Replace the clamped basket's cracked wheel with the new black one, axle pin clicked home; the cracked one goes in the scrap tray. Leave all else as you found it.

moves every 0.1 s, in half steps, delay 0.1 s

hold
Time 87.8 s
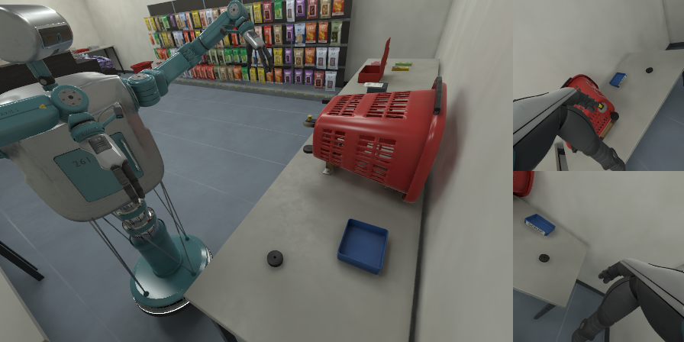C538 R412587358500600500568500426096t515488623i521606624m504606625e349536319 L497562504500600500432500574096t515512623i523394624m506394625e421547527

hold
Li501500500
Li502500500m501500500
Lm502500500
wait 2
Li501500500
hold
Li501502501
R497500497500496500500t500506501i500494501m500494500 L493502486500504500500t500495501i500509501m500506500
R493498494500492500500t500511501i500489501m500488500 L482506468500512500500t500489501i500514501m500512500
R488498491500486500500t500508501i500488501m500488500 L469510442500522500500t500488501i500512500m500512500
R482496488500482500500t500506500i500495500m500495500 L459512422500530500500t500487500i500510499m500512500
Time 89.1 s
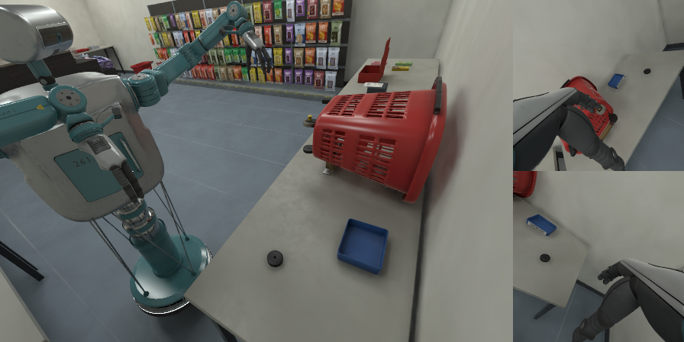C538 R411587357500600500570500428092t515493624i521599625m504601625e348537318 L495563501500600500435500576091t515507624i524404626m506399625e420548528

R479496485500478500500t500505500i500497500m500496500 L454516410500536500500t500488500i500511500m500512500
R479496483500476500500t500515501i500492501m500496500 L452516406500536500500t500488500i500512500m500512500
R479496483500474500500t500502500i500498500m500497500 L451516404500536502500t500487500i500513500m500512500
R477496483500474500500t500515500i500491500m500495500 L451516404498538502500t500489500i500511500m500512500
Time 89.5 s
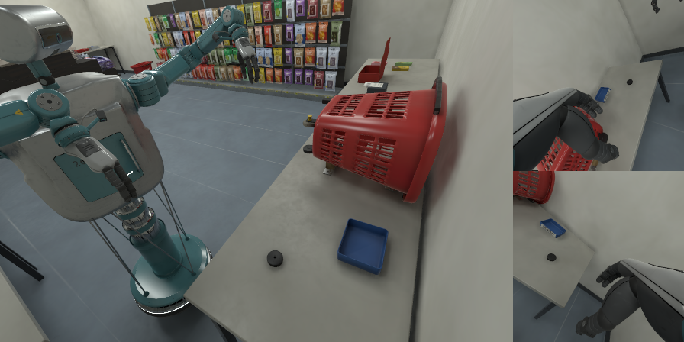C538 R407586354500600500580500440075t515502625i521592626m504593625e340538313 L486566483501600501455500589061t515492624i524417625m506415625e419550528

R477496483500476500500t500495499i500503499m500501500 L450516406498538502500t500490500i500505500m500507500
R477496483500476500500m500501500 L450516406500536500500t500498500i500503500m500505500
R479494483500474500500m500502500 L453518404500536500500t500498500m501503500
R477494483500474500500t500496500 L453518404498536502500t500497499i500503499m500503499
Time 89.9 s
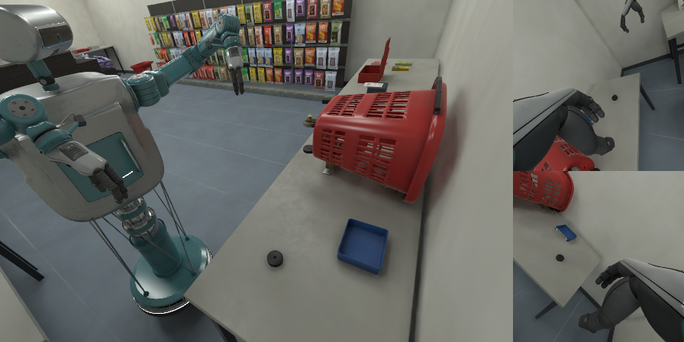C538 R403585351500600500590500456069t515506624i521590625m504591625e330540308 L476570463500600501481499598040t515481624i524427625m506425625e424551526

R477496483502476500500 L450516406498536502500t501480495i499511498m500510497
R477496483502476500500 L450516406500536500500t500497500i500501500m500502500
R477496483500474500500 L451516404500538500500t501486497i499506499m500507498
R479496483500474500500 L453516404500538502500t499509502i501494501m500495501
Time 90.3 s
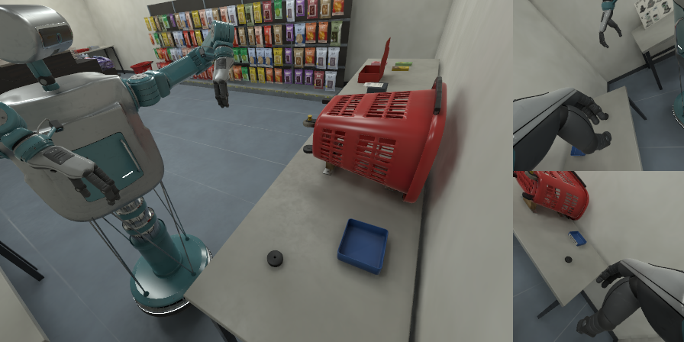C538 R398584347500600500596500473075t515502624i521592625m504592625e320543304 L465573443500600500508499600021t516470622i523434624m506433624e434552521

R479496483500476500500e453504492 L452516406498536502500m500496501
R477496483500476502500e458504495 L450516406498536500500
R477496485500476502500 L450516406498536500500
R477496483500476500500 L453516404500536500500
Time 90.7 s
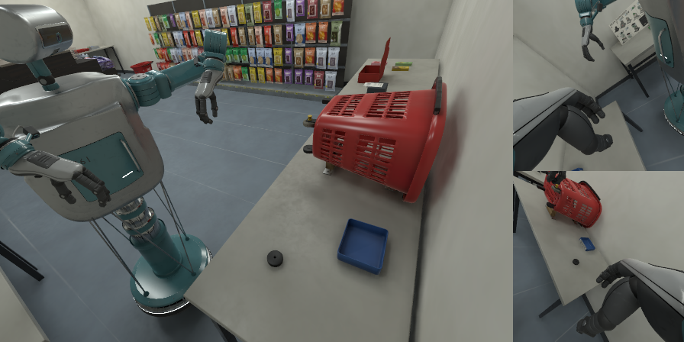C538 R393583344500600500600500492075t515502624i521592625m504592625e310544302 L455577422500600500535500594033t515477624i524429625m506428625e449554508

R477496483500474500500 L453518404500536500500
R477496483500474500500 L450518406500536500500
R477496483500474500500 L450516406498536502500e543512384
R477496483500476500500 L450516406498536502500e533508382
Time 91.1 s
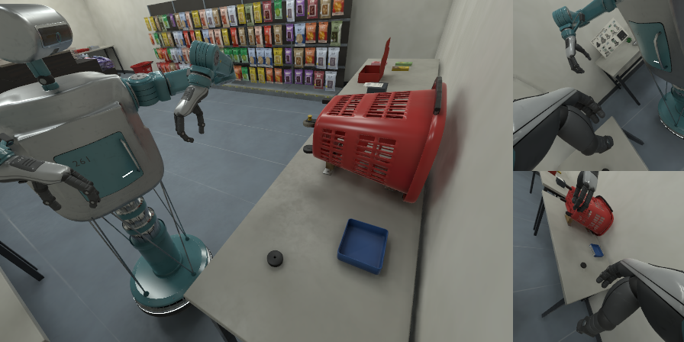C538 R388582340500600500599500510075t515502624i521592625m504592625e302547301 L444580402500600501558499581035t515478624i524428625m506428625e463558485

R477494483500476500500 L450516406498536500500
R477496483502474500500 L451516404500536500500
R479496483500476500500 L452516406498536500500
R481496486500478500500 L452516410498536500500
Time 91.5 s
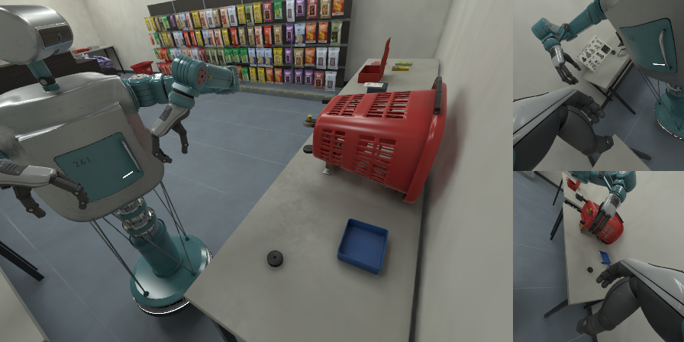C538 R383581337500600500596500529075t515502624i521592625m504592625e296550301 L434584382500600501578500563035t515478624i524428625m506428625e469560459

R484498488500482502500 L459514424498530500500
R488498491500486502500 L469510442500522500500
R493498496500492500500 L483506466500512500500
hold
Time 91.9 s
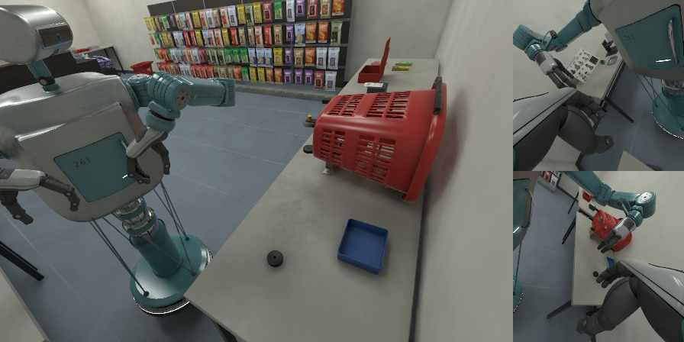C538 R380581334500600500591500541075t515502624i521592625m504592625e293552302 L425587365500600501590500544035t515478624i524428625m506428625e466562437

hold
L502500500498500500500
L500500500
hold
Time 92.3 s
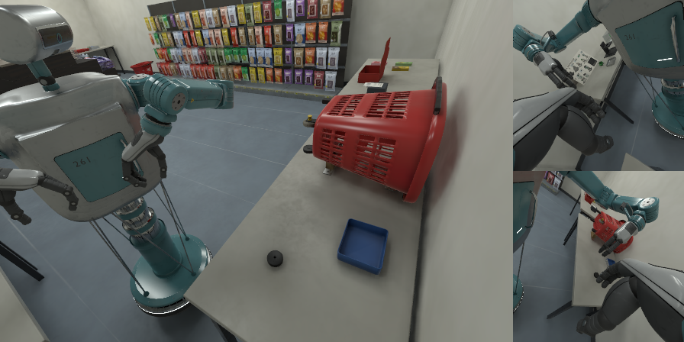C538 R379581334500600500590500543075t515502624i521592625m504592625e292552302 L425587364500600500591500542035t515478624i524428625m506428625e465563435

B502504503
B506512509
B510520515
B514527520
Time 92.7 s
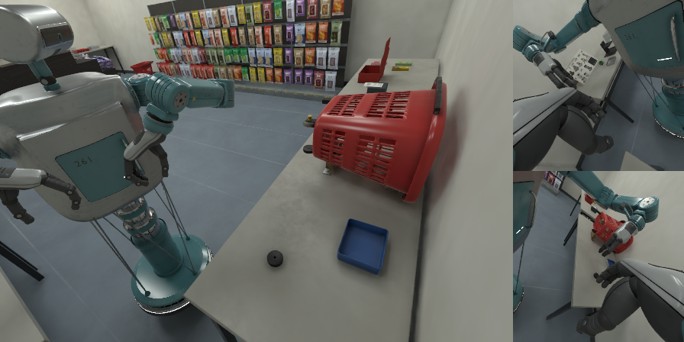C538 R382581335501600500590499544075t515502624i521592625m504592625e296552302 L427587365500600500590500543035t515478624i524428625m506428625e467563437

B517534526
B519540530
R504500501 B522546534
B524551538
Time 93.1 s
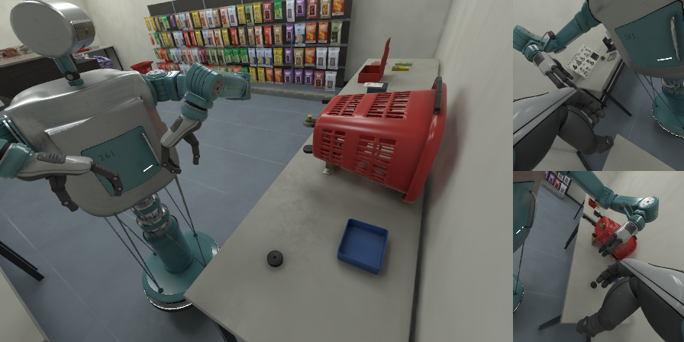C538 R405581343500600500586500550075t515502624i521592625m504592625e322552304 L448587377500600500586500550035t515478624i524428625m506428625e482563452

B526555541
B527557543
B528560545
B528561546
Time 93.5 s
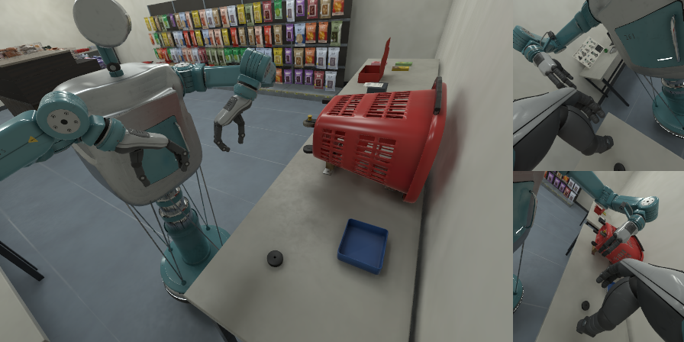C538 R441581361500600500579500561075t515502624i521592625m504592625e363552311 L479587400500600500579500561035t515478624i524428625m506428625e503563479

B529561546
B529561546
B528559545
B526556542
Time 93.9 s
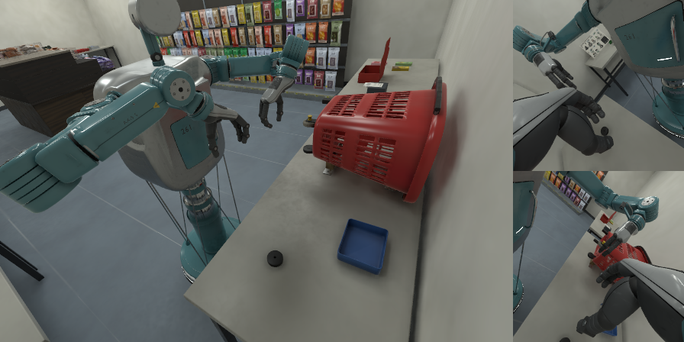C538 R479581387500600500570500572075t515502624i521592625m504592625e409552326 L510587431500600500570500572035t515478624i524428625m506428625e523563512

B524553539
B523548536
B521542532
B518537528
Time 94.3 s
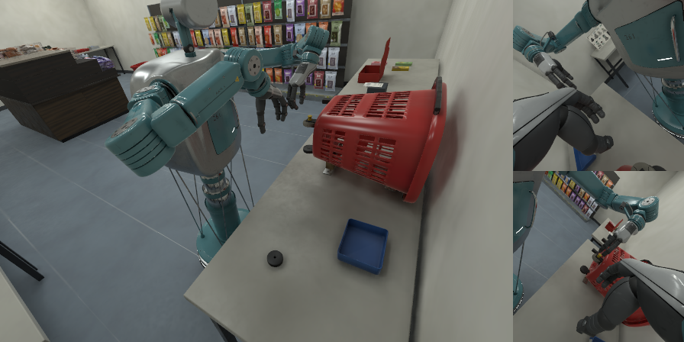C538 R508581414500600500560500580075t515502624i521592625m504592625e446552344 L534587461500600500560500580035t515478624i524428625m506428625e536563543

B514530523
B511523518
B508516512
B504508506
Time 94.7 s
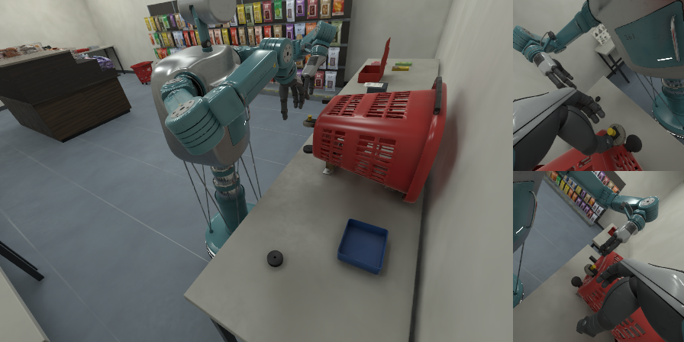C538 R523581431500600500554500584075t515502624i521592625m504592625e467552357 L546587480500600499554500584035t515478624i524428625m506428625e542563562

hold
hold
hold
hold
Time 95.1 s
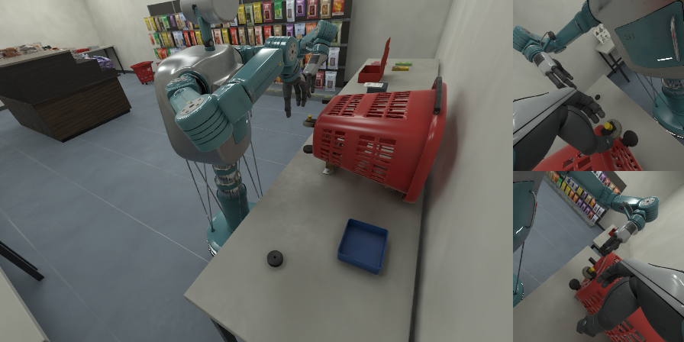C538 R525581433500600500553500585075t515502624i521592625m504592625e470552359 L547587482500600500553500585035t515478624i524428625m506428625e543563565

hold
hold
hold
E493503
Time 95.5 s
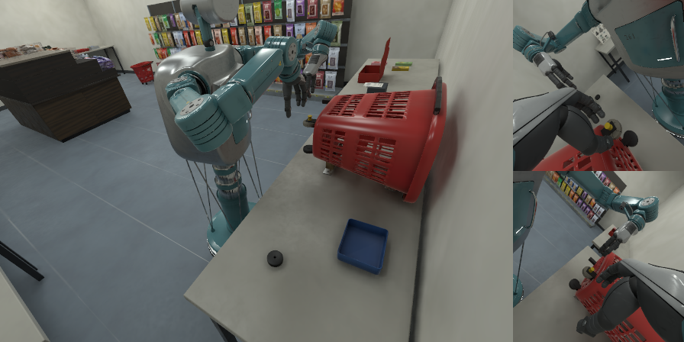C538 R525581433500600500553500585075t515502624i521592625m504592625e470552359 L547587482500600500553500585035t515478624i524428625m506428625e543563565

E472510
E442521
E409533
E381544
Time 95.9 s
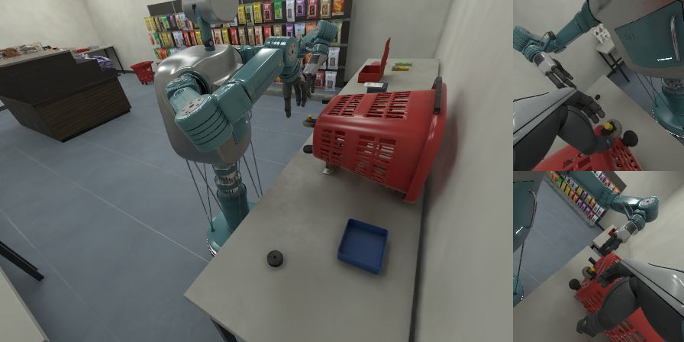C538 R525581433500600500553500585075t515502624i521592625m504592625e470552359 L547587483500600500553500585035t515478624i524428625m506428625e543563565

E363551
E356553
E361551
E377545
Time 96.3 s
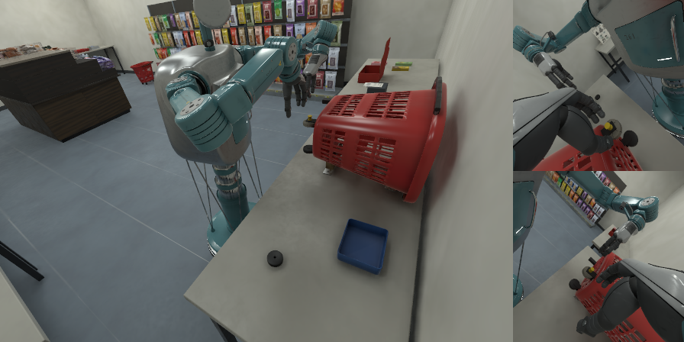C538 R525581433500600500553500585075t515502624i521592625m504592625e470552359 L547587483500600500553500585035t515478624i524428625m506428625e543563565

E404535
E439523
hold
hold
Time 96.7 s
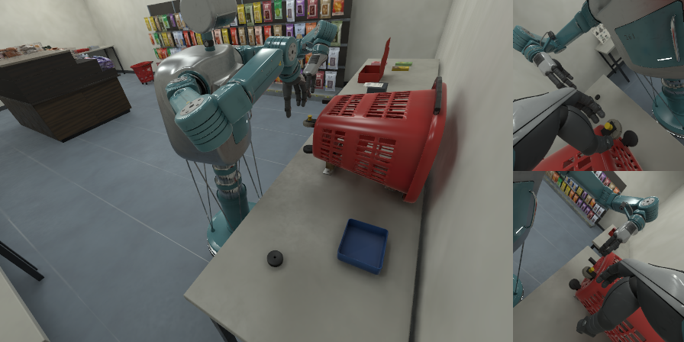C538 R525581433500600500553500585075t515502624i521592625m504592625e470552359 L547587483500600500553500585035t515478624i524428625m506428625e543563565

hold
hold
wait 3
R500498500 L500498500
Re504506500 Le504504498
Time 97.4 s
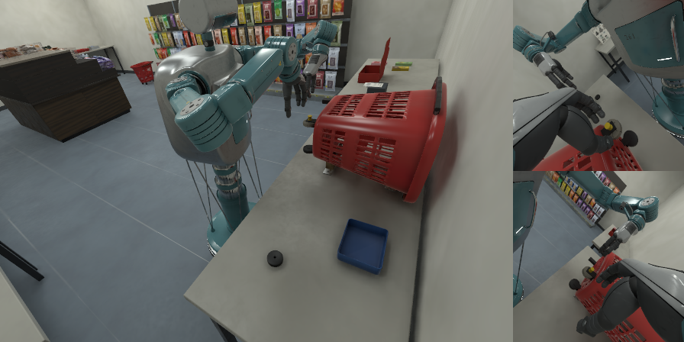C538 R525581433500600500553500585075t515502624i521592625m504592625e470552359 L547587483500600500553500585035t515478624i524428625m506428625e543563565

Re506512500 Le507512497
Re509518501 Le509518496
Re511520500 Le511516495
Re513522499 Le511518495
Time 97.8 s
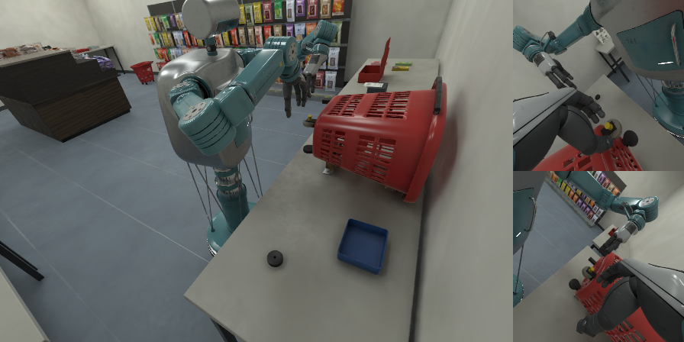C538 R525581433500600500553500585075t515502624i521592625m504592625e471554359 L547587483500600500553500585035t515478624i524428625m506428625e544565564

Re513522501 Le511518495
R500500500e511518500 L500500500e508516494
Re509514501 Le507514495
Re504508500 Le506508498
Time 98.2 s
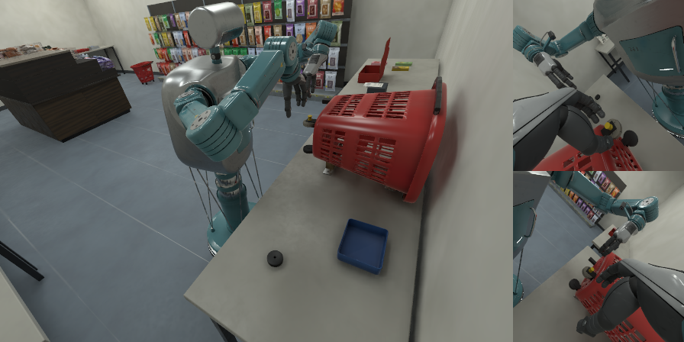C538 R525581433500600500553500585075t515502624i521592625m504592625e473559359 L547587483500600500553500585035t515478624i524428625m506428625e546569563

hold
hold
hold
hold
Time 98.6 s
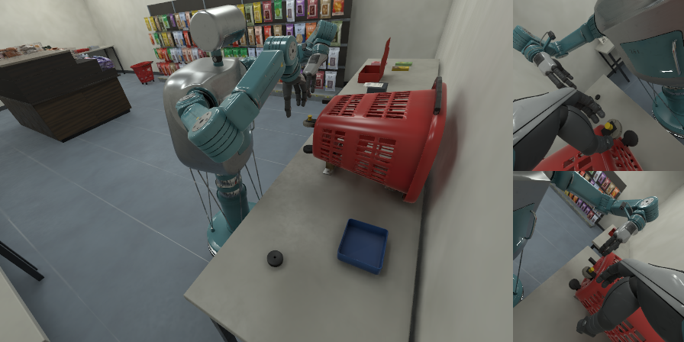C538 R525580433500600500553500585075t515502624i521592625m504592625e474559359 L547587483500600500553500585035t515478624i524428625m506428625e547569563

hold
L498518486t500499500i500501500m500501500
L496534469t501496500i499501500m500502500
L494550455t500499500i500501500m500501500
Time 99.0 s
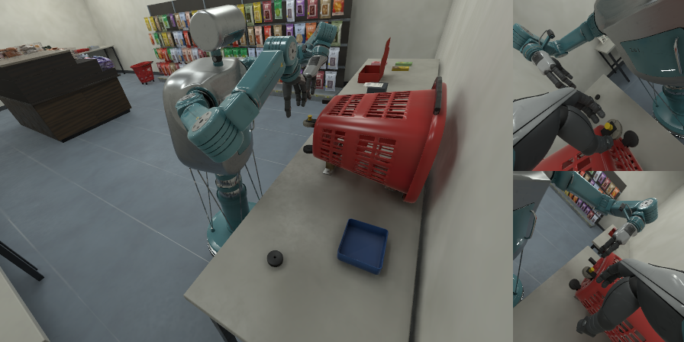C538 R525581433500600500553500585075t515502624i521592625m504592625e474559359 L547589481500600500553500585035t515478624i524429625m506428625e547570562

L494558448
L495554457t500501500
L497542471
L498534486
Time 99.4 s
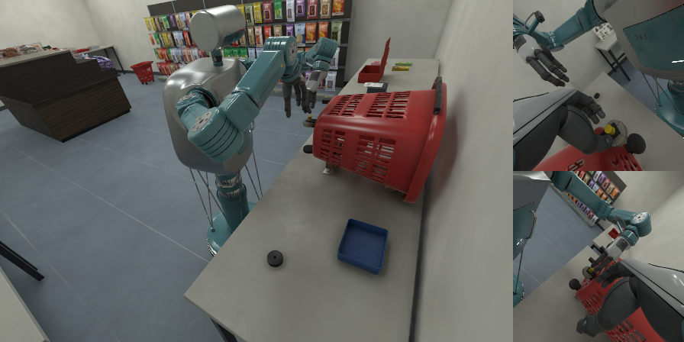C538 R525581433500600500553500585075t515502624i521592625m504592625e474559359 L546600471500600500553500585033t515477624i524429625m506429625e548575556

L499530492
L501530497
L500526500
L500516500
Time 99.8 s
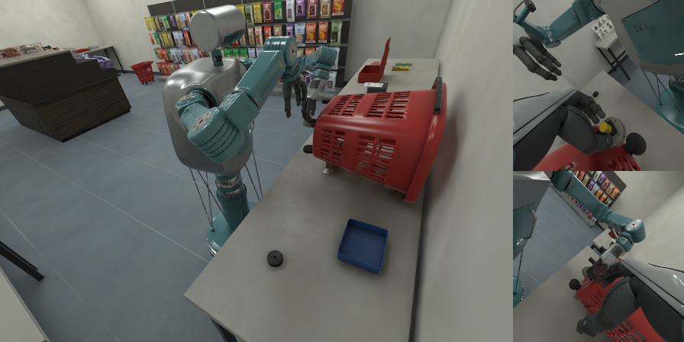C538 R525581433500600500553500585075t515502624i521592625m504592625e474559359 L546607470500600500553500585033t515477624i524429625m506429625e548579555

hold
L500500500
Lt500498500i500502500m500502500
Lt500496500i500504500m500505500
hold
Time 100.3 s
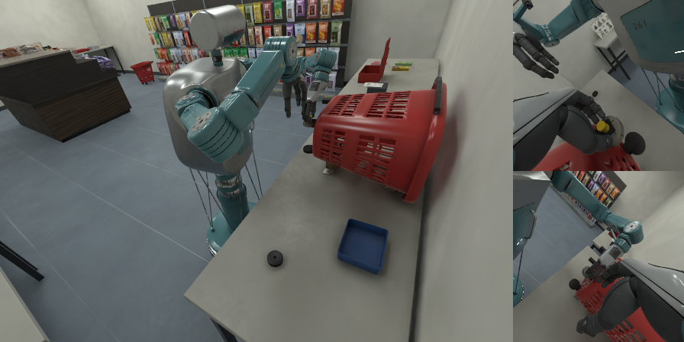C538 R525581433500600500553500585075t515502624i521592625m504592625e474560359 L546608470500600500553500585031t515476624i524430625m506430625e548580555

Lt500496500i500504500m500505500
Lt500497500i500504500m500505500
Lt500497500i500504500m500505500
Lt500497500i500504500m500505500
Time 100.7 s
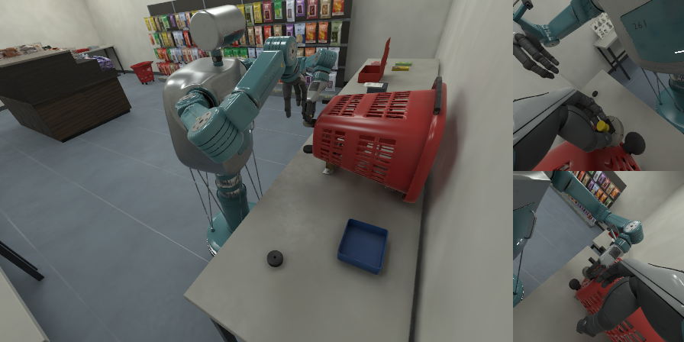C538 R525581433500600500553500585075t515502624i521592625m504592625e474560359 L546608470500600500553500585021t515472624i524435625m506436625e548580555

Lt500496500i500504500m500499500
Li500504500m500499499
Lt500496500i500505500
Lt500496500i499500500
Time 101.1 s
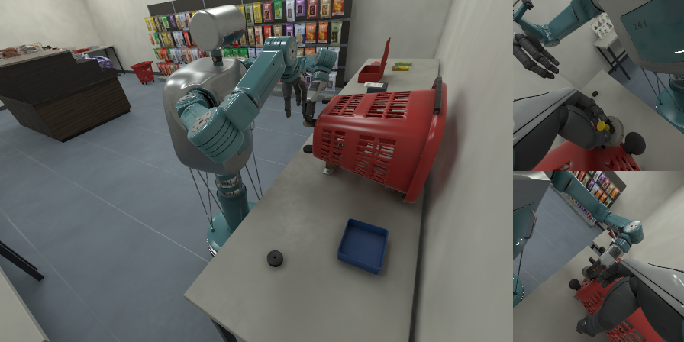C538 R525581433500600500553500585075t515502624i521592625m504592625e474560359 L546608470500600500553500585015t515468624i524439625m506436625e548580555

Lt500496500i499500500
Lt500497499i499503499m500501500
Lt501494498i499506498m500503499
Lt501494498i499507498m500504499
Lt501493497
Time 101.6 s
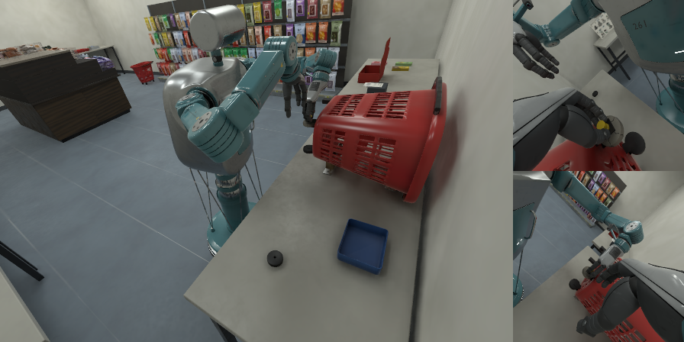C538 R525581433500600500553500585075t515502624i521592625m504592625e474560359 L546608470500600500553500585013t515466624i524439626m506437625e548580555

Lt501491497i499507498m500503499
Lt501490497i499508498
Lt501490497i499509497m500502499
Lt501489496m500502499
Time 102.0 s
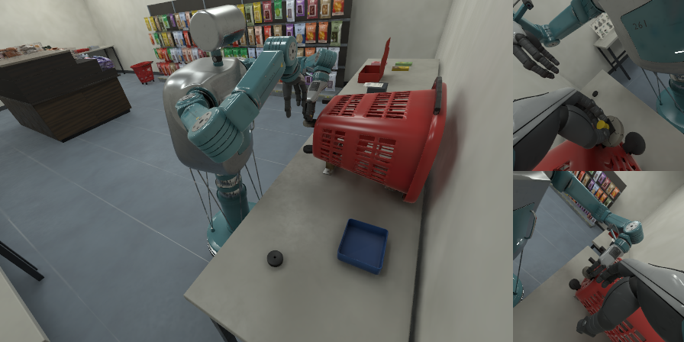C538 R525581433500600500553500585075t515502624i521592625m504592625e474560359 L546608470500600500553500585009t515465623i524439626m506441623e548580555

Lt501488496i498510497m500502499
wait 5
L500500500502500499500
hold
Lt502487496i499511496m500502500
hold
hold
hold
hold
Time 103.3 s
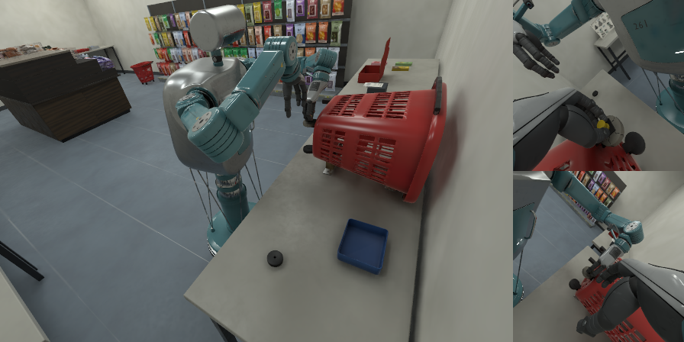C538 R525581433500600500553500585075t515502624i521592625m504592625e474560359 L546608470500600500553500585008t516464624i524439626m506444623e548580555

L498492501
L498482501e501484497
L498474501e501480497
L497468499i498507498m500502499e501480497
L499468498i498507498
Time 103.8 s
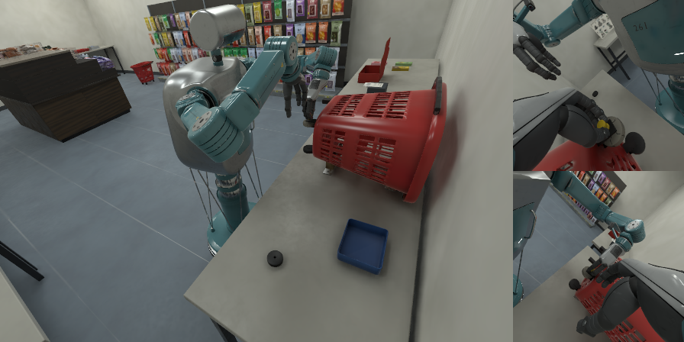C538 R525581433500600500553500585075t515502624i521592625m504592625e474559359 L546606470500600500553500585006t515463624i524442625m506443624e548578555

L499462498
L500474500t501487496i499509498m499504498
hold
L501506502
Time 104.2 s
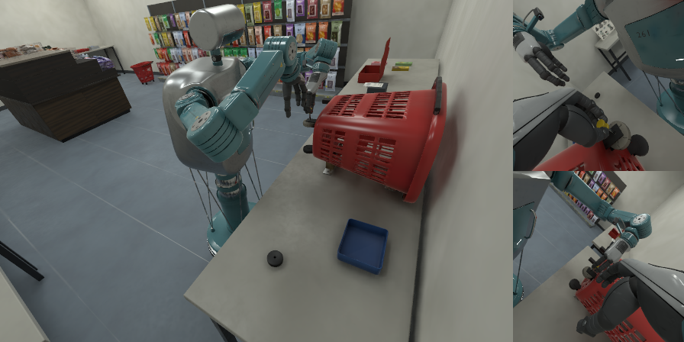C538 R525581433500600500553500585075t515502624i521592625m504592625e474559359 L545600470500600500553500585005t515462623i524442626m506443623e548575554

hold
hold
Rt500501500i500499500m500499500 L500482500t503491497i498508497
R502502504 L503462501t503493498i498507497m500503499
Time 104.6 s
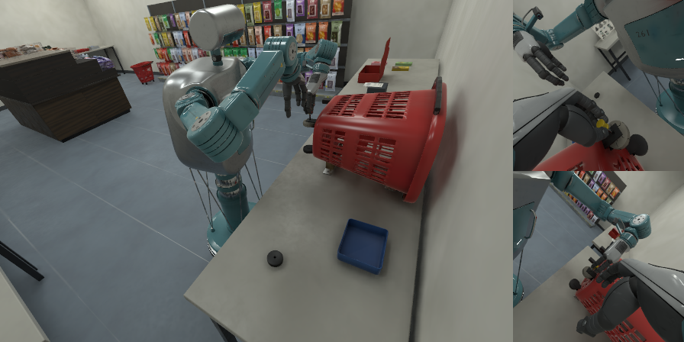C538 R525581433500600500553500585075t515502624i521592625m504592625e474559359 L545600470500600500553500585004t514462623i525442626m506443623e548575554

R508508518 L510452518t503494498
R518518538 L516462539t502494498i498506498m501502499
R529530559 L529478564t502495498m501501499
R538536575 L538494580
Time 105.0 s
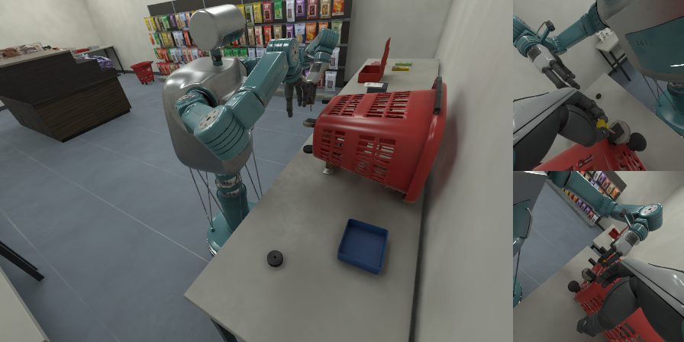C538 R528583438500600500553500585073t515502624i521591625m504591625e477559361 L548591475500600500553500585005t515463624i524442626m506444623e548572556

R541540583 L539502588t502495499m500501500e484502565
R540542585 L539502588i499505498
R540542585 L536500582
R541540583e559502558 L533500575
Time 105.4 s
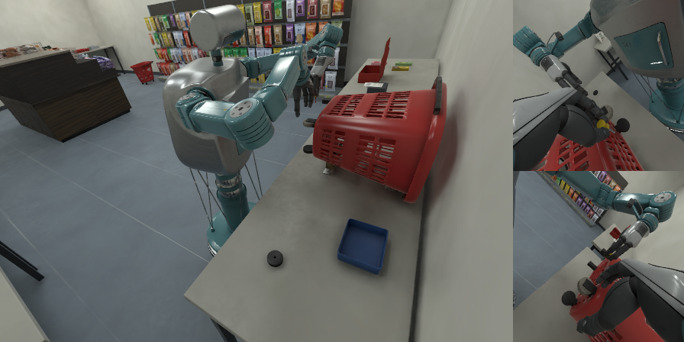C538 R536592456500600500553500585073t515503624i521591625m504591625e492561371 L556591494500600500553500585006t515463624i524442626m506444624e545572569

R536542570 L527502560
R529542553 L520502542
R519542531 L510500520
R512540514 Lt501496499m500500499
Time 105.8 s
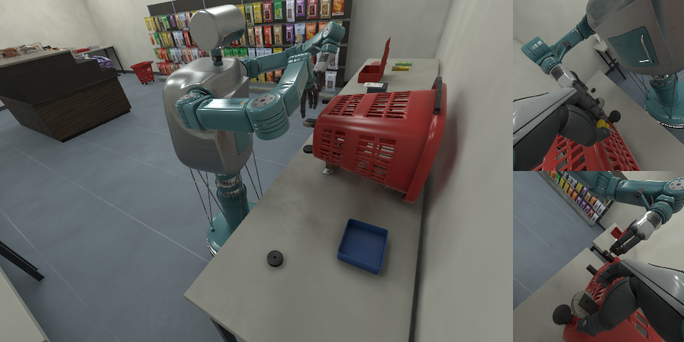C538 R543601470500600500553500585073t515503624i521591625m504591625e503562382 L561592505500600500553500585006t516463624i525442625m506443624e542573576

R508540503 L500500500t501498499i499504499
R506540500
R506540498 Lt501497499
R505534496
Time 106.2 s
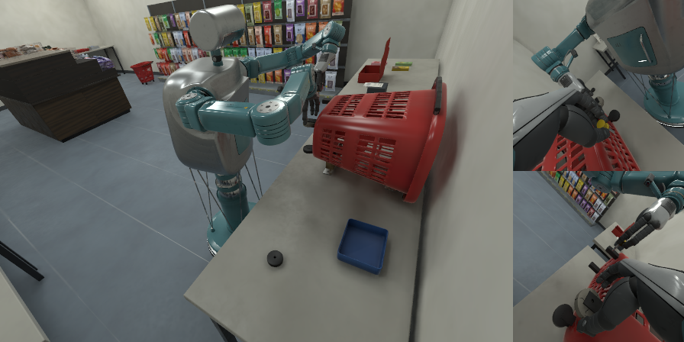C538 R545609471500600500553500585073t515503624i521591625m504591625e505567384 L562592505500600500553500585007t515464624i525442626m506443623e542573576

R503522497
hold
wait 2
Rt500505500i500494500m500495500
hold
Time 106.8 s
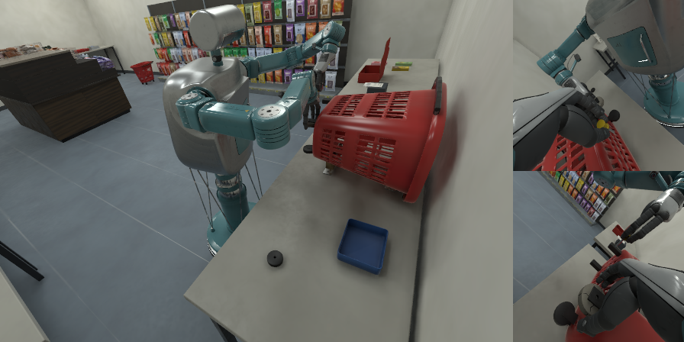C538 R546613470500600500553500585073t515503624i521591625m504591625e504570383 L562592505500600500553500585007t515464624i525442626m506443623e542573576

Ri500494500m500495500
Rt500504500i500494500m500495500
Rt500504500i500494500m500495500
Rt500504500i500495500m500495500
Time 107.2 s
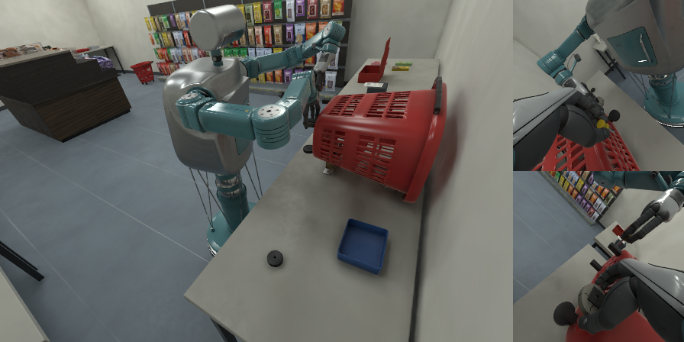C538 R545613470500600500553500585062t515507624i521584625m504585625e504570383 L562592505500600500553500585007t515464624i525442626m506443623e542573576

Rt500504500i500495500m500495500
Rt500504500i500495500m500495500
Rt500499500i500500501m500495500
Rt500499500i500501500m500495500
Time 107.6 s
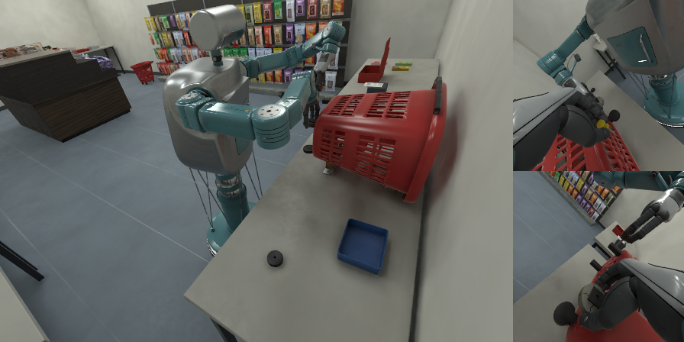C538 R545613470500600500553500585053t515511624i521578625m504579625e504570383 L562592505500600500553500585007t515464624i525442626m506443623e542573576

Rm500495500
Rt500503500i500497500m500499500
Rt500510499i500493499m500499499
Rt501517499i500490499m500497499
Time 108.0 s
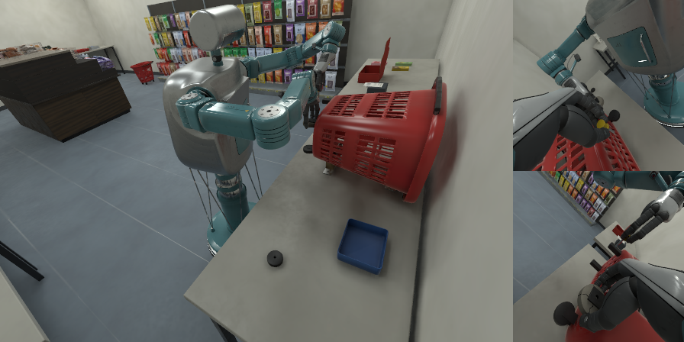C538 R545613470500600500553500585052t515509624i521579625m504575626e504570383 L562592505500600500553500585007t515464624i525442626m506443623e542573576

Rt501518498i500490498m500495498
Rt501518498i499489498m500494498
Ri499488498m500493499
hold
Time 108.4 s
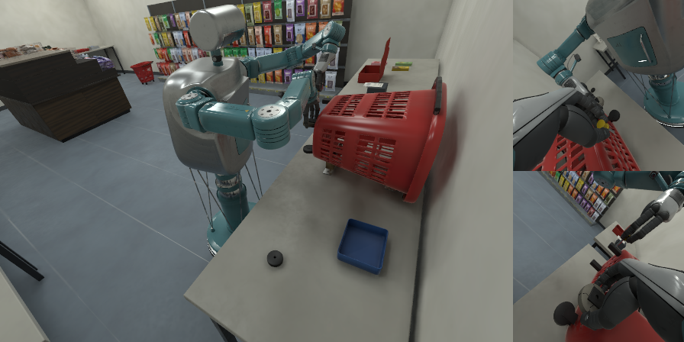C538 R545613470500600500553500585048t515512624i521577625m504575625e504570383 L562592505500600500553500585007t515464624i525442626m506443623e542573576

hold
hold
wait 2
R479500513
R461500525
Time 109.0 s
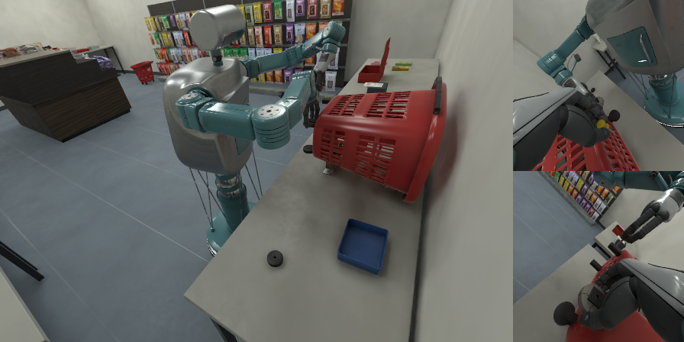C538 R545613470500600500553500585048t515512624i521577625m504575625e504570383 L562592505500600500553500585007t515464624i525442626m506443623e542573576

R448498532
R445500529e506488508
R446502505
R449506476
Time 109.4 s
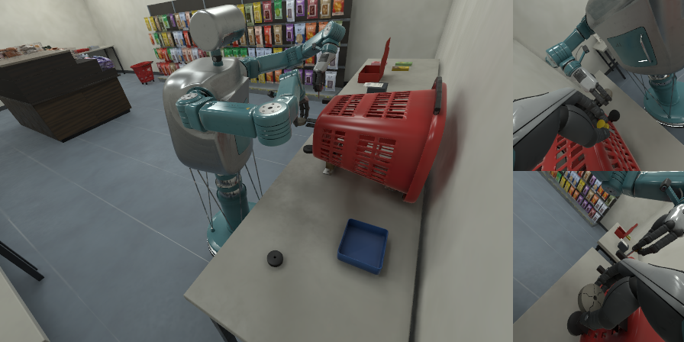C538 R534613476500600500553500585048t515512624i521577625m504575626e505569385 L562592505500600500553500585007t515464624i525442626m506443623e542573576

R456510436
R466514408
R475516393
R481518391498504501500
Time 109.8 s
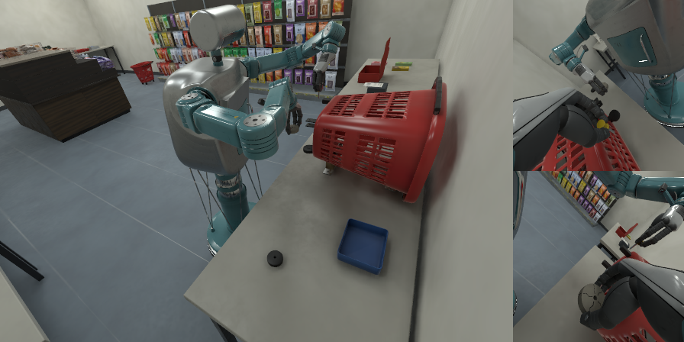C538 R526616461501600500553499585048t515512624i521577625m504575626e496570373 L562592505500600500553500585007t515464624i525442626m506443623e542573576

R494522392498510501500e404506436
R507528393498514501500e407506448
R524534397500520500500e419510462
R536538400500526500500
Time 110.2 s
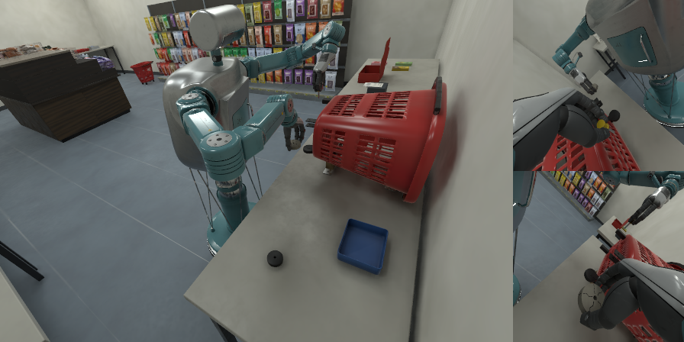C538 R525621439501600500560500580048t515512624i521576625m504575626e475573359 L561592505500600500553500585007t515464624i525442626m506443623e542573576

R548540406498530501500 L500500500
R556540412498532501500
R558542415500534500500
R560542414500534500500
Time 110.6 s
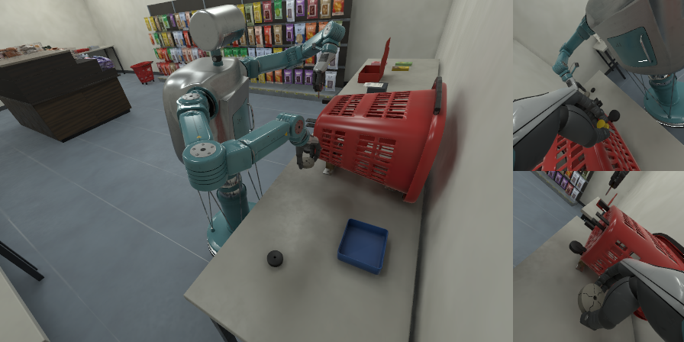C538 R536629419500600500576500565048t515512624i521576625m504575626e465576355 L561592505500600500553500585007t515464624i525442626m506443623e542573576

R559542413500534500500
R560542414499534498500
R560542414499534498500
R558542415498532501500t499517497e520506507
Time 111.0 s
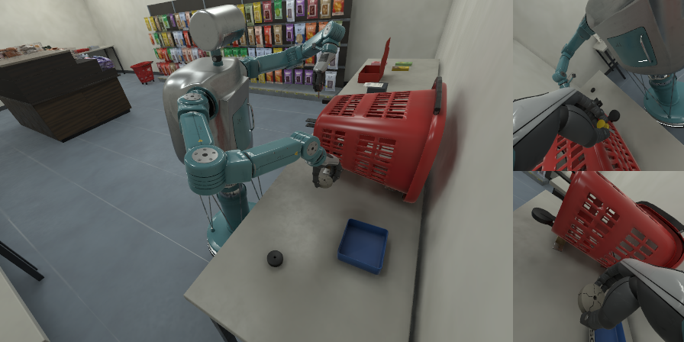C538 R548639401500600500590500544048t515512624i521576625m504575626e464579355 L561592505500600500553500585007t515464624i525442626m506443623e542573576

R560540414498532501500
R560540414499534498500
R559544417499534498500
R557546418499530498500
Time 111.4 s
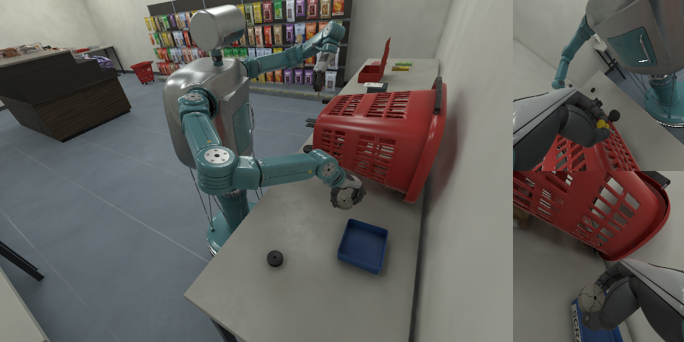C538 R561648382500600500598500521048t514512624i521576625m504575626e469581357 L561592505500600500553500585007t515464624i525442626m506443623e542573576

R548554422499522498500t501517498
R535562429499514498500
R524558444
R515544463
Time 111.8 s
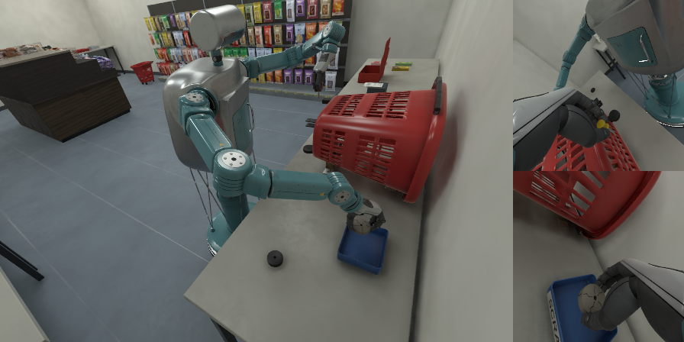C538 R570660366500600501600500507048t514512624i521576625m504575626e477588362 L561592505500600500553500585007t515464624i525442626m506443623e542573576

R508524484
Lm500499500
hold
R500498500t502517498
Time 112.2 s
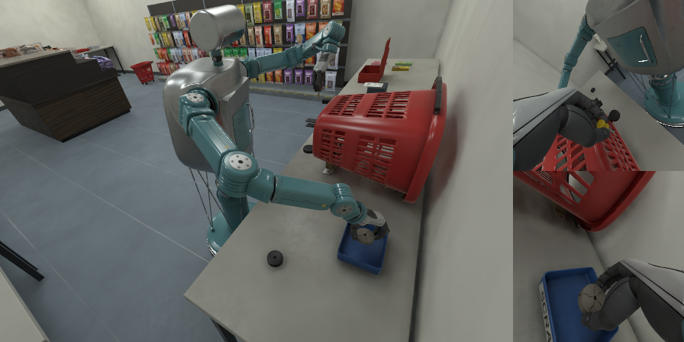C538 R571664363500600500600500507048t514512624i521576625m504575626e480592364 L561592505500600500553500585007t515464624i525442626m506443623e542573576

hold
hold
Lt501498500m500498502
R500504500
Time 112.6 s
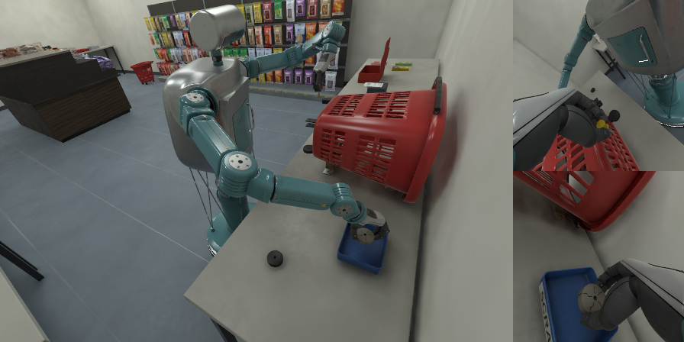C538 R571664363500600500600500507048t515512624i521576625m504575626e480591364 L561592505500600500553500585007t515464624i525442626m506442623e542573576

R498524501
R498546501499500503500 Lt501497499i499503499
R497552499
R498548501
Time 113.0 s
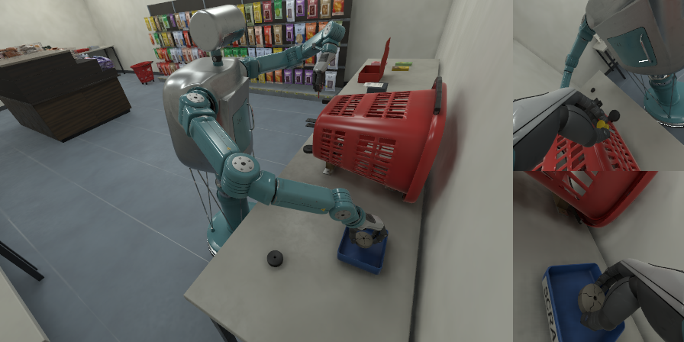C538 R571670363499600500600501507048t515512624i521576625m504575626e481594366 L561592505500600500553500585009t515465624i524442626m506440625e542573576

R498538501
R500528500t501513499i500492499m500495499
R500516500t500504500i500497500m500498500
Rt500499500i500501500m500501500
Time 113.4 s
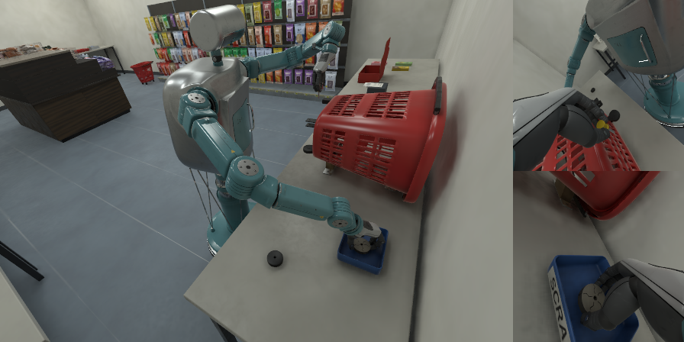C538 R571678363499600500600501507049t515512624i521576625m504575626e483599369 L561592505500600500553500585009t515465624i524442626m506440625e542573576

Rt500499500i500501500m500502500
Rt500499500i500502500m500503500
Rt500498500i500503500m500503500
Rt500495500i500507500m500508500
Rt500494500i500510500m500513500
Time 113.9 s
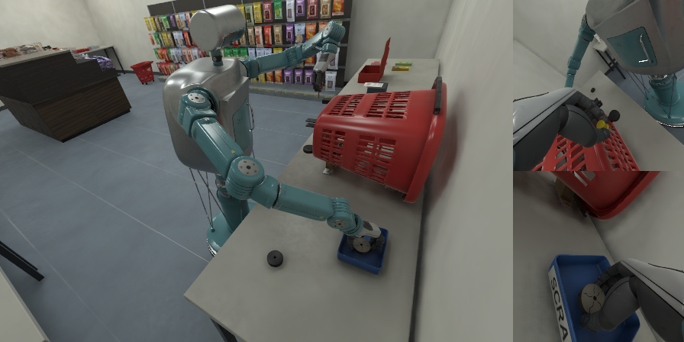C538 R571678363500600500600500507054t515509624i521579625m504577625e483599369 L561592505500600500553500585009t515465624i524442626m506440625e542573576

Rt500498500i500510500m501513500
Rt500501500i500504500m501510499
Ri500499500
hold
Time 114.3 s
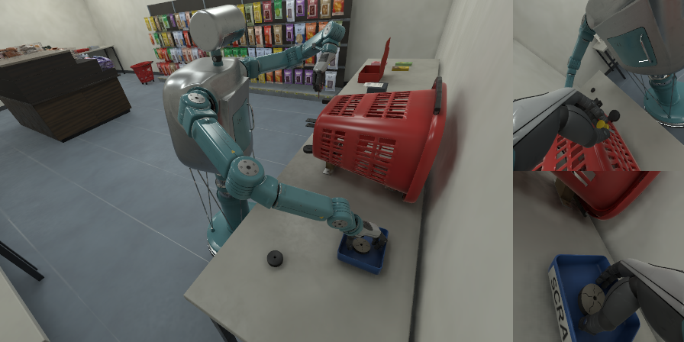C538 R571678363499600500600501507069t515506624i521589625m505591625e483599369 L561592505500600500553500585009t515465624i524442626m506440625e542573576

Rm500497500
Rm499495501
Ri500499500
hold
R499488498m500498500e500486494
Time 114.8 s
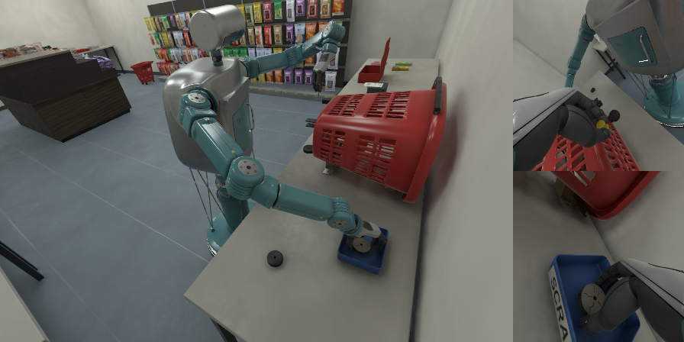C538 R571678363500600500600501507066t515507624i521587625m504588625e483599369 L561592505500600500553500585009t515465624i524442626m506440625e542573576

R499466498
R500436500
R492414501500496500500
R471418499500488500500t500495500i500506500m500506500
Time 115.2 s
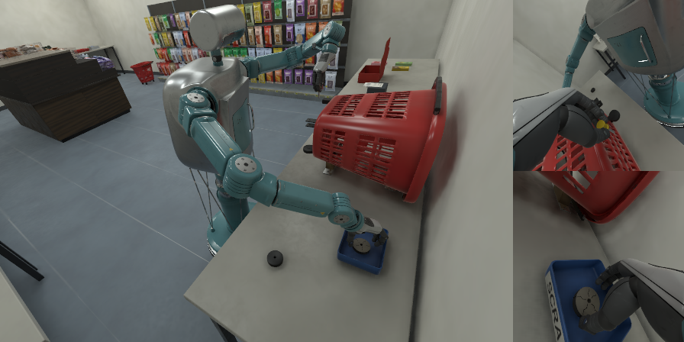C538 R570671362499600500600501507064t515507624i521586625m504586625e481594366 L561592505500600500553500585009t515465624i524442626m506440625e542573576

R439444495500476500500t500493500i500507500m500508500
R415474494503466501500
R408492493503462501500i500503500m500503500
R406502494500462500500e429488475
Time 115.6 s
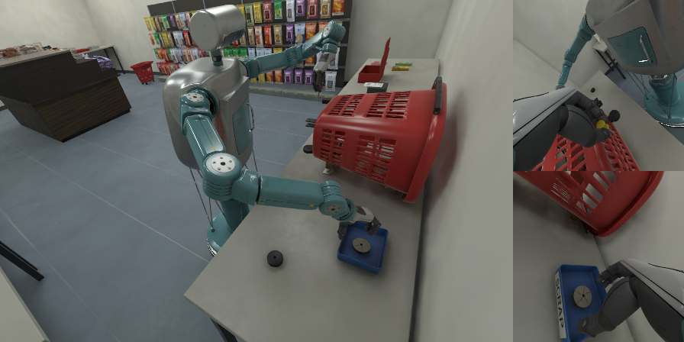C538 R559658362500600499598500522077t515501624i521593625m504593625e469588358 L561592505500600500553500585009t515465624i524442626m506440625e542573576

R406504494500462500500
R406504494503462501500
R406506494503460501500
R408504493501462502500
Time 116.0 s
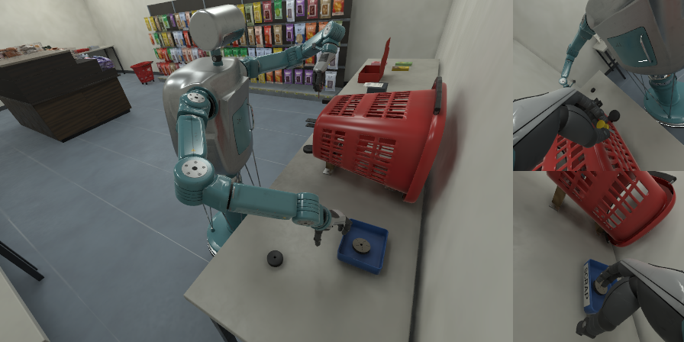C538 R539658360500600499588500548079t515500624i521594626m504594625e454585354 L561592505500600500553500585009t515465624i524442626m506440625e542573576

R408504493501462502500
R406504494500462500500
R406504492500462500500
R408506493501464502500
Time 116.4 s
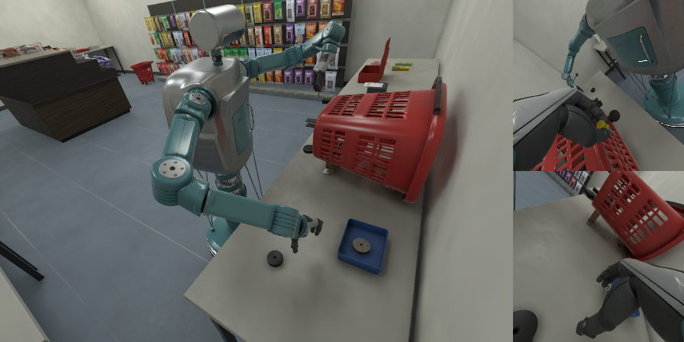C538 R520659359500600499571500570079t515500624i521594626m504594625e442582352 L561592505500600500553500585009t515465624i524442626m506440625e542573576

R408514493501470502500
R420522494501480502500
R439526495500490500500
R464522498
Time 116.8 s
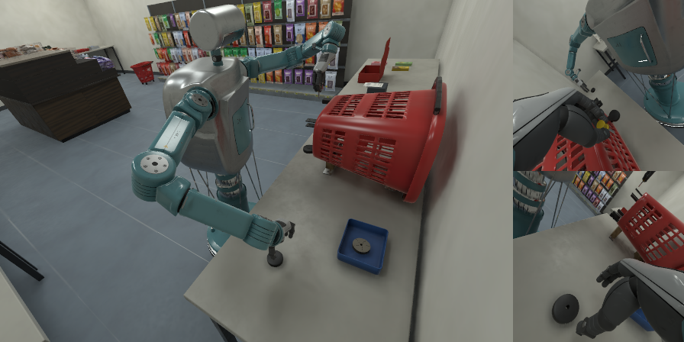C538 R501662358500600500554500584079t515500624i521594626m504594625e433577352 L561592505500600500553500585009t515465624i524442626m506440625e542573576

hold
R497502499501500502500
hold
hold
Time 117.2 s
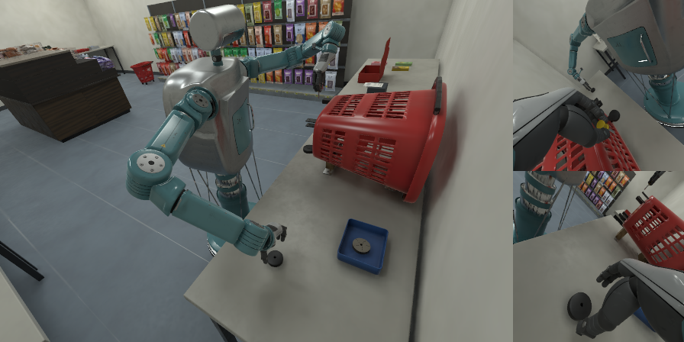C538 R496665357500600500553500585079t515500624i521594626m504594625e431577353 L561592505500600500553500585009t515465624i524442626m506440625e542573576

R503522501
R504542500t500504500i500498500m500497500
R503550501t501503500i500499500m500499500
R503546501t501508501i500496501m500497500
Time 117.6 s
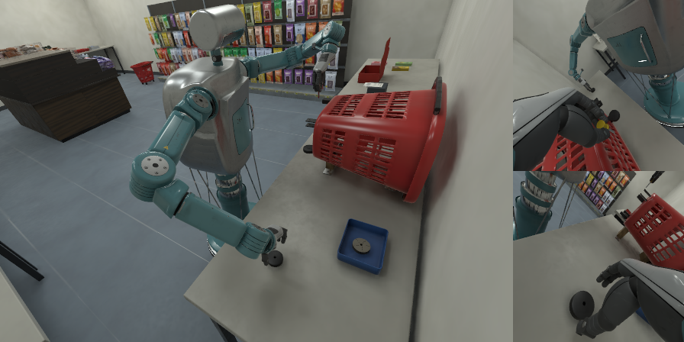C538 R497669357500600500553500585078t515500624i521594626m504593625e433579352 L561592505500600500553500585009t515465624i524442626m506440625e542573576

R501540502t500502500i500497500m500497500
R500532500499500498500t500506500i500497500m500498500
R500520500t500498500i500501499m500499500
Rt500498500i500500499
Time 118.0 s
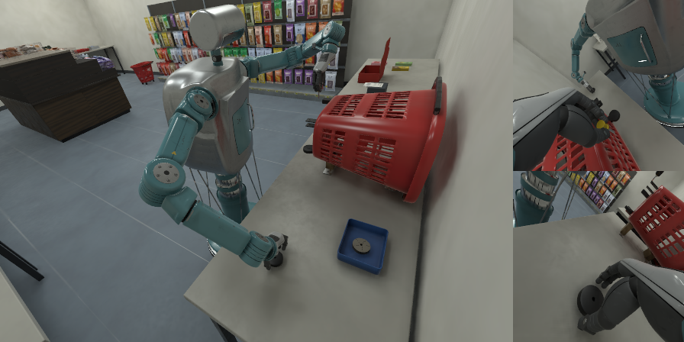C538 R497678357500600500553500585069t515506625i521590626m504590625e436584353 L561592505500600500553500585009t515465624i524442626m506440625e542573576

hold
Rt500502500i500497500m500497500
Rt500504500i500493501m500495500
Rm500495500
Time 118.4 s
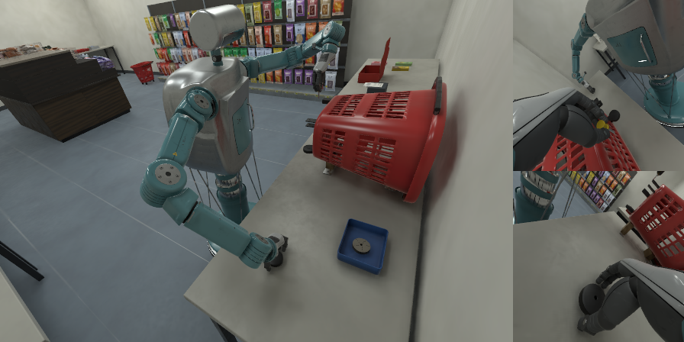C538 R497678357500600500553500585068t515505625i521589625m504589625e437584353 L561592505500600500553500585009t515465624i524442626m506440625e542573576

Rt500504500i500494500m500495500
Rt500504500i500496500m500495500
Rt500504500i500496500m500495500
Rt500504500i500495500m500495500
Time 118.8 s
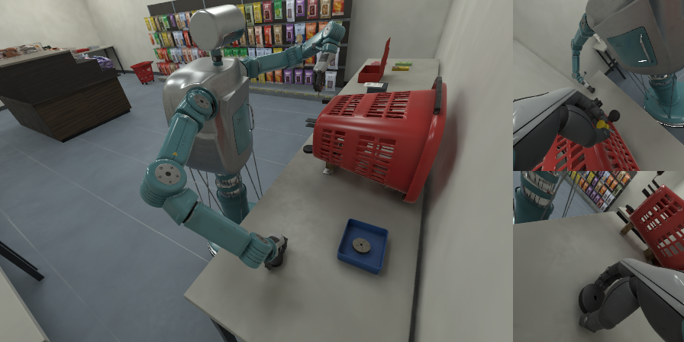C538 R497678357500600500553500585057t515510625i521581626m504582625e437584353 L561592505500600500553500585009t515465624i524442626m506440625e542573576

Rt500504500i500495500m500495500
Rt500499500i500499500m500495500
Rm500495500
Rt500501500i500498500m500500499
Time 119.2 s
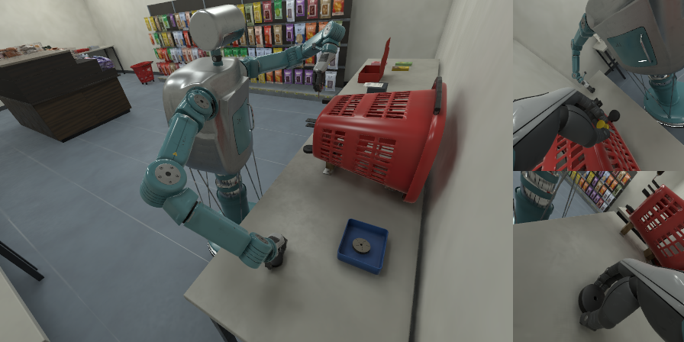C538 R497678357500600500553500585052t515511625i521579626m504577625e437584353 L561592505500600500553500585009t515465624i524442626m506440625e542573576

Rt500509499i500495499m500499499
Rt501515498i500491498m500498499
Rt501518498i500489498m500496499
Rt501516498m500495499
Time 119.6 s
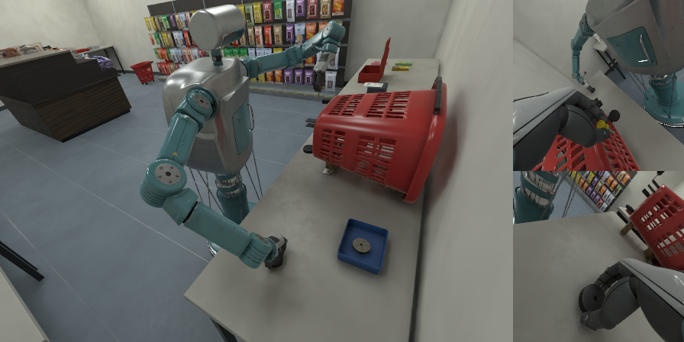C538 R497678357500600500553500585049t515513624i521577625m504577625e437584353 L561592505500600500553500585009t515465624i524442626m506440625e542573576

Rt501516498i499488498m500494499
hold
hold
hold
hold
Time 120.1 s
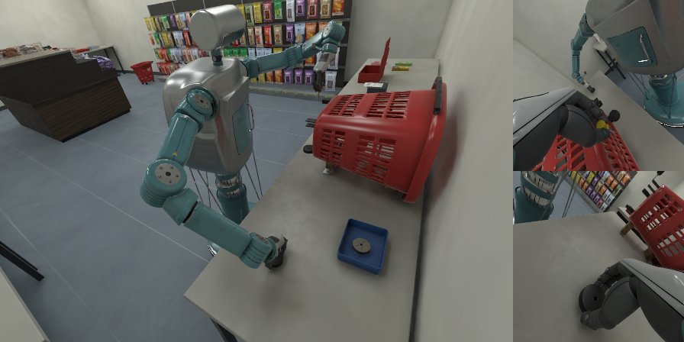C538 R497678357500600500553500585048t515513624i521577625m504576625e437584353 L561592505500600500553500585009t515465624i524442626m506440625e542573576

R500476500
R500450500
R503426507
R505414522
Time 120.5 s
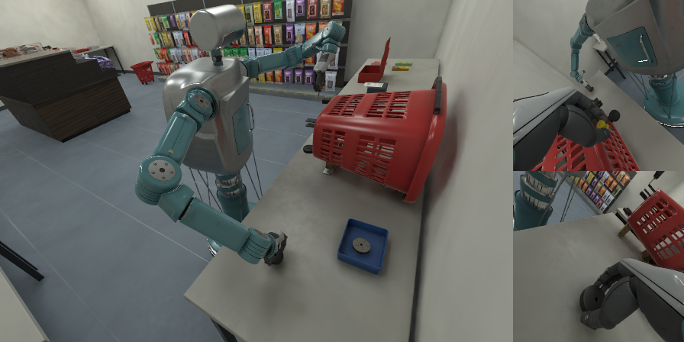C538 R497672358500600500553500585048t515513624i521576625m504577625e435581353 L561592505500600500553500585009t515465624i524442626m506440625e542573576

R511420547
R519436572
R524450590
R527458595
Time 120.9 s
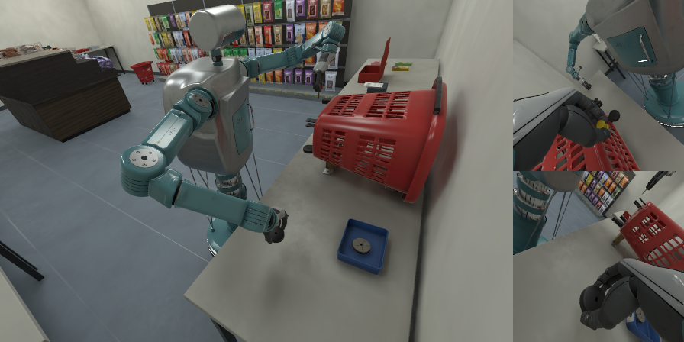C538 R500656369500600499553501585048t515513624i521576625m504577625e429574353 L561592505500600500553500585009t515465624i524442626m506440625e542573576

R525462596
R527460595
R525460596
R525460596
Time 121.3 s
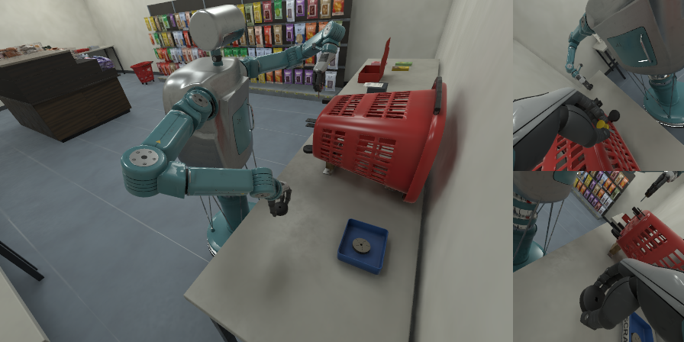C538 R505648389500600499553501585048t515513624i521576625m504577625e430574353 L561592505500600500553500585009t515465624i524442626m506440625e542573576

R525460596e542518496 Lt501496499i499502500
R525460596
R527460595
R525462596
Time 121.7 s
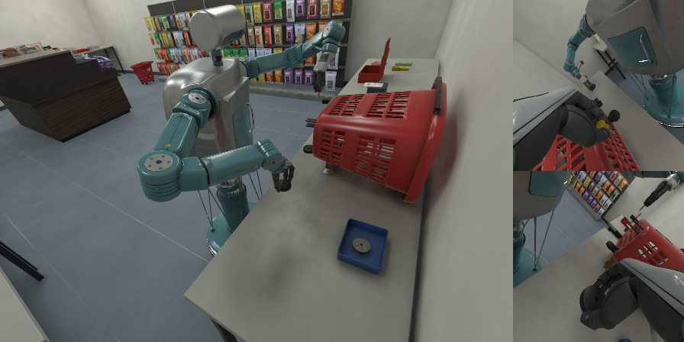C538 R511639410500600499553501585048t515513624i521576625m504577625e438578352 L561592505500600500553500585009t515464624i524441626m506440625e542573576

R526460598t500516498i500490499m501494499
R526460598
R525460596
R525462596
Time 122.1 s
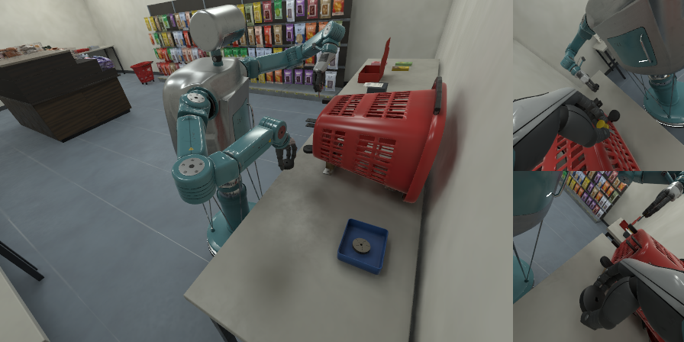C538 R516631430500600499553501585048t515513624i522576625m504577625e456584354 L561592505500600500553500585008t515464624i524441626m506440625e542573576

R525460596e608508542
R525460596e608498552
R525460596e605494560
R527462595
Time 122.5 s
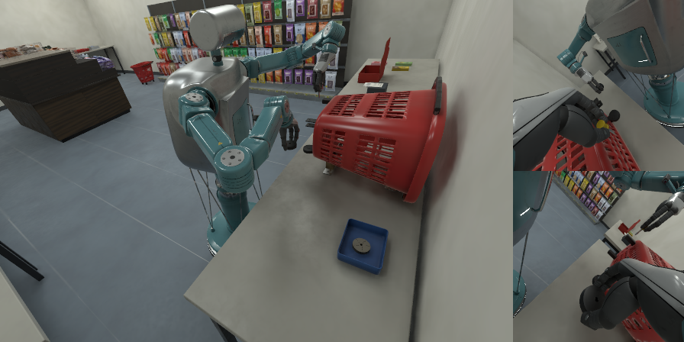C538 R521622451500600499553501585048t515513624i522576625m504577625e479586363 L561592505500600500553500585008t515464624i524441626m506440625e542573576

R527466586502500499500
R532472576
R537478563
R539484553
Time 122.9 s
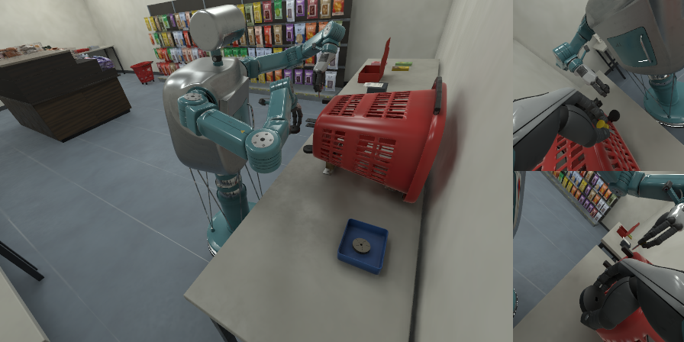C538 R528616468500600500553500585048t515513624i522576625m504577625e498584377 L561592505500600500553500585008t515464624i524441626m506440625e542573576

R537490541
R531492533
R518494518
hold
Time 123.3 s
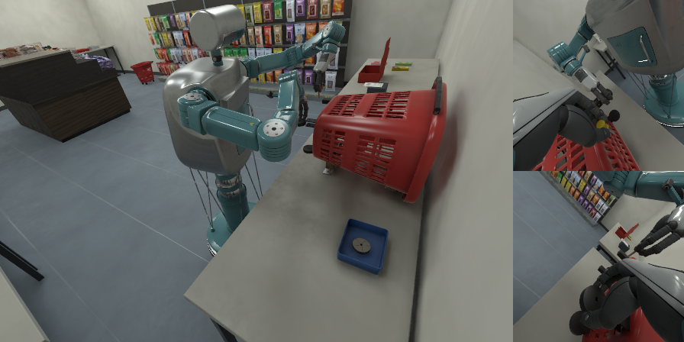C538 R535613477500600500553500585048t515513624i522576625m504577625e506583387 L561592505500600500553500585008t515464624i524441626m506440625e542573576

R500500500
hold
hold
R498500501
R497496499501500497500
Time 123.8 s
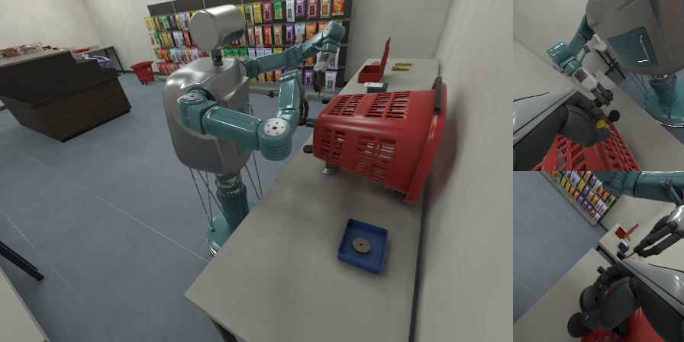C538 R535613477500600500553500585048t515513624i522576625m504577625e506583388 L561592505500600500553500585008t515464624i524441626m506440625e542573576

R497496499500500496500
R501498497t502517498i499490498
R506500498
R506500498
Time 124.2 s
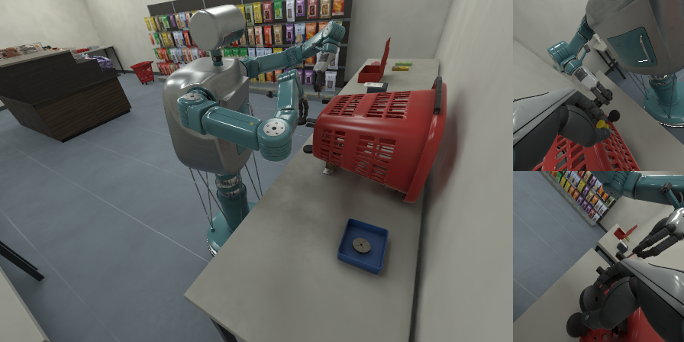C538 R535613477502600500553499585048t515513624i522576625m504577625e506583387 L561592505500600500553500585008t515464624i524441626m506440625e542573576

R504500498
R503500497
hold
R504498498
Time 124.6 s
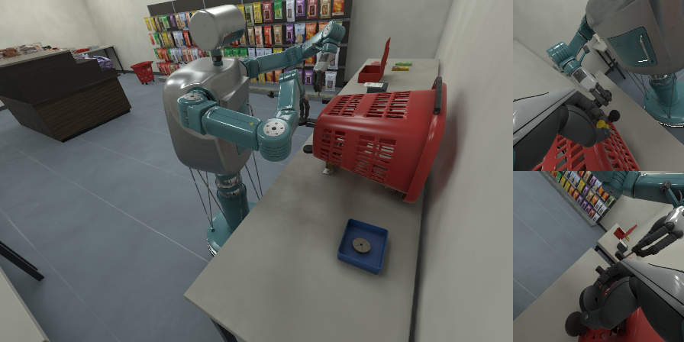C538 R536613476502600500553499585048t516513624i522575625m504576625e506583387 L561592505500600500553500585008t515464624i524441626m506440625e542573576

R504498498
R506500498
R507500495 Lt500497500i500504499m500501500
R508500494
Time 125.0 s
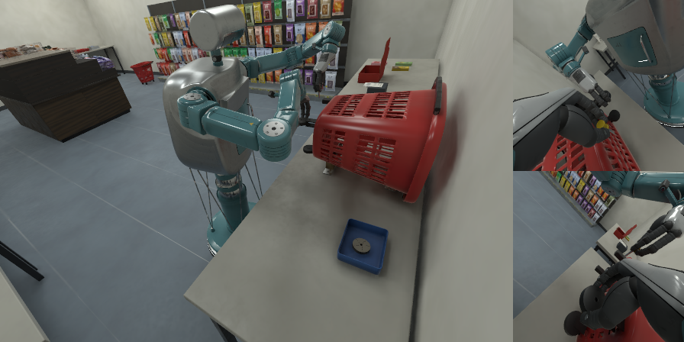C538 R537613476502600500553499585048t516513624i522575625m504576625e506583387 L561592505500600500553500585008t515464624i524441626m506440625e542573576

R508500494
R510500494
R510500494
R510500494
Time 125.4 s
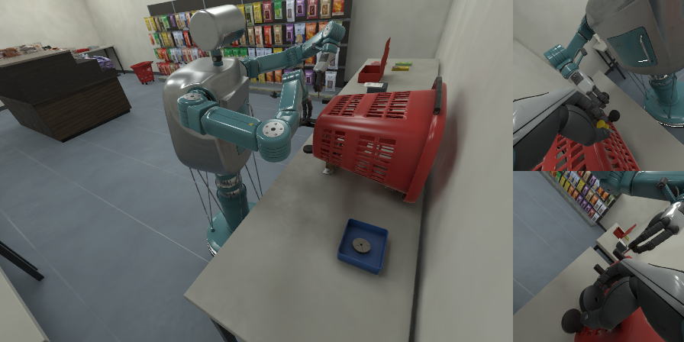C538 R539613474502600500553499585048t516513624i522575625m504576625e505583386 L561592505500600500553500585008t515464625i525442626m506441625e542573576

R508500494
R508500494
R510500494
R510498494
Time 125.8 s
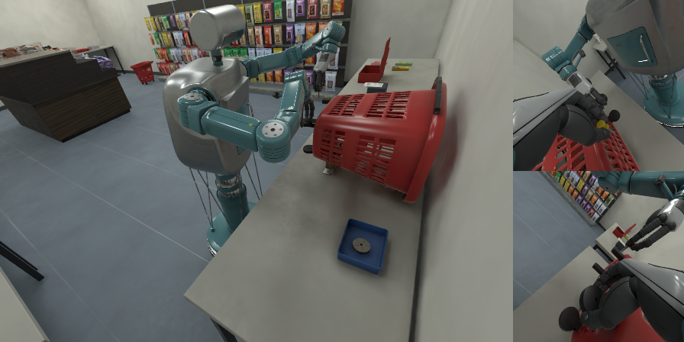C538 R541613473502600500553499585048t516513624i522575625m504576625e505583386 L561592505500600500553500585008t515464625i525442626m506441625e542573576

R510498494
R510500494
R510500494
R508500494
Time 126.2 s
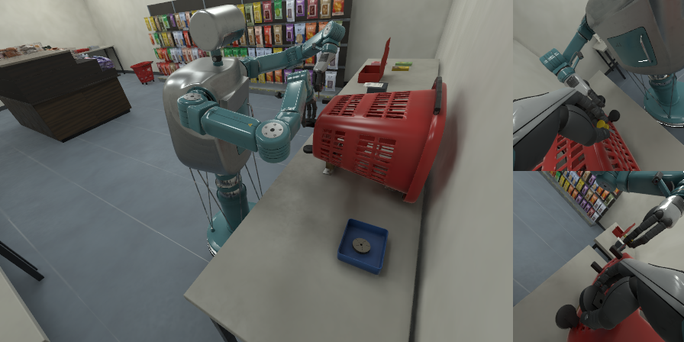C538 R543613472502600500553499585048t516513624i522575625m504576625e505583385 L561592505500600500553500585008t515464625i525442626m506441625e542573576

R507500495 Lt502496499
hold
hold
hold
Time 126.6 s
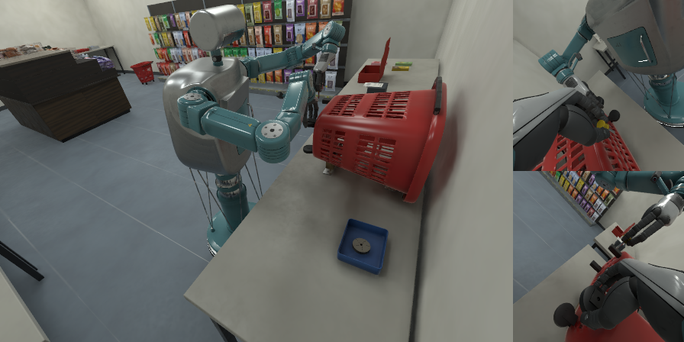C538 R544613471502600500553499585048t516513624i522575625m504576625e505583385 L561592505500600500553500585008t515464625i525442626m506441625e542573576

R502500499
R502502499t501513499i499493499m500496499
Rt500504500i500498500m500498500
Rt500499500i500501500m500501500
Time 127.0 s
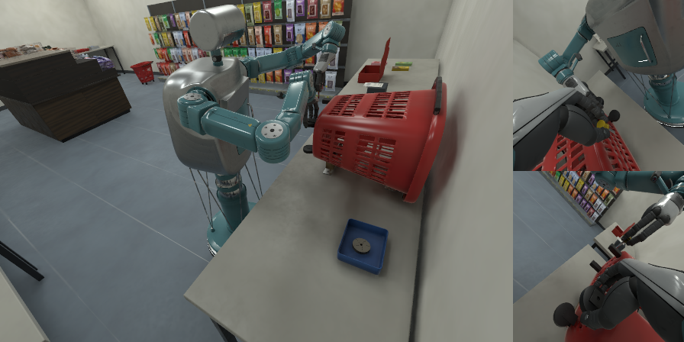C538 R545613471502600500553499585048t516513624i521576625m504576625e505583385 L561592505500600500553500585008t515464625i525442626m506441625e542573576

Rt500499500i500501500
Rt500498500i500502500m500502500
Rt500498500i500502500m500503500
Rt500495500i500507500m500507500
Rt500493500i500511500m500510500
Rt500495500
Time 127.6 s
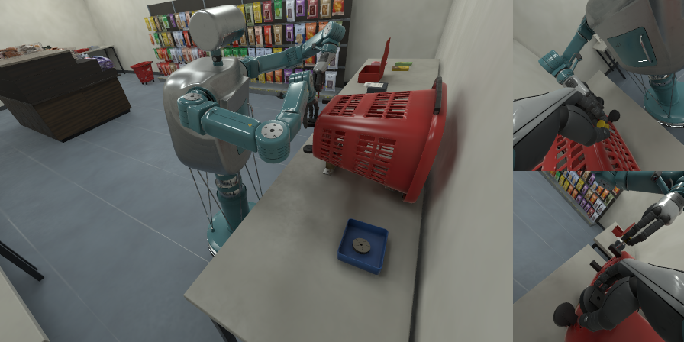C538 R545613471502600500553499585056t515509624i522579625m504581625e505583385 L561592505500600500553500585008t515464625i525442626m506441625e542573576

Rt500498500
hold
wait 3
R500496500
R497476503
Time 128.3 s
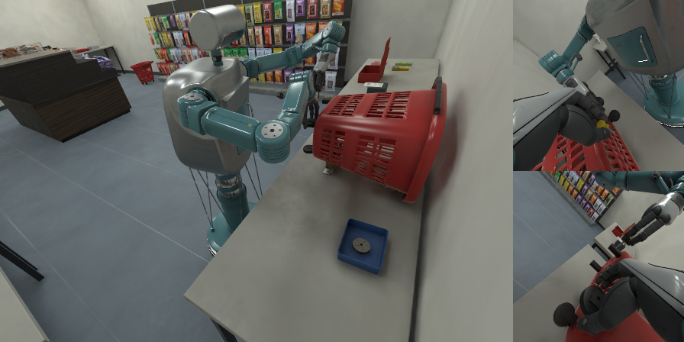C538 R545613471502600500553499585069t515505624i522589625m504588625e505583385 L561592505500600500553500585008t515464625i525442626m506441625e542573576

R493452503t500497500i499503500m500503500e504468500 L498500496
R482438492t500493500i499507500m500508500e499458492 L491500478498500501500
R471434477m500507500 L481502454
R453454450501500502500i500504500 L468504429499500503500
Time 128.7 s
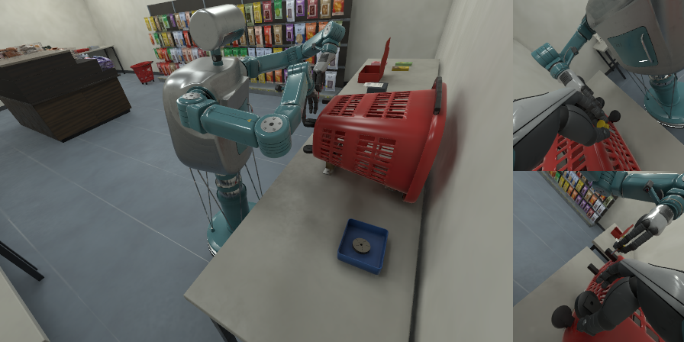C538 R543605471502600500553499585074t515502625i521592626m504591625e505577385 L561592504500600500553500585008t515464625i525442626m506441625e542573575

R440474428 L460502410497500503500
R430486416 L457502403e521496441
R430488414499500503500 L458504405496500502500e518494440
R430490414 L464506420
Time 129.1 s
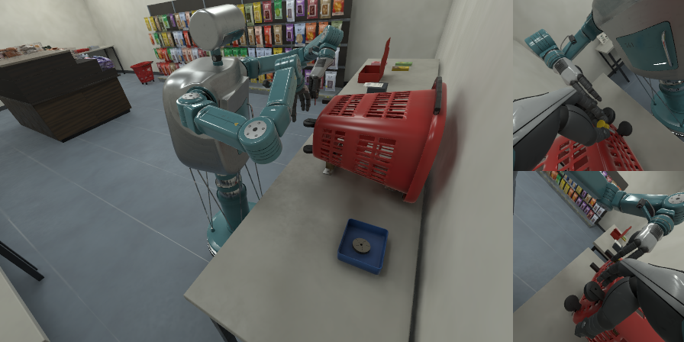C538 R531597457502600501553498585083t515498624i521596625m504596625e495575373 L553592486498600499553502585008t515464625i525442626m506441625e546573565

R430492414 L472510438
R430492414 L480518456498500501500
R434490419499500503500 L484524472
R448492437 L492516486
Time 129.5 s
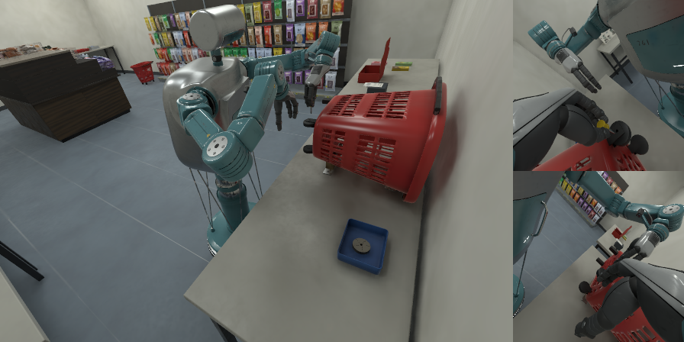C538 R516595439502600500553499585083t515498624i521596625m504596625e474575358 L547595472497600498553503585008t515464625i525442626m506441625e548574556

R464496454
R481498475 L500500500
hold
R500500500501500502500
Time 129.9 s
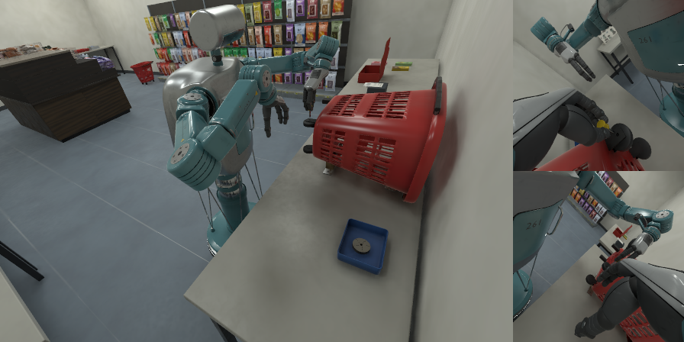C538 R508594429501600500553499585083t515498624i521596625m504596625e459573353 L546597470497600497553504585008t515464625i525442626m506441625e548575554

hold
hold
L501502502
L501506502499500503500
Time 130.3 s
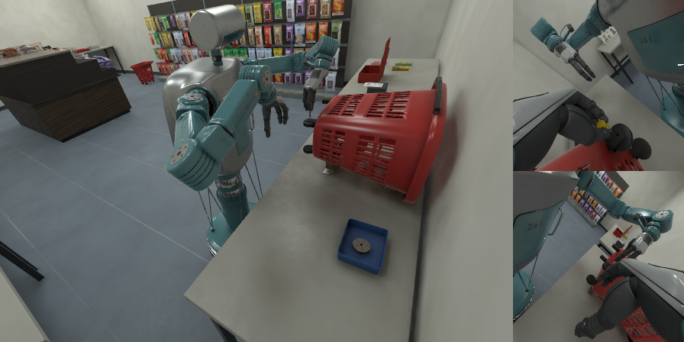C538 R508594429500600500553500585083t515498624i521596625m504596625e459573353 L546597470497600497553504585008t515464625i525442626m506441625e548575554

L501510502
L502512499
L500512500
L500512500
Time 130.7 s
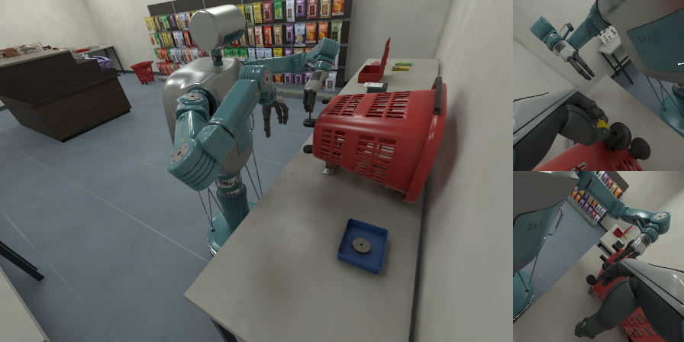C538 R508594429500600500553500585083t515498624i521596625m504596625e459573353 L546599470496600497553505585008t515464625i525442626m506441625e548576555

L500510500
L500510500
L500510500
L500512500
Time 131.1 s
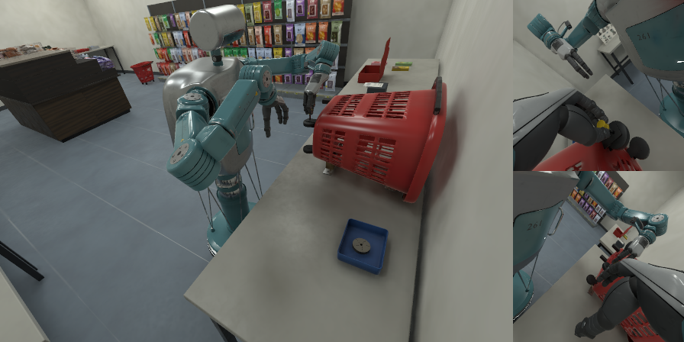C538 R508594429500600500553500585083t515498624i521596625m504596625e459573353 L546601470496600497553505585008t515464625i525442626m506441625e548578555

L500512500
L500512500
L500512500
L500514500
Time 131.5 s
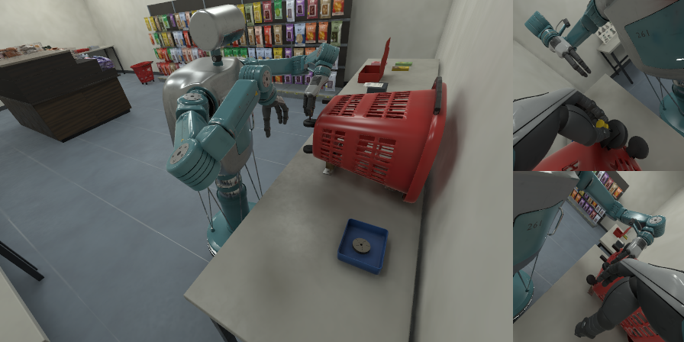C538 R508594429500600500553500585083t515498624i521596625m504596625e459573353 L546603470496600496553505585007t515464624i525442626m506441625e548579556

L500514500t502496498i499504498m500500499
Lt502495498m500501499
Lt502494498i498505498
Lt502493498
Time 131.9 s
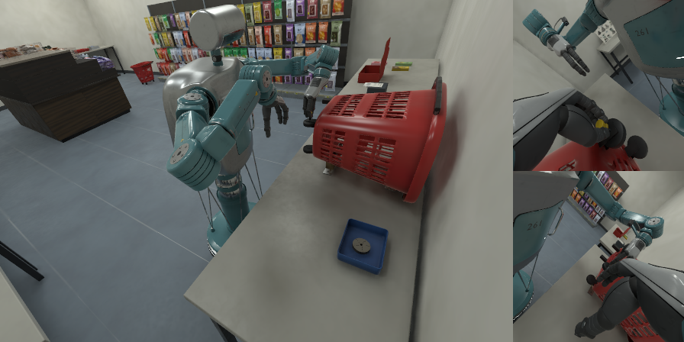C538 R508594429500600500553500585083t515498624i521596625m504596625e459573353 L546605470496600496553505585007t516463624i525442626m506441624e548580556

Lm500501500
Lt502495499i499504499
L500502500t500499500i500502500
L500500500t500501500i501500500m500499500
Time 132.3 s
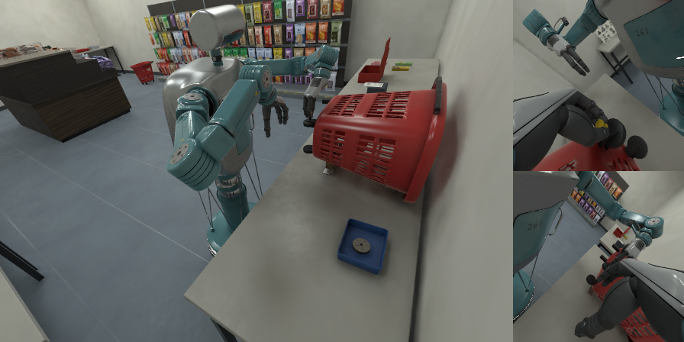C538 R508594429500600500553500585083t515498624i521596625m504596625e459573353 L546605470496600496553505585006t516463624i524442626m506441624e548580556

Lt500502500i500499500m500498500
Lt500502500i500498500m500497500
Lt500503500i499497500m500497500
L500498500t500506500i500492499m500494500
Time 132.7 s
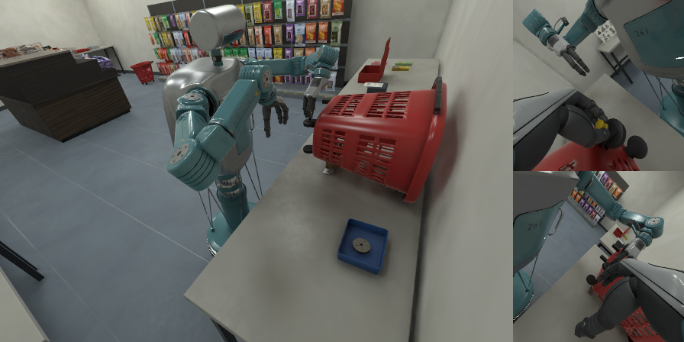C538 R508594429500600500553500585083t515498624i521596625m504596625e459573353 L546604470496600497553505585011t515465624i524440626m506439624e548580556

L500484500t500508500i500491499m500493500
L500472500t500507500
L496472495505498496500t500505500i500497500m500497501
L492480492508498492500e504472488
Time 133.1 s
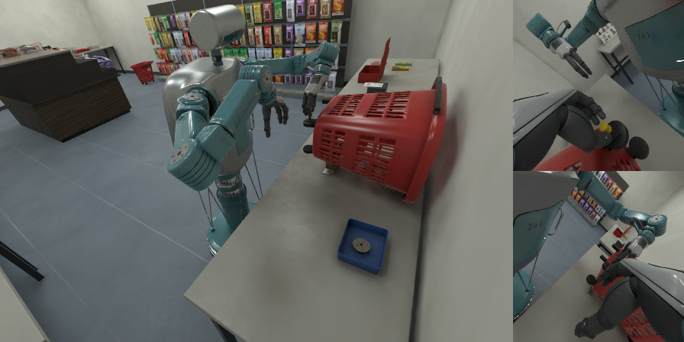C538 R508594429500600500553500585083t515498624i521596625m504596625e459573353 L546601470496600497553505585026t515473624i524431625m506432624e548578555

Le503478492
L497498499
hold
Lt500498500i500502500m500503500
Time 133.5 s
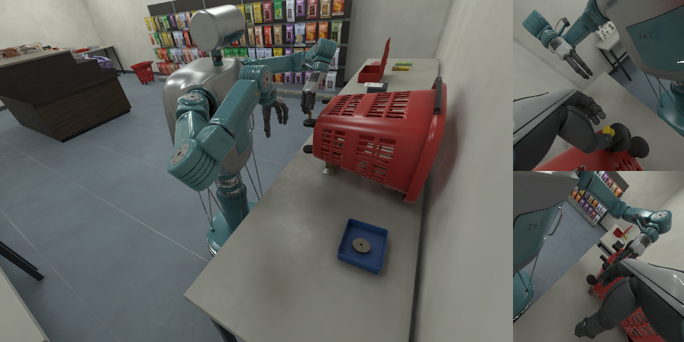C538 R508594429500600500553500585083t515498624i521596625m504596625e459574353 L545599469500600500553500585028t515474624i524431625m506432625e548575554

Lt500496500i500504500m500505500
Li500505500m500505500
Lt500496500i500505500m500505500
Lt500497500i500505500m500505500
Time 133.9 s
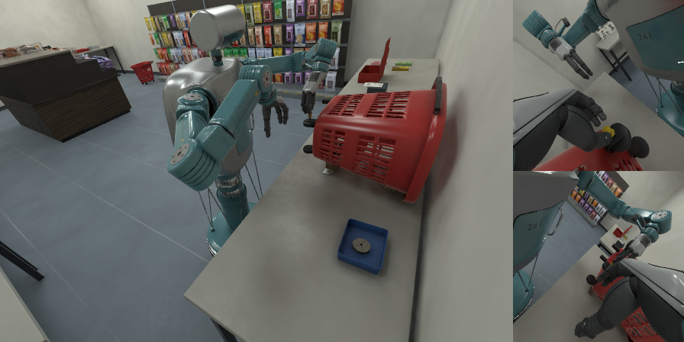C538 R508594429500600500553500585083t515498624i521596625m504596625e459574353 L545599469500600500553500585020t515471624i524436625m506436625e548575554

Lt500497500i500505500m500505500
Lt500497500i500505500m500505500
Lt500497500i500505500m500505500
Lt500497500i500505500m500505500
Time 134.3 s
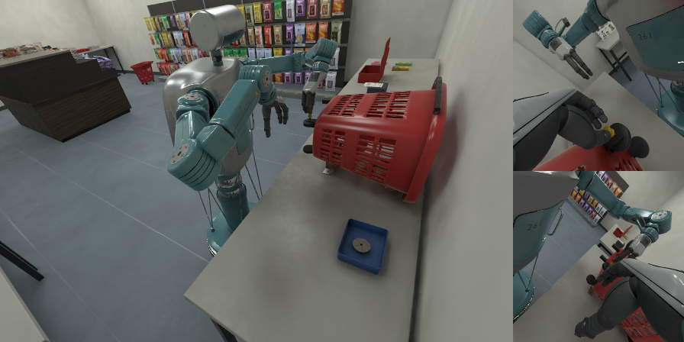C538 R508594429500600500553500585083t515498624i521596625m504596625e459574353 L545599469500600500553500585011t515467624i524441625m506442626e548575554

Lt500497501i500505500m500506500
Lt500496501i500505500m500505500
Lt500496500i500505500
Lt500494500
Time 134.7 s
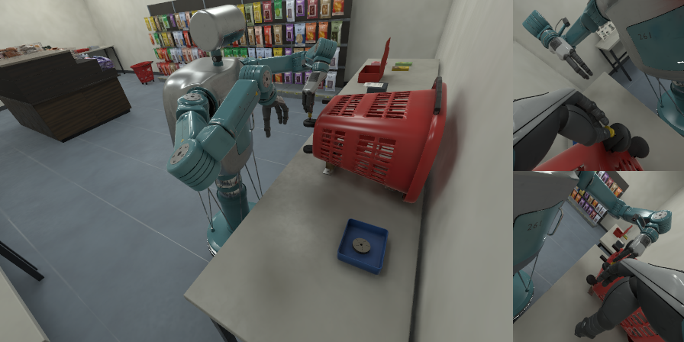C538 R508594429500600500553500585083t515498624i521596625m504596625e459574353 L545599469500600500553500585001t515464625i524447626m506449626e548575554

Li499501500
Lt500495499i499503499m500502499
Lt501490496i498505498m500504497
Lt501486494i498507497m499507496
Lt500492497i499504498m500504498
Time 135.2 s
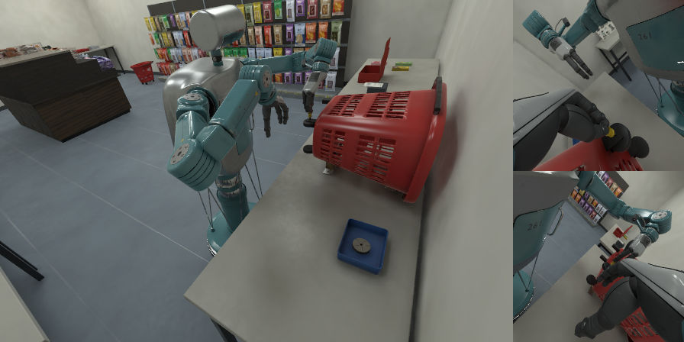C538 R508594429500600500553500585083t515498624i521596625m504596625e459574353 L545599469500600500553500585000t515457624i524450625m506451624e548575554

Lt500498499i500501499m500501500
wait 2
L500506500
L500512500i499502500
L500516500
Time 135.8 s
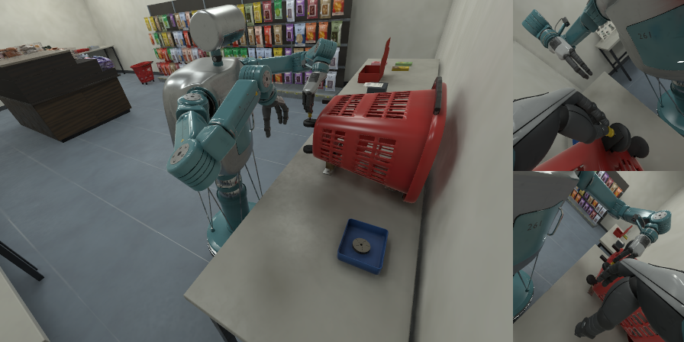C538 R508594429500600500553500585083t515498624i521596625m504596625e459574353 L545600469500600500552500585000t515458624i524450625m506450625e548575554

L500520500t500492498i499505499m499504498
L502524499t501486495i498508497m499506497
L502530499
L501530497t501486495m500506497
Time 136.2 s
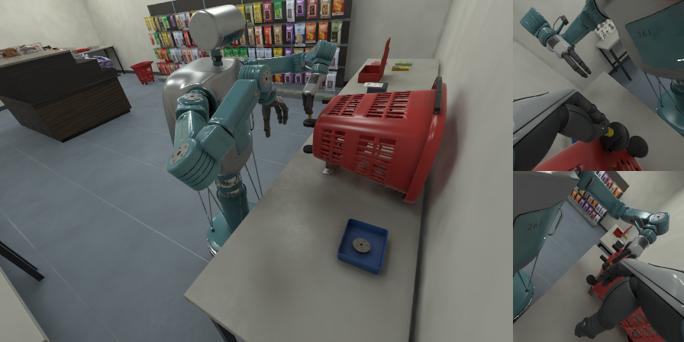C538 R508594429500600500553500585083t515498624i521596625m504596625e459574353 L545602470500600500552500585000t516457624i524451625m506451625e548576554

L501526497t501487495
L500520500
hold
hold
L500498500
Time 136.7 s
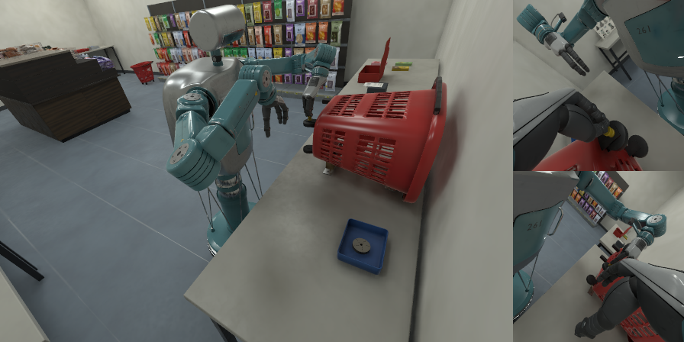C538 R508594429500600500553500585083t515498624i521596625m504596625e459574353 L545603469500600499552501585000t516456623i524450626m507451625e548577554

L501476502t501489496i497507497m499505497
L500454504t499504501i500493502m500491502
L499444513t499534504i504469504m502465505
L499450539t499552501i501449500m503447502
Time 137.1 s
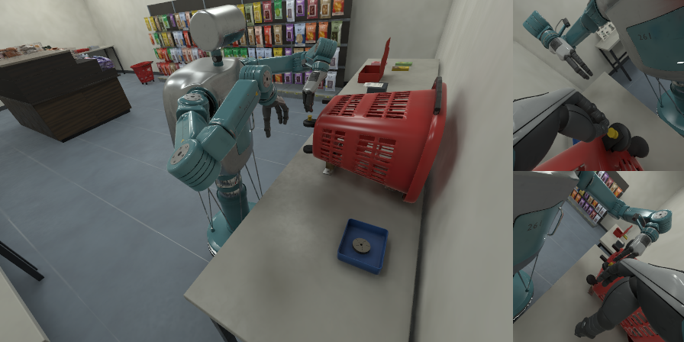C538 R508594429500600500553500585083t515498624i521596625m504596625e459574353 L545597470500600500553500585000t516457624i524446627m507448625e548575554

L502460566t500550498i501458498m499458500
L500468584i497471495m498472496e484486570
L499472591e478488576
L499474591m499494498e475492571
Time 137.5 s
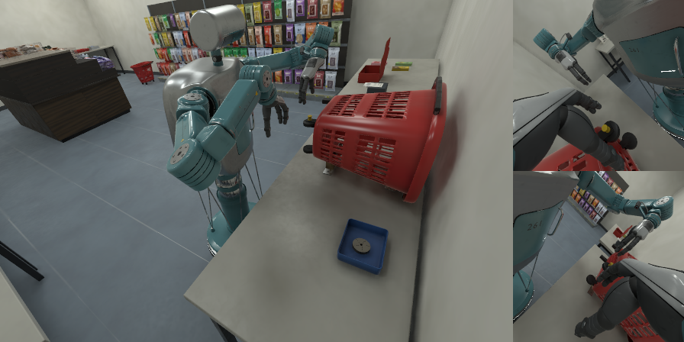C538 R508594429500600500553500585083t515498624i521596625m504596625e459574353 L545589484500600499552501585096t515509624i525400626m507398627e546571563

L500478584e474496563
L502482566
L500488548
L499494524
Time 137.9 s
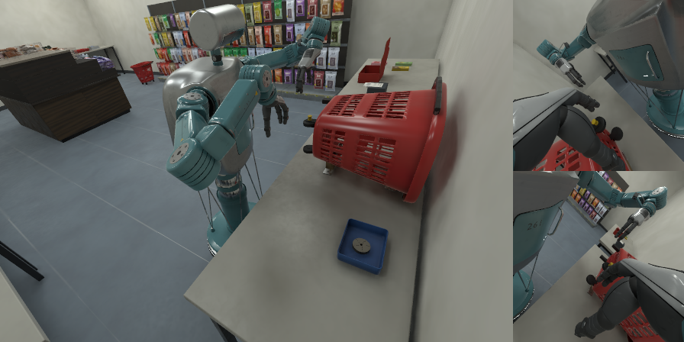C538 R508594429500600500553500585083t515498624i521596625m504596625e459573353 L545584501500600499552501585096t515512623i524396625m506394625e541570577

hold
hold
L502500499
hold
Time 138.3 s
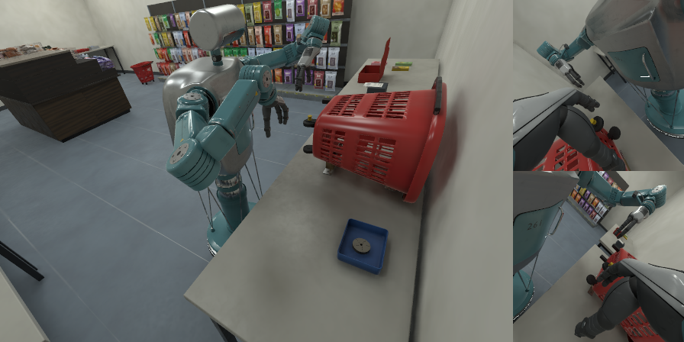C538 R508594429500600500553500585083t515498624i521596625m504596625e459573353 L545584502500600500553500585096t515512623i524396625m506394625e540570579

hold
hold
hold
hold
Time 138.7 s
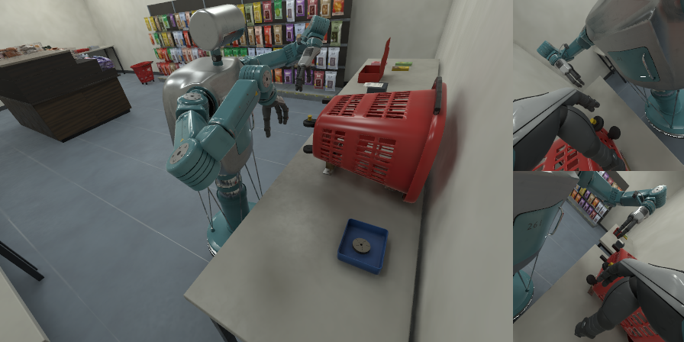C538 R508594429500600500553500585083t515498624i521596625m504596625e459573353 L545584502500600500553500585096t515512623i524396625m506394625e540570579

hold
hold
hold
hold
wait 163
done
